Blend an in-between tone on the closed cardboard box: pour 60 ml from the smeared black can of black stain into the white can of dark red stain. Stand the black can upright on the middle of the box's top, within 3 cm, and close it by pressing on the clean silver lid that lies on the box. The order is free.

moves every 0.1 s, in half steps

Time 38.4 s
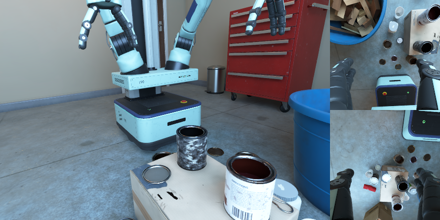C517 R449488423500600500586500552152t500408677i515590678m485590678e413391499 L591483431500600500414500448153t500592677i515409678m485409678e560420514

hold
R502500500500502500500t500504500i500497500m500497500
R504502500502508500500t500507500i500493500m500493500
R510508497504516500500t500510500i500490500m500490500
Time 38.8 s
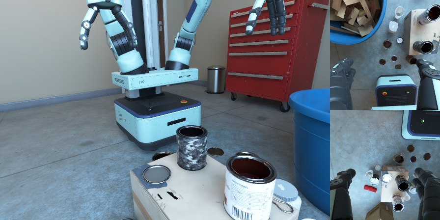C517 R449488423500600501587500550151t500412677i515586679m485586679e413391499 L591483431500600500414500448153t500592677i515409678m485409678e560420514

R514512496504524498500t500510500i500490500m500490500
R518514496504532498500t500509500i500491500m500491500
R518514498506536497500i500496499m500496499
R520516496508536499500t500499499i500497499m500497499
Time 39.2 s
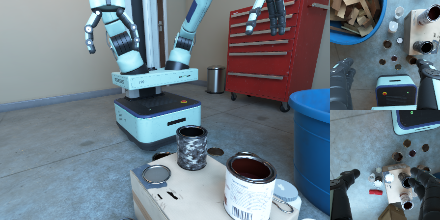C517 R453492422502600505596497527128t500424677i515575678m485575678e415392495 L591483431500600500414500448153t500592677i515409678m485409678e560420514

R518516496508536497500t500499500
R518514496506538497500t500501500i500499500m500499500
R518514496506538497500i500497501m500497501
R518514496506536497500i500500501m500500501
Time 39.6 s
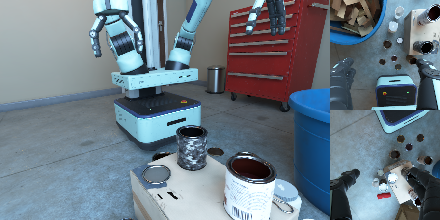C517 R457495421506599508600494499125t500424677i515572678m485572678e416393490 L591483431500600500414500448153t500592677i515409678m485409678e560420514

R518516496506536497500
R516516496506536497500i500501500m500501500
R518514498508536497500
R518514498508538497500
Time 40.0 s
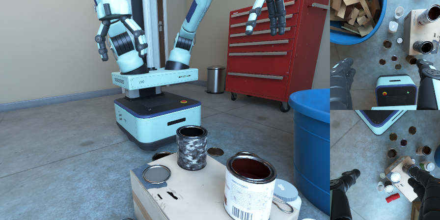C517 R460497421509599511597494476126t500425677i515573679m485573679e418394487 L591483431500600500414500448153t500592677i515409678m485409678e560420514

R518514496506538497500
R516514496506536497500
R516514498506536497500
R518514496506536497500
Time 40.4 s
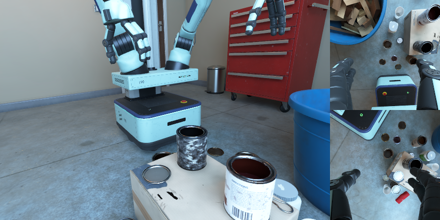C517 R464501420515598513585494447126t500425677i515573679m485573679e419395484 L591483431500600500414500448153t500592677i515409678m485409678e560420514

R518514496506536497500
R518516498506536495500
R518518498505538493500
R518520498505538493500
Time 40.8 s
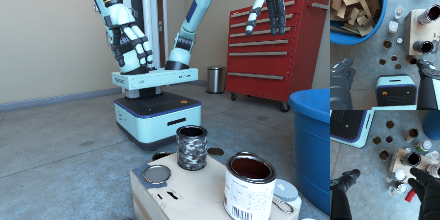C517 R468505419521597512567494426126t500425677i515573679m485573679e420396482 L591483431500600500414500448153t500592677i515409678m485409678e560420514

R518524498505536491500
R518524500505534489500
R516526500505534487500
R518528500502534486500
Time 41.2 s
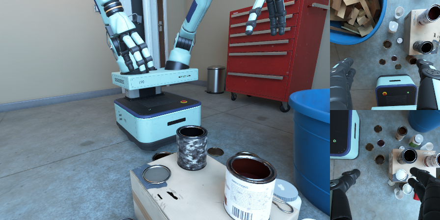C517 R472510419531595509545493411126t500425677i515573679m485573679e420397481 L591483431500600500414500448153t500592677i515409678m485409678e560420514

R518530500500536484500
R518530500500534482500
R516532500500532482500
R516534502500532480500
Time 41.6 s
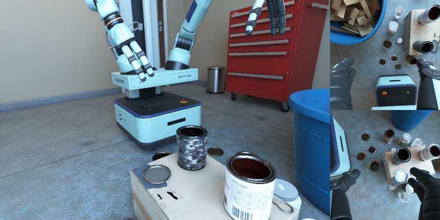C517 R477517419544590500521490403126t500425677i515573679m485573679e418397481 L591483431500600500414500448153t500592677i515409678m485409678e560420514

R517534504498532478500
R514532502498528478500
R512528503496526480500
R512526503496522480500
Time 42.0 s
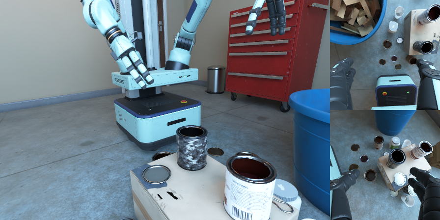C517 R480523419555582488499486401126t500425677i515573679m485573679e414399479 L591483431500600500414500448153t500592677i515409678m485409678e560420514

R510522503496520482500
R508520501496516484500e466520486
R508518503496516486500e462522486
R506518501496516486500
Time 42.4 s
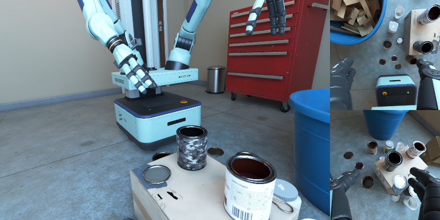C517 R482527419562576479485485402126t500425677i515573679m485573679e408403477 L591483431500600500414500448153t500592677i515409678m485409678e560420514

R506516501497514488500
R506514501499512490500
R506512501499510490500
R506512503499510488500
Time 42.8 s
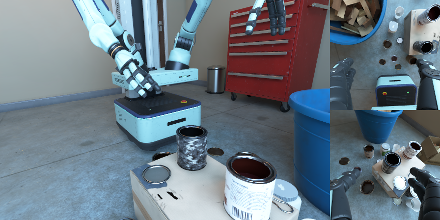C517 R483530419565571473476485404126t500425677i515573679m485573679e401408474 L591483431500600500414500448153t500592677i515409678m485409678e560420514

R506514501497512488500
R508518503497514488500
R510522503496516486500
R510524501496520482500
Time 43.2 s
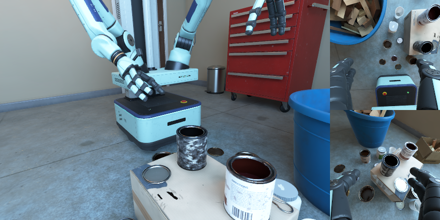C517 R486534420569564464465486407126t500425677i515573679m485573679e401412469 L591483431500600500414500448153t500592677i515409678m485409678e560420514

R512530501496524480500
R514536502494526479500
R514538502493528477500
R514538502493530477500
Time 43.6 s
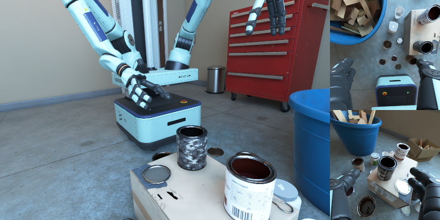C517 R488541420569551449446490417126t500425677i515573679m485573679e402423457 L591483431500600500414500448153t500592677i515409678m485409678e560420514

R518540502493528477500
R520546502493526477500
R520558496496524478500e532620426
R523568489496522482500e565614430
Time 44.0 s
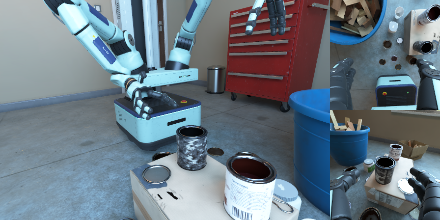C517 R492552419565539435430497428126t500425677i515573679m485573679e405447442 L591483431500600500414500448153t500592677i515409678m485409678e560420514

R527576485497516488500e582606443
R524580481497510492500e562594457
R520568482
R515548486500502498500
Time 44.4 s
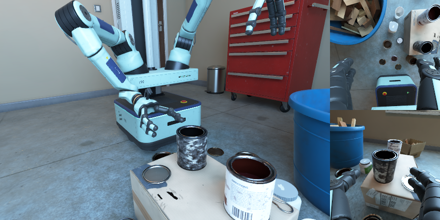C517 R497567415563534431426500432126t500425677i515573679m485573679e417467432 L591483431500600500414500448153t500592677i515409678m485409678e560420514

R507528491
hold
hold
hold
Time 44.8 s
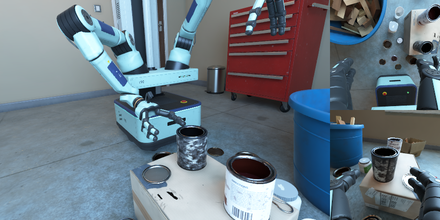C517 R497569414563534430426500433126t500425677i515573679m485573679e418470432 L591483431500600500414500448153t500592677i515409678m485409678e560420514

hold
R507506493
R515514486
R525528475
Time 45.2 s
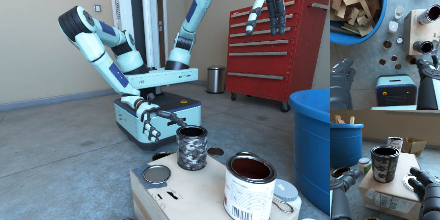C517 R500571412563534430426500433126t500425677i515573679m485573679e420471431 L591483431500600500414500448153t500592677i515409678m485409678e560420514

R532536464
R538536460e525526493
R538530458
R536524460
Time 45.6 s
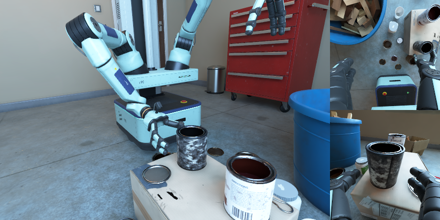C517 R507579404563534430426500433126t500425677i515573679m485573679e426477430 L591483431500600500414500448153t500592677i515409678m485409678e560420514

R536516462
R534514464
R534510464
R527508469e514504498
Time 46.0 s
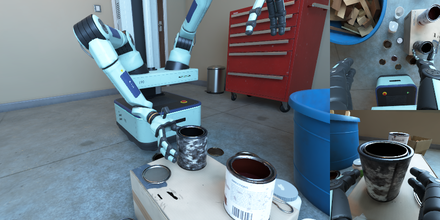C517 R515581396563534430426500433126t500425677i515573679m485573679e432479429 L591483431500600500414500448153t500592677i515409678m485409678e560420514

R518506478
R509504491
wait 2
Rt500502500
Rt500505500i500496500m500496500
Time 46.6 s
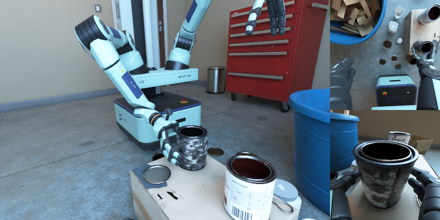C517 R516582394563534430426500433125t500425677i515573679m485573679e433480429 L591483431500600500414500448153t500592677i515409678m485409678e560420514

hold
Rt500504500
Ri500496500m500496500
hold
Rt500502500i500496500m500496500
Rt500503500i500496500m500496500
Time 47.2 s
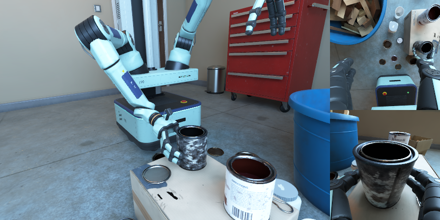C517 R516582394563534430426500433113t500431677i515567678m485567678e433480429 L591483431500600500414500448153t500592677i515409678m485409678e560420514

Ri500496500m500496500
Rt500503500i500496500m500496500
Rt500503500i500496500m500496500
Rt500503500i500496500m500496500
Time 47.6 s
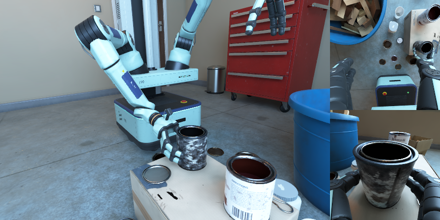C517 R516582394563534430426500433105t500434677i515562678m485562678e433480429 L591483431500600500414500448153t500592677i515409678m485409678e560420514

Rt500498500i500496500m500496500
Rt500498500i500496500m500496500
Rt500506500
Rt500520500i500488500m500488500
Rt500531498i500479499m500479499
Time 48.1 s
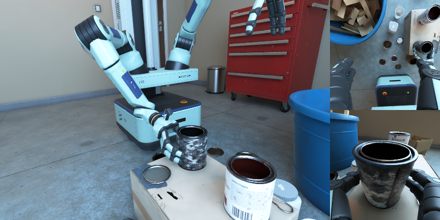C517 R516582394563534430426500433101t500435677i515559678m485559678e433480429 L591483431500600500414500448153t500592677i515409678m485409678e560420514

Rt500533497i500475498m500475498
Rt500534497i500473498m500473498
hold
hold
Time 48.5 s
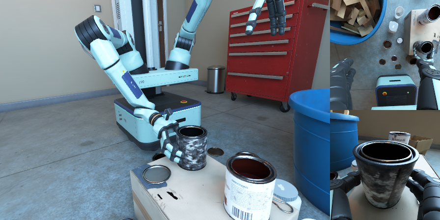C517 R516582394563534430426500433099t500437677i515559678m485559678e433480429 L591483431500600500414500448153t500592677i515409678m485409678e560420514

hold
R500490500
R500480500
R502458498
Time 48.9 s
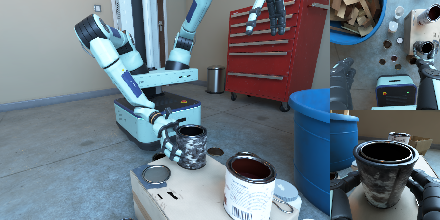C517 R516581394563534430426500433099t500436677i515559678m485559678e433478429 L591483431500600500414500448153t500592677i515409678m485409678e560420514

R500442496
R498426482498500502500e489428509
R494424464499500506500e485420514
R489436439497498510500
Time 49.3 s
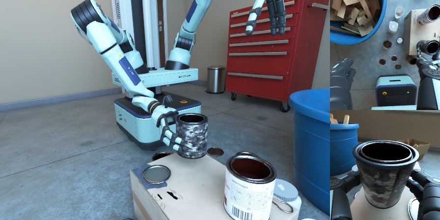C517 R516567390562535430426498433099t500436677i515559678m485559678e432464431 L591483431500600500414500448153t500592677i515409678m485409678e560420514

R485454417498498514500
R483470403496500517500
R481476399496500517500e503470510
R481480399496500517500e501482506
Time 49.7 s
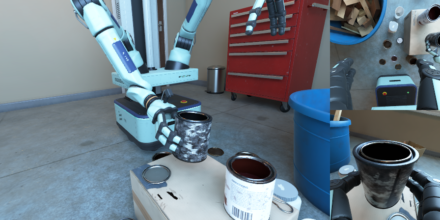C517 R512560371559540430427488432099t500436677i515559678m485559678e432454433 L591483431500600500414500448153t500592677i515409678m485409678e560420514

R479480400496500517500e504488504
R483482401496500519500e510494501
R481482399496500519500
R483480401494500521500
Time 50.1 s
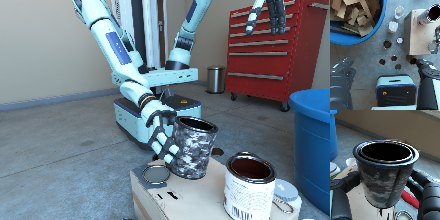C517 R508557350554545429430477432099t500436677i515559678m485559678e433453434 L591483431500600500414500448153t500592677i515409678m485409678e560420514

R487480405495500525500
R500484426493500529500
R504486449493500531500e586480511
R515488474491500531500e609472520
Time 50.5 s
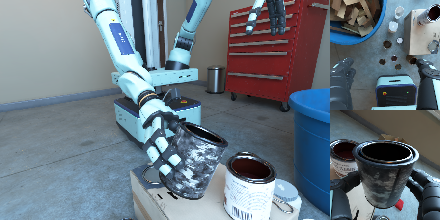C517 R507555334545552428437461433099t500436677i515559678m485559678e444452434 L591483431500600500414500448153t500592677i515409678m485409678e560420514

R519488488491502531500e622474527
R520492500491502529500e620478533
R521492504493502527500e621484541
R519494508493502527500e628494548
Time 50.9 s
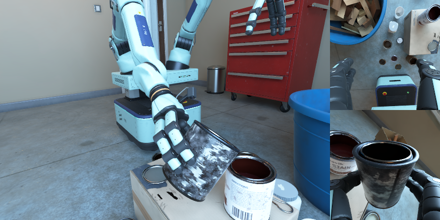C517 R510553332534556425446446435099t500436677i515558678m485558678e467447440 L591483431500600500414500448153t500592677i515409678m485409678e560420514

R521494508493502527500e633506556
R519492506493502527500e625516559
R519490504493500525500e609524554
R515492504494500521500e584524547
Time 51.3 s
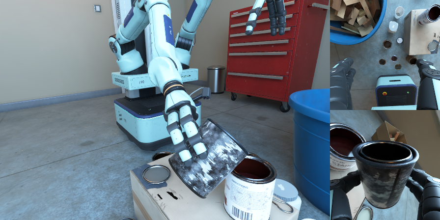C517 R514552333523558422457434438099t500436677i515558678m485558678e491450451 L591483431500600500414500448153t500592677i515409678m485409678e560420514

R510494503496502515500e556518534
R506496503497502508500e534514520
hold
R498498502498500502500
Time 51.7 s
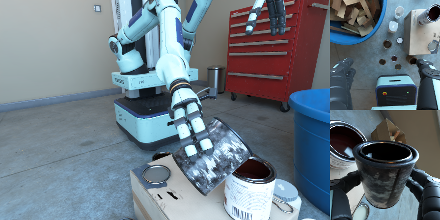C517 R516552334519558421462430439099t500436677i515558678m485558678e498452455 L591483431500600500414500448153t500592677i515409678m485409678e560420514

hold
R500498500
hold
hold
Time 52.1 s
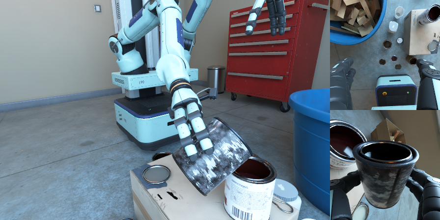C517 R516552334519558421462430440099t500436677i515558678m485558678e499453456 L591483431500600500414500448153t500592677i515409678m485409678e560420514

R500498502500500502500
R502498502499500506500
R506496501497500510500e530516519
R508496503497500512500
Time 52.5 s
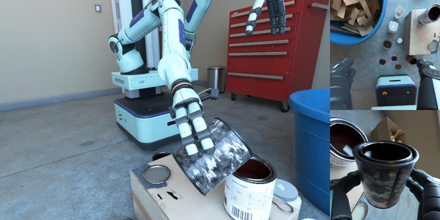C517 R516552334516558420465428440099t500436677i515558678m485558678e502454457 L591483431500600500414500448153t500592677i515409678m485409678e560420514

R510492503496500515500
R508492503496500517500
R510492503496500519500t500536496m500473497
R508492503496502517500
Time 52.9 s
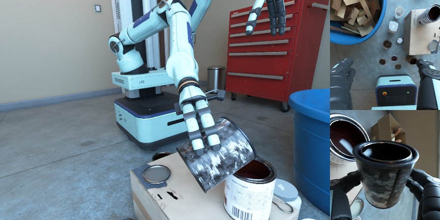C517 R517551334511558419473424442099t500436677i515558678m485558678e508458462 L591483431500600500414500448153t500592677i515409678m485409678e560420514

R508492503496500515500
R506492501495500513500
R506494501497500510500
R506494501497500510500
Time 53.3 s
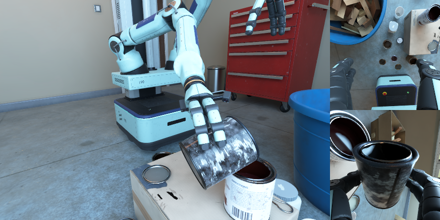C517 R519550334504556418481419444099t500436676i515558678m485558678e513462466 L591483431500600500414500448153t500592677i515409678m485409678e560420514

R504494502497500510500
R504494504497500508500
R504494502497500508500
R504494502497500510500
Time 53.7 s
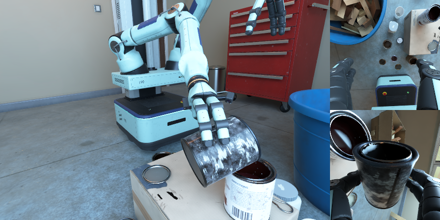C517 R520549335501555416487417445099t500436676i515558678m485558678e516465469 L591483431500600500414500448153t500592677i515409678m485409678e560420514

R504494502497502510500
R506494501497502508500
R504494502497500508500
R502494502499500506500
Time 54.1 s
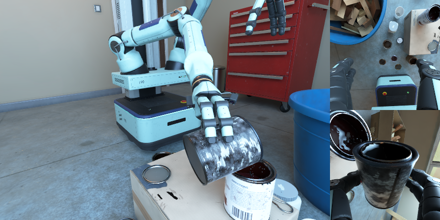C517 R521548335496553415493415447099t500436676i515558678m485558678e518467471 L591483431500600500414500448153t500592677i515409678m485409678e560420514

R502496502498500504500
hold
hold
hold
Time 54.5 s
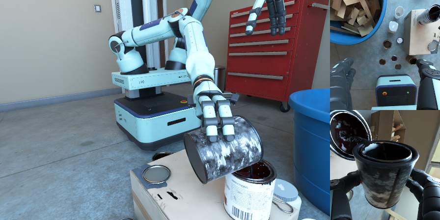C517 R521548335495553415494415448099t500436676i515558678m485558678e519468472 L591483431500600500414500448153t500592677i515409678m485409678e560420514

hold
hold
hold
hold
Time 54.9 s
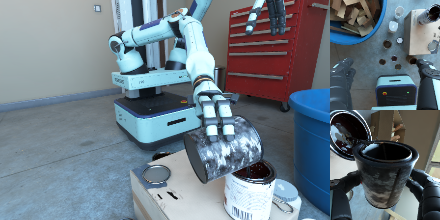C517 R521548335495553415494415448099t500436676i515558678m485558678e519468472 L591483431500600500414500448153t500592677i515409678m485409678e560420514

hold
hold
hold
hold
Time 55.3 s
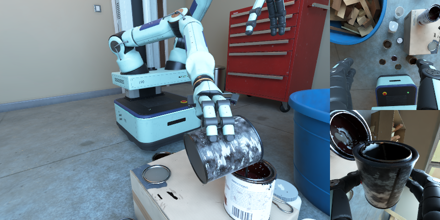C517 R521548335495553415494415448099t500436676i515558678m485558678e519468472 L591483431500600500414500448153t500592677i515409678m485409678e560420514

hold
hold
hold
hold
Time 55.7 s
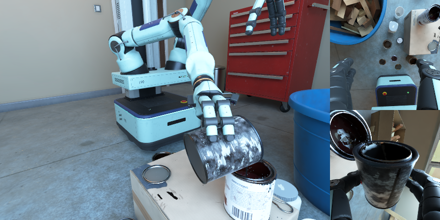C517 R521548335495553415494415448099t500436676i515558678m485558678e519468472 L591483431500600500414500448153t500592677i515409678m485409678e560420514

hold
hold
hold
hold
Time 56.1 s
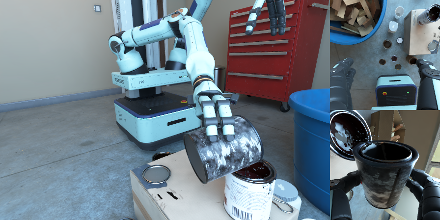C517 R521548335495553415494415448099t500436676i515558678m485558678e519468472 L591483431500600500414500448153t500592677i515409678m485409678e560420514

hold
hold
hold
hold
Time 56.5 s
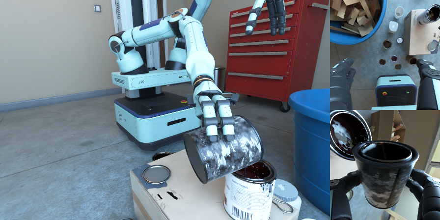C517 R521548335495553415494415448099t500436676i515558678m485558678e519468472 L591483431500600500414500448153t500592677i515409678m485409678e560420514

hold
hold
hold
hold
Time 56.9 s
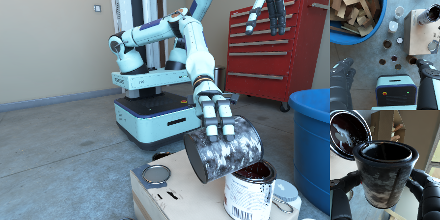C517 R521548335495553415494415448099t500436676i515558678m485558678e519468472 L591483431500600500414500448153t500592677i515409678m485409678e560420514

hold
hold
R498500500502500498500
R496502498503500494500
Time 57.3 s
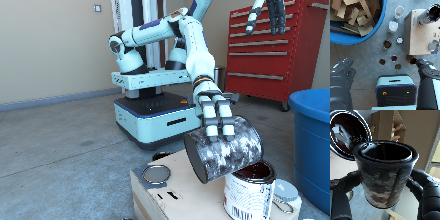C517 R521548335496553415494415447099t500436676i515558678m485558678e519468471 L591483431500600500414500448153t500592677i515409678m485409678e560420514

R494502499503500490500
R492504499502500486500e493492493
R492504499504500483500e493494493
R490506499506500481500e491494489
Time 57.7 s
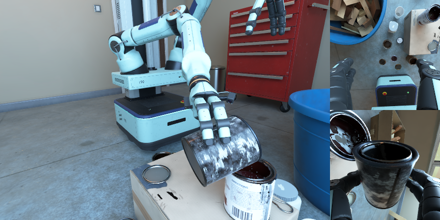C517 R520549334500555416487417446099t500436676i515558678m485558678e517466470 L591483431500600500414500448153t500592677i515409678m485409678e560420514

R490508499506500479500e489492487
R490504499506500479500
R488504497504500479500
R488502497504500481500
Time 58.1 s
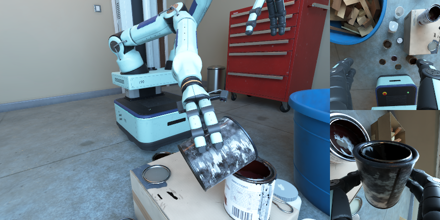C517 R518550334509557418474422443099t500436676i515558678m485558678e514464467 L591483431500600500414500448153t500592677i515409678m485409678e560420514

R492502499502500486500
R496500498503500490500
hold
R498498500
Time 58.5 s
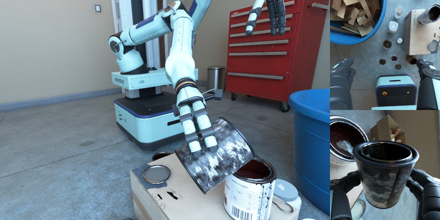C517 R517551334513558420468426441099t500436676i515558678m485558678e512463465 L591483431500600500414500448153t500592677i515409678m485409678e560420514

R500498502500498498500
hold
R498498500500500500500
hold
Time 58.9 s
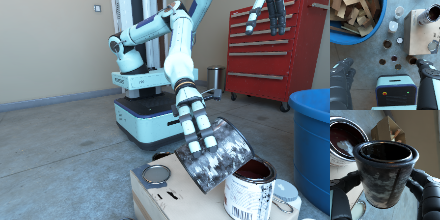C517 R517551334514558420468426441099t500436676i515558678m485558678e512463465 L591483431500600500414500448153t500592677i515409678m485409678e560420514

hold
hold
hold
hold
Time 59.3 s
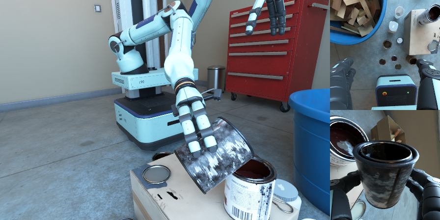C517 R517551334514558420468426441099t500436676i515558678m485558678e512463465 L591483431500600500414500448153t500592677i515409678m485409678e560420514

hold
hold
hold
hold
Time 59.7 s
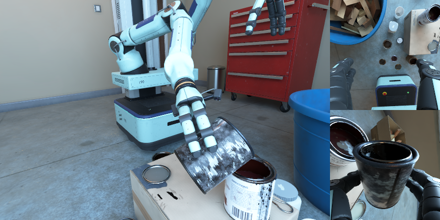C517 R517551334514558420468426441099t500436676i515558678m485558678e512463465 L591483431500600500414500448153t500592677i515409678m485409678e560420514

hold
hold
hold
R502496500498500504500
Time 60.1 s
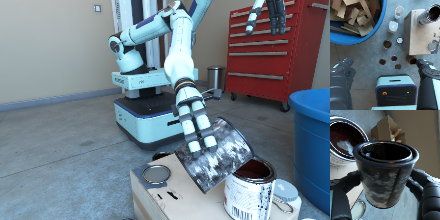C517 R517551334514558420468426441099t500436676i515558678m485558678e512463465 L591483431500600500414500448153t500592677i515409678m485409678e560420514

R504496502499500506500
R506496501497500508500
R506494501497500512500
R508494503496500515500
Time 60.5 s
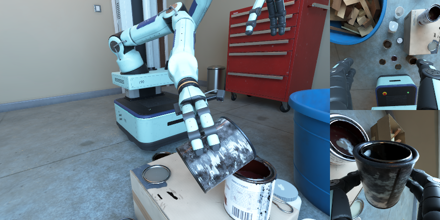C517 R517551334510557419473423442099t500436676i515558678m485558678e514464466 L591483431500600500414500448153t500592677i515409678m485409678e560420514

R508494503496500515500
R508496503497500512500
R506492501497502512500
R506494501497500510500
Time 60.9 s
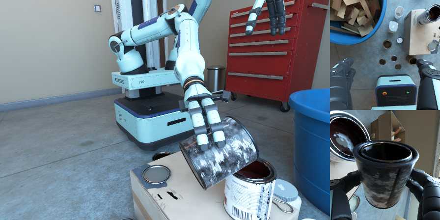C517 R519550334504556417481419444099t500436676i515558678m485558678e516466468 L591483431500600500414500448153t500592677i515409678m485409678e560420514

R506496503497500510500
R504494502497500508500
R504492502497500508500
R504494502499500510500
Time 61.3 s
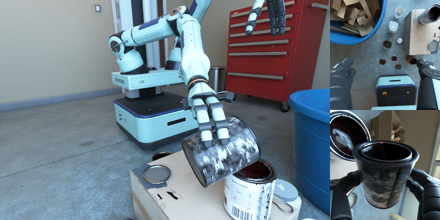C517 R520549335501555416486417446099t500436676i515558678m485558678e517467470 L591483431500600500414500448153t500592677i515409678m485409678e560420514

R504494502499500510500
R504492502497500508500
R504494502497500508500
R504494502497500508500
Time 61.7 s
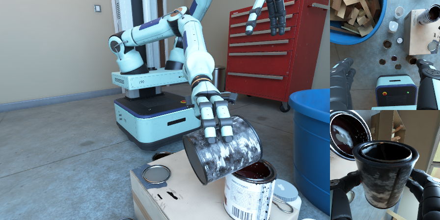C517 R521548335497554416492416447099t500436676i515558678m485558678e518467471 L591483431500600500414500448153t500592677i515409678m485409678e560420514

R502496502499500506500
R502498502498500504500
hold
hold
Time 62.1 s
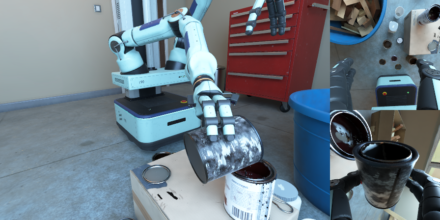C517 R521548335495553415495415448099t500436676i515558678m485558678e519468472 L591483431500600500414500448153t500592677i515409678m485409678e560420514

hold
hold
hold
hold
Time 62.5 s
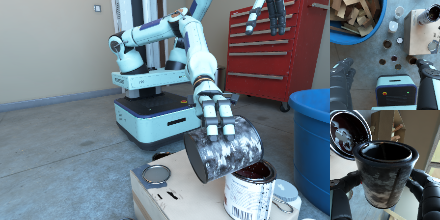C517 R521548335495552415495415448099t500436676i515558678m485558678e519468472 L591483431500600500414500448153t500592677i515409678m485409678e560420514

hold
hold
hold
hold
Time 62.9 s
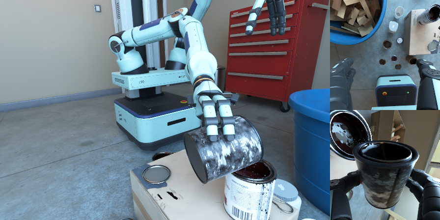C517 R521548335495552415495415448099t500436676i515558678m485558678e519468472 L591483431500600500414500448153t500592677i515409678m485409678e560420514

hold
hold
hold
hold
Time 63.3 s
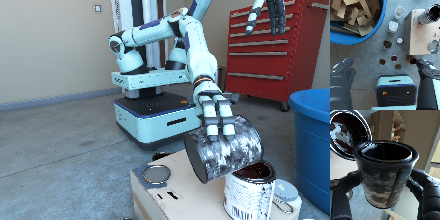C517 R521548335495552415495415448099t500436676i515558678m485558678e519468472 L591483431500600500414500448153t500592677i515409678m485409678e560420514

hold
hold
hold
hold
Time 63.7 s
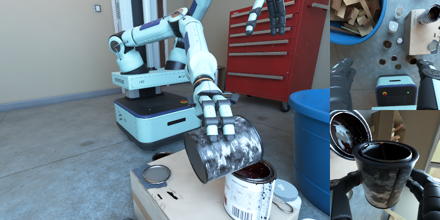C517 R521548335495552415495415448099t500436676i515558678m485558678e519468472 L591483431500600500414500448153t500592677i515409678m485409678e560420514

hold
hold
hold
hold
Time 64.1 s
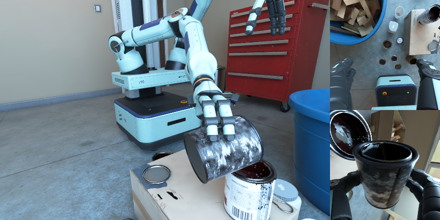C517 R521548335495552415495415448099t500436676i515558678m485558678e519468472 L591483431500600500414500448153t500592677i515409678m485409678e560420514

hold
hold
hold
hold
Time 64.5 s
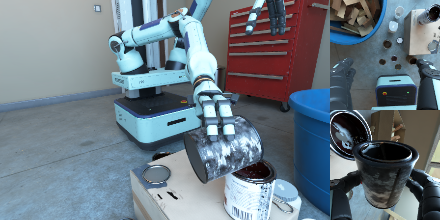C517 R521548335495552415495415448099t500436676i515558678m485558678e519468472 L591483431500600500414500448153t500592677i515409678m485409678e560420514

hold
hold
hold
R498500500502500498500
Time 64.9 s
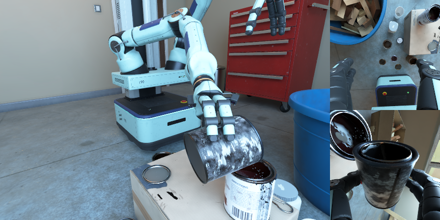C517 R521548335495552415495415448099t500436676i515558678m485558678e519468472 L591483431500600500414500448153t500592677i515409678m485409678e560420514

R496502498503500492500
R494502499503500488500
R492504499502500486500
R492504499504500483500
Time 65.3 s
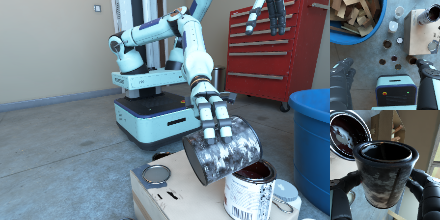C517 R520548335500554416489417446099t500436676i515558678m485558678e518467471 L591483431500600500414500448153t500592677i515409678m485409678e560420514

R490506499504500481500
R492504499504500481500
R490504497506500481500
R490502497506500481500
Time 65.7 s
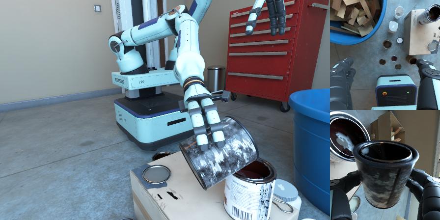C517 R519550334507557418477421443099t500436676i515558678m485558678e516466468 L591483431500600500414500448153t500592677i515409678m485409678e560420514

R490504499504500483500
R492504499502500486500
R494500499503500490500
R496498498501500494500
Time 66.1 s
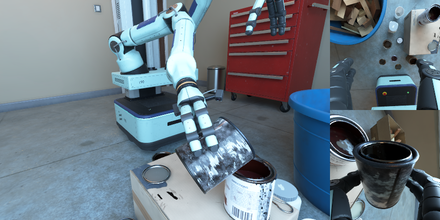C517 R517551334512558419470425442099t500436676i515558678m485558678e513464466 L591483431500600500414500448153t500592677i515409678m485409678e560420514

hold
hold
hold
hold
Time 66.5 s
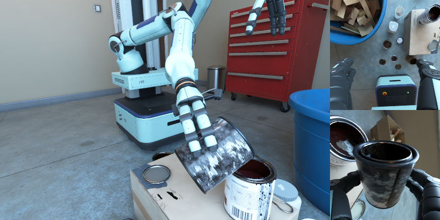C517 R517551334513558419468425441099t500436676i515558678m485558678e513464465 L591483431500600500414500448153t500592677i515409678m485409678e560420514

hold
hold
hold
hold
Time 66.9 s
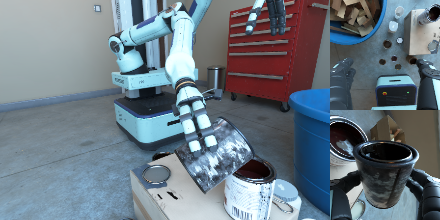C517 R517551334513558419468425441099t500436676i515558678m485558678e513464465 L591483431500600500414500448153t500592677i515409678m485409678e560420514

hold
hold
R498500500502500496500
R494500499503500490500
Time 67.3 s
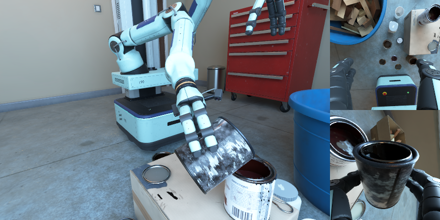C517 R517551334514558420468426441099t500436676i515558678m485558678e513464465 L591483431500600500414500448153t500592677i515409678m485409678e560420514

R486502498504500481500
R480504498507500473500
R478504500508500467500
R479502506508502465500
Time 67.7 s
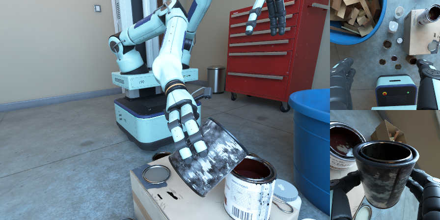C517 R513552333524558422455435438099t500436676i515558678m485558678e508462460 L591483431500600500414500448153t500592677i515409678m485409678e560420514

R488502519506502463500
R491500529506504463500
R496500535506506463500
R496500537506506463500
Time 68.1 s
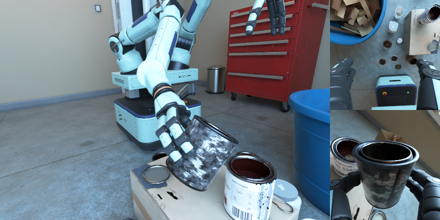C517 R512552339537553424438453437099t500436676i515558678m485558678e504459458 L591483431500600500414500448153t500592677i515409678m485409678e560420514

R496502541506506465500
R499504542506506465500
R503512548506506463500
R506526556506506463500
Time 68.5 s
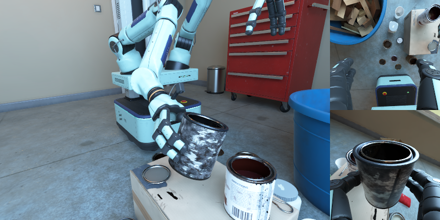C517 R512554348546545424425474439099t500436676i515559678m485558678e503457457 L591483431500600500414500448153t500592677i515409678m485409678e560420514

R511542565506504465500
R518554568506504465500
R519564558505504471500e516560498
R517568542504502479500
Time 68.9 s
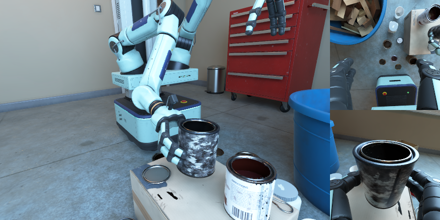C517 R515564361553537424419495442099t500437676i515559678m485559678e505465457 L591483431500600500414500448153t500592677i515409678m485409678e560420514

R514570519501500488500
R512566501
R510554495
R504536496
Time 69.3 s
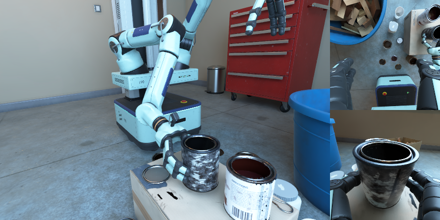C517 R518578363555534423419500442099t500437676i515559678m485559678e505478455 L591483431500600500414500448153t500592677i515409678m485409678e560420514

R502524500
R500518500
R500510500
hold
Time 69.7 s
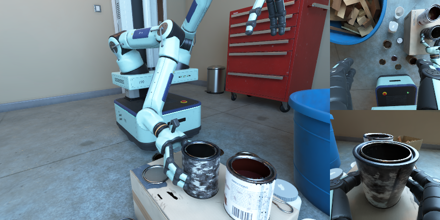C517 R518582363555534424419500442099t500437676i515559678m485559678e504482454 L591483431500600500414500448153t500592677i515409678m485409678e560420514

hold
hold
Rt500522499i500483499m500483499
Rt500504500i500497500m500497500
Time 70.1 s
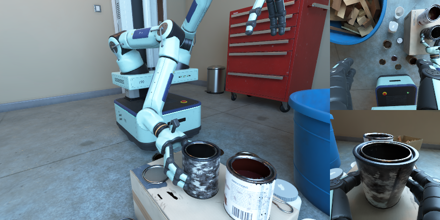C517 R518582363555534424419500442099t500437676i515559678m485559678e504482454 L591483431500600500414500448153t500592677i515409678m485409678e560420514

Rt500499500i500501500m500501500
hold
Rt500500501
Rt500499500i500501500m500501500
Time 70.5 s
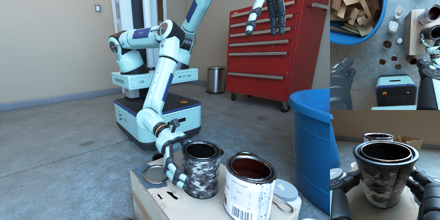C517 R518582363555534424419500442104t500434676i515561678m485561678e504482454 L591483431500600500414500448153t500592677i515409678m485409678e560420514

Rt500497500i500504500m500504500
Rt500494500i500508500m500508500
Rt500492500i500510500m500510500
Rt500495500
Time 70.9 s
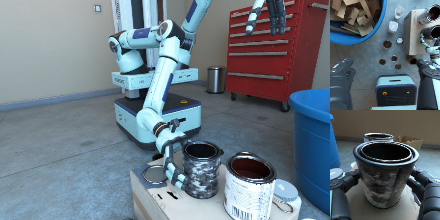C517 R518582363555534424419500442114t500430677i515566678m485566678e505482454 L591483431500600500414500448153t500592677i515409678m485409678e560420514

Rt500498500
hold
Rt500501500
hold
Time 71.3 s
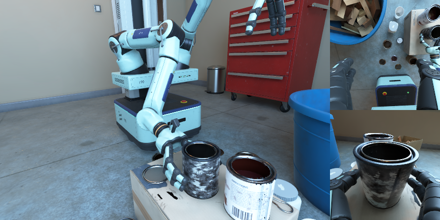C517 R518582363555534424419500442122t500427677i515571678m485571678e505482454 L591483431500600500414500448153t500592677i515409678m485409678e560420514

R496498504t500499500i500502500m500502500
R489496513t500497500i500503500m500503500
R481490528
R465482548e520486520
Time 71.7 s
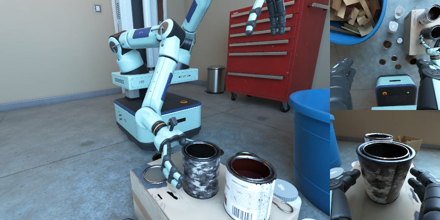C517 R516581366555534424419500442126t500425677i515574678m485574678e505481455 L591483431500600500414500448153t500592677i515409678m485409678e560420514

R455474563502500502500
R451466566505496506500
R458460555509490511500
R474460535514482517500
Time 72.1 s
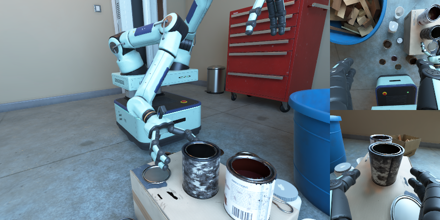C517 R506575379555539427421498439127t500424677i515574678m485574678e509474459 L591482431500600500414500448153t500592677i515409678m485409678e560421514

R488460515517478522500
R493462507519478526500
R494462505521478526500e489428509
R494462503521478526500
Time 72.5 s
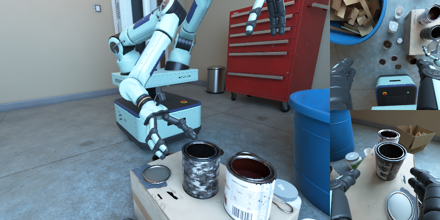C517 R505567382557557442432495427127t500424677i515574678m485574678e507459461 L591483431500600500414500448153t500592677i515409678m485409678e560421514

R494462503519478526500
R496466502519478526500
R496466502519476526500
R494466503517474524500
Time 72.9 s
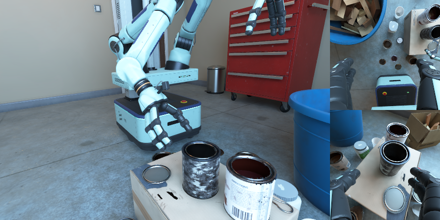C517 R504561383554573457444494418127t500424677i515574678m485574678e504447463 L591483431500600500414500448153t500592677i515409678m485409678e560420514

R492468501515474525500
R492470501513472525500e494482505
R492474501511470523500t500505500i500498500m500497500e496492502
R490478499508470521500t500508500i500495500m500494500
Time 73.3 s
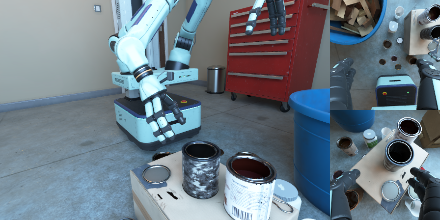C517 R502555384547585475462494408127t500424677i515574678m485574678e502442464 L591483431500600500414500448153t500592677i515409678m485409678e560420514

R488482497506470521500t500511500i500491500m500491500
R488484497504468520500t500509500i500489500m500490500
R488488497502466516500t500506500i500489500m500489500
R488492497502464514500t500504500i500489500m500489500
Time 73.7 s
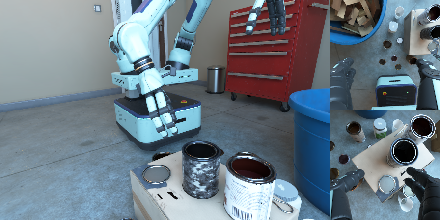C517 R499551383537592489488493401103t500437677i515562678m485562678e500442462 L591483431500600500414500448153t500592677i515409678m485409678e560420514

R488494497500464514500t500505500i500489500m500488500
R485496496497464512500t500506500i500488500m500488500e491504489
R485498496495464509500t500508500i500489500m500489500e491504489
R485500496495462509500t500508500i500495500m500495500
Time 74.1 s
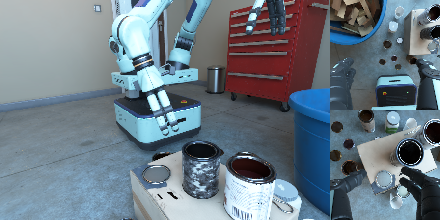C517 R496550383531595496512492401085t500442677i515550678m485550678e497442460 L591483431500600500414500448153t500592677i515409678m485409678e560420514

R487500495495462509500t500508500i500496500m500496500
R485500494495464511500t500504500
R485500496495464511500t500505500
R487500495495464509500t500501500
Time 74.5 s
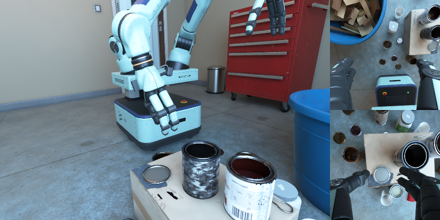C517 R493551382525597501539491408073t500450677i515546678m485545678e495442458 L591483431500600500414500448153t500592677i515409678m485409678e560420514

R487498495495464509500t500507499i500494499m500494499e495502494
R487500495495464509500t500502500i500499500m500499500e498504496
R487500495495464511500t500502500m500501500e498502496
R485500496495464511500e496500496
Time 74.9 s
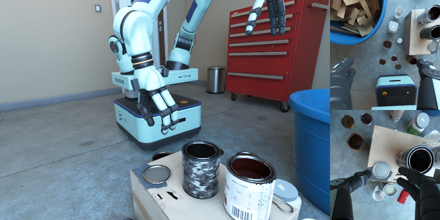C517 R489551381517598503565491425066t500454676i515543678m485543678e493442457 L591483431500600500414500448153t500592677i515409678m485409678e560420514

R488500497495462509500e498500498
R487502495495462509500
R487500495495464509500
R490502497495464507500
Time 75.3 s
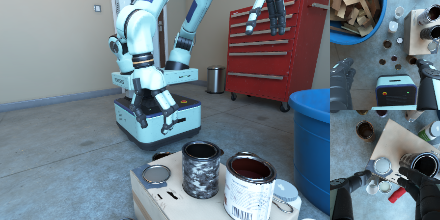C517 R487551380511599503582493443067t500454676i515544678m485544678e493442456 L591483431500600500414500448153t500592677i515409678m485409678e560420514

R492502497497464506500
R492504497497462506500
R492504497497462506500
R494506497496462504500e500500500
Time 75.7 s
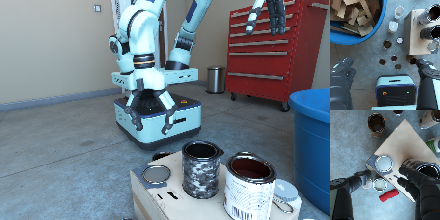C517 R485552379505600503595496471067t500454676i515544678m485544678e491441456 L591483431500600500414500448153t500592677i515409678m485409678e560420514

R496508496496464504500
R498508498496464504500
R498508498496462504500
R500508498498462502500
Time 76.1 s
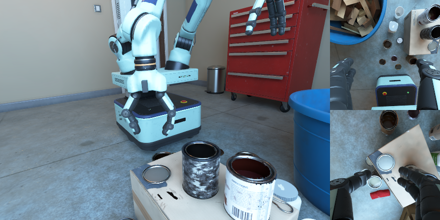C517 R484553379502600501600498494067t500454676i515544678m485544678e490440455 L591483431500600500414500448153t500592677i515409678m485409678e560420514

R502510500498462502500
R502508498498462502500
R504510500498462500500e496500496
R504512500500462500500
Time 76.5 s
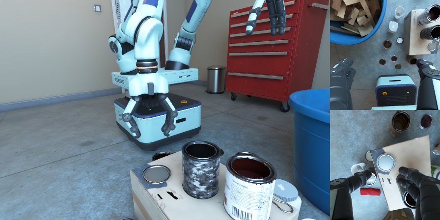C517 R484555378500600500597500526067t500454676i515544678m485544678e488440454 L591483431500600500414500448153t500592677i515409678m485409678e560420514

R506512499500462500500
R506512497500462500500
R508512499500462500500
R508512499500462500500
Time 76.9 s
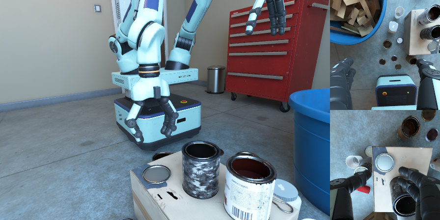C517 R486558378500600500586500552067t500454676i515544678m485544678e486440452 L591483431500600500414500448153t500592677i515409678m485409678e560420514

R506510499500464500500
R506510499500462500500e493502495
R508512501500462500500e489500493
R506514501500462500500e475496489
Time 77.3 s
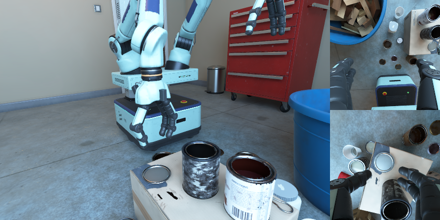C517 R487561378500600500568500573067t500454676i515544678m485544678e484441451 L591483431500600500414500448153t500592677i515409678m485409678e560420514

R506512499500462498500e462494482
R506512499500462498500e456494481
R506512497500462500500e456496483
R508512499500462500500e458500481
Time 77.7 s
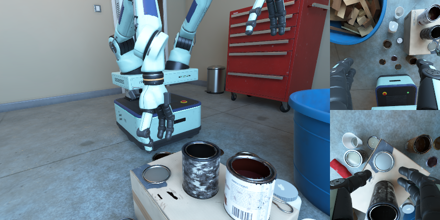C517 R488563378500600500548500588067t500454676i515544678m485544678e476440447 L591483431500600500414500448153t500592677i515409678m485409678e560420514

R508512499500464500500e462504482
R508514499500464500500e466508484
R510526499500466500500e472518481
R518544498500474498500e479532478
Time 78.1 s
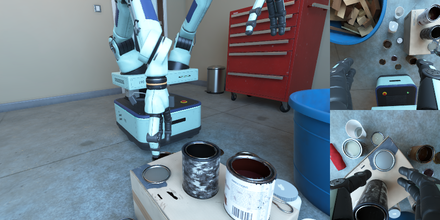C517 R490567378500600500520500598067t500454676i515544678m485544678e468442443 L591483431500600500414500448153t500592677i515409678m485409678e560420514

R524560497500482498500e485548473
R524570497e489558473
R522562498498498500500e500552480
R518550498
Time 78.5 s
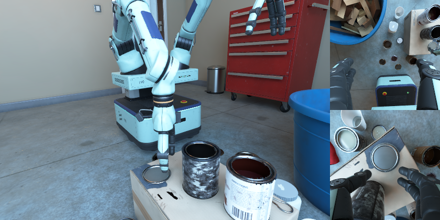C517 R495580377500600500512500599067t500454676i515544678m485544678e467453438 L591483431500600500414500448153t500592677i515409678m485409678e560420514

R512530499
R504514500
hold
hold
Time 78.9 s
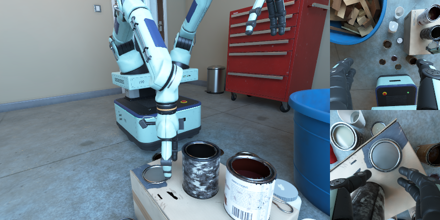C517 R496585377500600500512500599067t500454676i515544678m485544678e468456437 L591483431500600500414500448153t500592677i515409678m485409678e560420514

R500500500
hold
R500502500
R500506502
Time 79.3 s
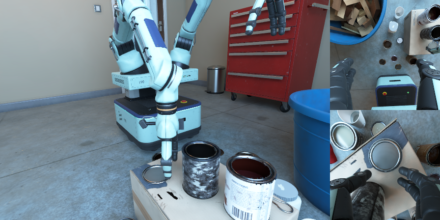C517 R497585377500600500512500599067t500454676i515544678m485544678e468456437 L591483431500600500414500448153t500592677i515409678m485409678e560420514

R500510502
R502510502
R502510502
R500510502
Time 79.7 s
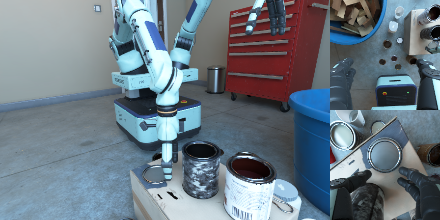C517 R497587377500600500512500599067t500454676i515544678m485544678e468458437 L591483431500600500414500448153t500592677i515409678m485409678e560420514

R500510500
R500508500
R500508500
R500510500
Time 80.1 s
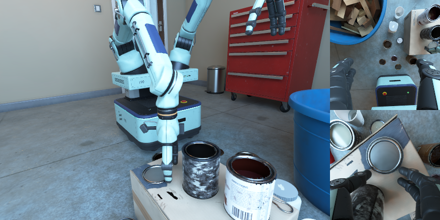C517 R497589377500600500512500599067t500454676i515544678m485544678e468459437 L591483431500600500414500448153t500592677i515409678m485409678e560420514

R500510500
R500510500
R500510500
R500498500
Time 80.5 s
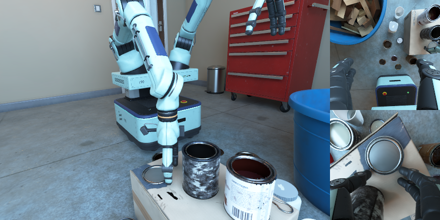C517 R497590377500600500512500599067t500454676i515544678m485544678e469461436 L591482431500600500414500448153t500592677i515409678m485409678e560420514

Ri500501500
R500498500
hold
hold
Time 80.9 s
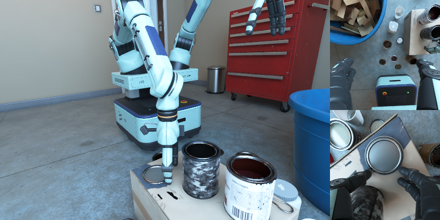C517 R497590377500600500512500599067t500454676i515545678m485544678e468460436 L591483431500600500414500448153t500592677i515409678m485409678e560420514

hold
hold
hold
R494500503
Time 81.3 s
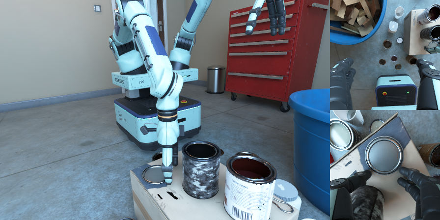C517 R497590377500600500512500599067t500454676i515545678m485544678e468460436 L591483431500600500414500448153t500592677i515409678m485409678e560420514

R485500506
R475500511
R467500514
R463500514
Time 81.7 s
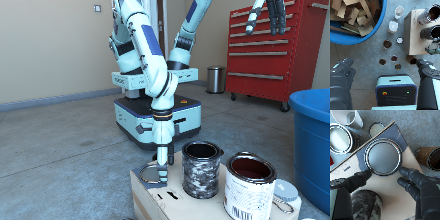C517 R492590379500600500512500599067t500454676i515545678m485544678e466457436 L591483431500600500414500448153t500592677i515409678m485409678e560420514

R462500516
R464500516
R463500514
R463500514
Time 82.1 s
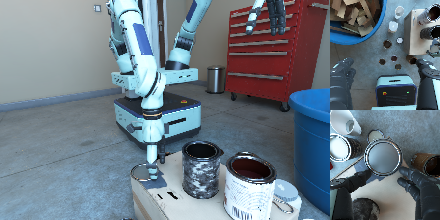C517 R485590382500600500512500599067t500454676i515545678m485544678e461453436 L591483431500600500414500448153t500592677i515409678m485409678e560420514

R463500514e465488496
R471500513502500500500
R481500508t500498500i500502500m500502500
R492500505t500494500i500505500m500506500
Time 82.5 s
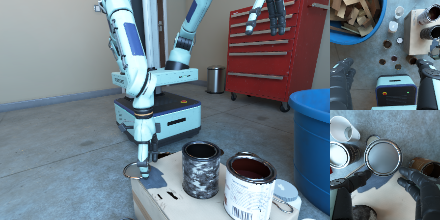C517 R479590385500600500512500599068t500454676i515545678m485544678e455451436 L591483431500600500414500448153t500592677i515409678m485409678e560420514

Rt500489500i500508500m500509500
R498500500i500507500
Rt500496500
hold
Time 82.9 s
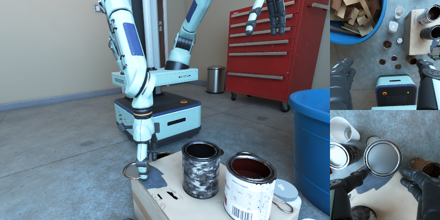C517 R478590385500600500512500599086t500444676i515553678m485553678e455451436 L591483431500600500414500448153t500592677i515409678m485409678e560420514

Rt500499500i500502500m500502500
R492500501t500496500i500505500m500505500
R484500500t500493500i500508500m500508500
R476498501
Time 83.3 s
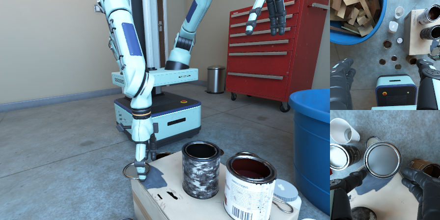C517 R476590385500600500512500599093t500441677i515557678m485557678e454451436 L591483431500600500414500448153t500592677i515409678m485409678e560420514

R474498501
R472498499t500499500
R472500499
R476504501
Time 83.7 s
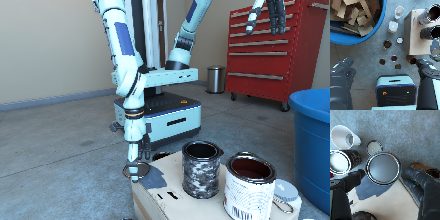C517 R471590385500600500512500599100t500438677i515561678m485561678e450450435 L591483431500600500414500448153t500592677i515409678m485409678e560420514

R482506502
R488510501e485508496
R494510501e483508496
R498508500
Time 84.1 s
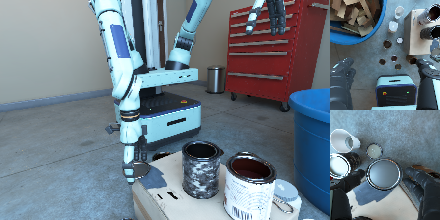C517 R468592386500600500512500599100t500438677i515561678m485561678e447451435 L591483431500600500414500448153t500592677i515409678m485409678e560420514

hold
hold
Rt500503500i500498500m500498500
Rt500506500i500495500m500495500
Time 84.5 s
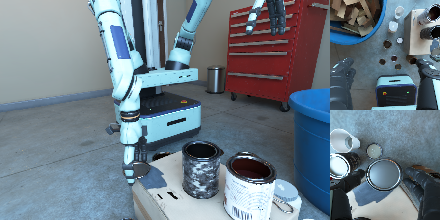C517 R468592385500600500512500599100t500438677i515561678m485561678e446452434 L591483431500600500414500448153t500592677i515409678m485409678e560420514

hold
Ri500495500m500494500
Rt500497500i500499500m500499500
Rt500501500i500498500m500497500
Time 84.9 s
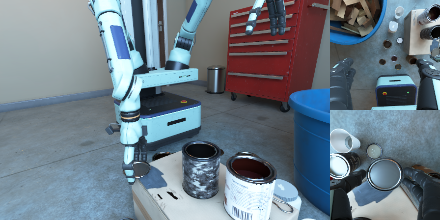C517 R468592386500600500512500599093t500441677i515557678m485557678e447452434 L591483431500600500414500448153t500592677i515409678m485409678e560420514

Rt500503500i500498500
Rt500505500i500496500m500497500
Rm500497500
Ri500496500m500496500
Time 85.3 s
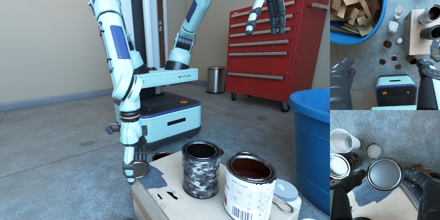C517 R468592386500600500512500599093t500441676i515556678m485557678e447452434 L591483431500600500414500448153t500592677i515409678m485409678e560420514

Rt500504500
hold
R504494498
R510482495
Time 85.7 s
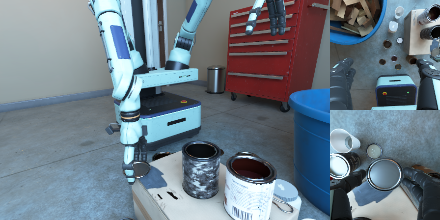C517 R468592386500600500512500599092t500441676i515556678m485557678e447451434 L591483431500600500414500448153t500592677i515409678m485409678e560420514

R519464492
R529446487
R540432481
R552422476
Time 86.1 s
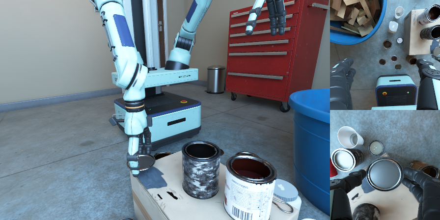C517 R474582383500600500512500599092t500441676i515556678m485557678e449446437 L591483431500600500414500448153t500592677i515409678m485409678e560420514

R557416474
R559412473
R561416473
R565420471
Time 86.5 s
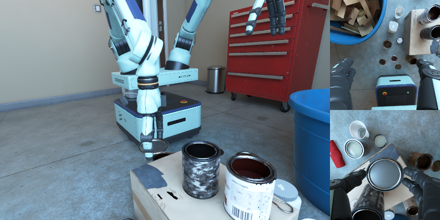C517 R486564377500600500512500599092t500441676i515556678m485557678e454440440 L591483431500600500414500448153t500592677i515409678m485409678e560420514

R567436468
R571456466
R571476466
R573492468
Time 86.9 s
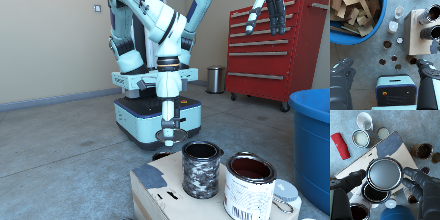C517 R499554371500600501512499599092t500441676i515556678m485557678e463445440 L591483431500600500414500448153t500592677i515409678m485409678e560420514

R569504468
R567512468
R557514472
R546510479
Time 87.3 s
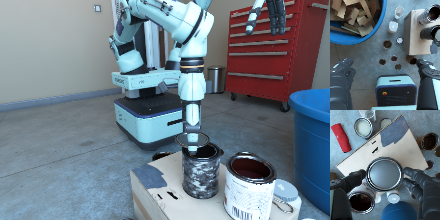C517 R513555365500600501512499599092t500441676i515556678m485557678e474461438 L591483431500600500414500448153t500592677i515409678m485409678e560420514

R530506485
R515502492
hold
hold
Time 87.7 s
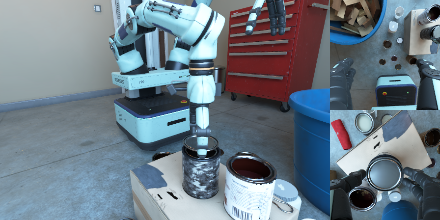C517 R518556362500600501512499599092t500441676i515556678m485557678e477468438 L591483431500600500414500448153t500592677i515409678m485409678e560420514

hold
R500506500
R502512500
R502516500
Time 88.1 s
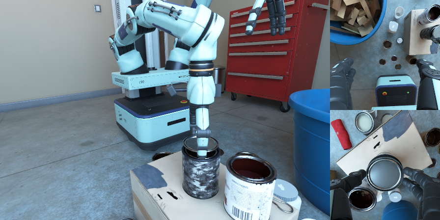C517 R518557362500600500512500599092t500441676i515556678m485557678e477468438 L591483431500600500414500448153t500592677i515409678m485409678e560420514

R500512498
R500510498
R500510500t500503500i500497500m500498500
Rt500501500i500499500m500499500
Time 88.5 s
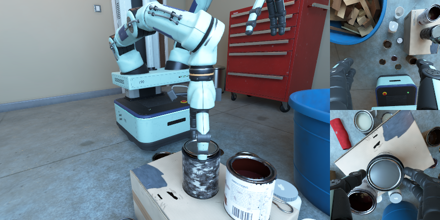C517 R519560362500600500512500599092t500441676i515556678m485557678e478470438 L591483431500600500414500448153t500592677i515409678m485409678e560420514

Rt500499500i500501500m500501500
hold
Rt500499500i500501500m500501500
R500500500t500499500i500502500m500502500
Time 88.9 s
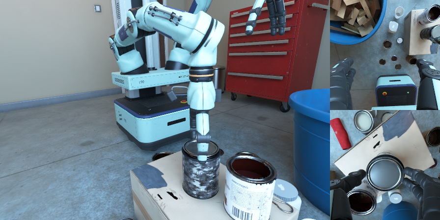C517 R518560362500600500512500599095t500439676i515557678m485558678e478470438 L591483431500600500414500448153t500592677i515409678m485409678e560420514

Rt500497500i500503500m500503500
Rt500498500i500503500m500503500
Rt500499500i500503500
hold
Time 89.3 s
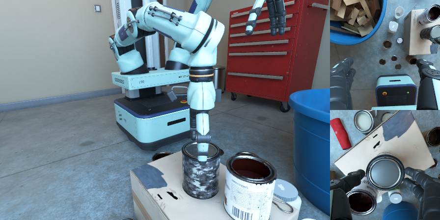C517 R519560362500600500512500599099t500438676i515560678m485560678e478470438 L591483431500600500414500448153t500592677i515409678m485409678e560420514

hold
R500494500
R500488500
R500484500
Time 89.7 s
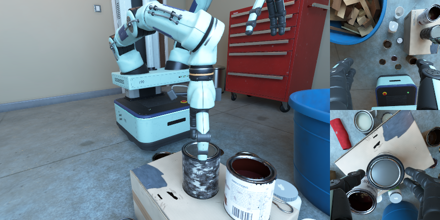C517 R518559362500600500512500599100t500438676i515560678m485560678e477470438 L591483431500600500414500448153t500592677i515409678m485409678e560420514

R500486502
hold
R500496500
hold
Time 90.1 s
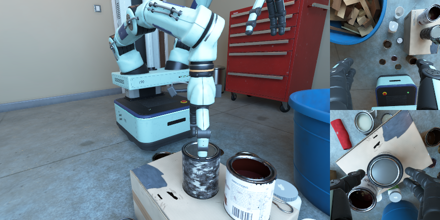C517 R519557362500600500512500599100t500438676i515560678m485560678e477468438 L591483431500600500414500448153t500592677i515409678m485409678e560420514

hold
Rt500505500i500496500m500496500
Rt500508500i500493500m500492500
Rt500511500i500490500m500489500
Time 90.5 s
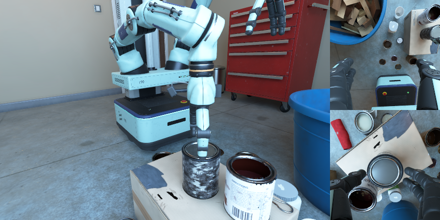C517 R518557362500600500512500599096t500440676i515559678m485559678e477468438 L591483431500600500414500448153t500592677i515409678m485409678e560420514

Rt500509500i500489500m500489500
Rt500506500i500488500m500489500
Rt500506500i500488500m500489500
Rt500507500i500495500m500495500
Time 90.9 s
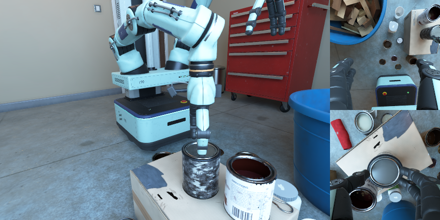C517 R518557362500600500512500599072t500450676i515546678m485546678e477468438 L591483431500600500414500448153t500592677i515409678m485409678e560420514

Rt500505500i500495500m500495500
Rt500505500i500496500m500496500
Rt500505500
Rt500502500i500499500m500499500
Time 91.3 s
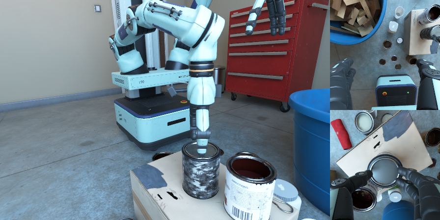C517 R518557362500600500512500599058t500458677i515539678m485539678e477468438 L591483431500600500414500448153t500592677i515409678m485409678e560420514

Rt500504500i500497500m500497500
R500502500t500501500i500499500m500500501
R500508502t500503500i500498500m500498500
R500512502t500501500i500501500m500501500
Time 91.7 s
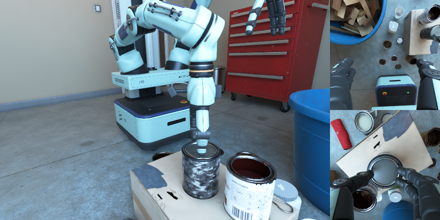C517 R518557362500600500512500599054t500460677i515537678m485538678e477468438 L591483431500600500414500448153t500592677i515409678m485409678e560420514

R500514502t500501500
R500516500t500499500
R500520502
R500526502
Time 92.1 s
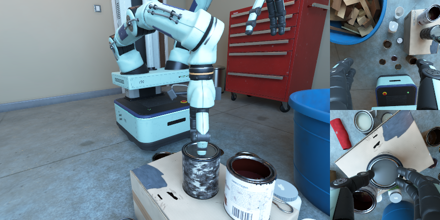C517 R519559362500600500512500599054t500462676i515538678m485538678e477469438 L591482431500600500414500448153t500592677i515409678m485409678e560420514

R500530502
R500532502
Rt500498501i500500501
R498532502t500497501
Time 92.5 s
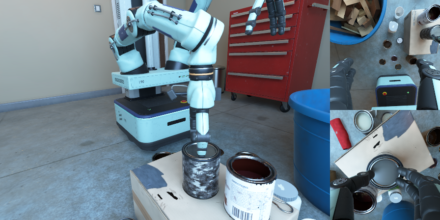C517 R519559362501600500512500599054t500462676i515539677m485539677e477470438 L591482431500600500414500448153t500592677i515409678m485409678e560420514

Rm500499501
Rt500496501
Ri500499502
R500530502t500492502i500503502m500502502
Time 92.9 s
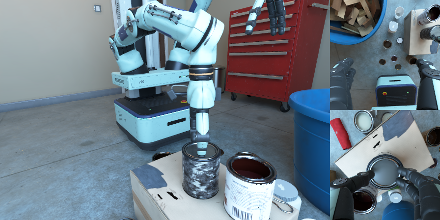C517 R519559362501600500512500599054t500462676i515538677m485539677e477470438 L591482431500600500414500448153t500592677i515409678m485409678e560420514

R500518502t500488502i500508502m500507502
R498502502t500482501i500513501m500512501
R494476505t500478500i500519501m500518501
R487452509i500522500m500522500
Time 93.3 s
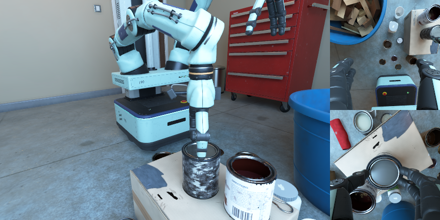C517 R518558363500600501512499599080t500446677i515549679m485548679e477468438 L591483431500600500414500448153t500592677i515409678m485409678e560420514

R470440515i500513499m500513499
R452452523t500497500i500506499
R439464531i500500499m500501499
R432470536e450410520
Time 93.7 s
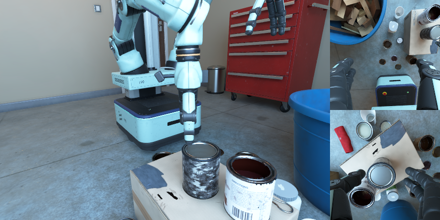C517 R509547367500600500512500599100t500438677i515561678m485561678e468448440 L591483431500600500414500448153t500592677i515409678m485409678e560420514

R424472541
R418472543
R416472543
R422474541
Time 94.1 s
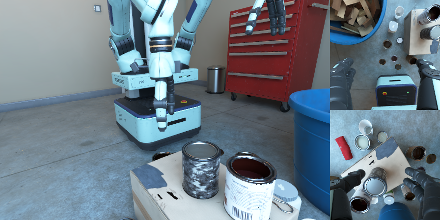C517 R493541376501600500512500599100t500438677i515560678m485561678e456430446 L591483431500600500414500448153t500592677i515409678m485409678e560420514

R435478535
R454484523
R475490513
R489496505
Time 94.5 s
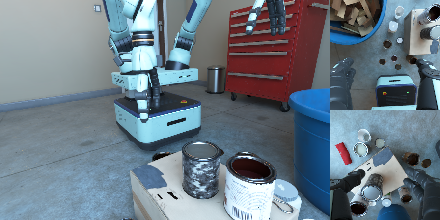C517 R482538381501600500512500599100t500438677i515560678m485561678e448423450 L591483431500600500414500448153t500592677i515409678m485409678e560420514

hold
hold
hold
hold
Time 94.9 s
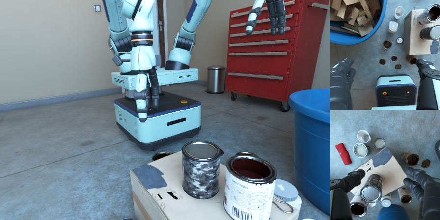C517 R482538381500600500512500599100t500438677i515560678m485561678e448423450 L591483431500600500414500448153t500592677i515409678m485409678e560420514

hold
hold
hold
hold
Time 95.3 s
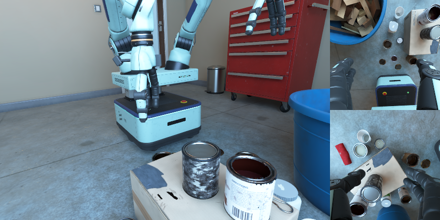C517 R482538381500600500512500599100t500438677i515560678m485561678e448423450 L591483431500600500414500448153t500592677i515409678m485409678e560420514

hold
hold
hold
R500500500
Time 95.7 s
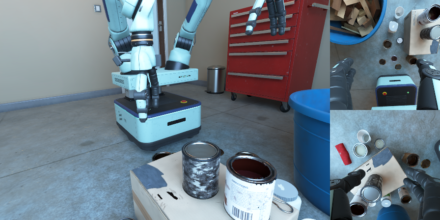C517 R482538381500600500512500599100t500438677i515560678m485561678e448423450 L591483431500600500414500448153t500592677i515409678m485409678e560420514

hold
hold
hold
hold
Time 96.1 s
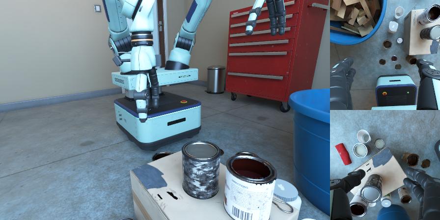C517 R482538381500600500512500599100t500438677i515560678m485561678e448423450 L591483431500600500414500448153t500592677i515409678m485409678e560420514

done
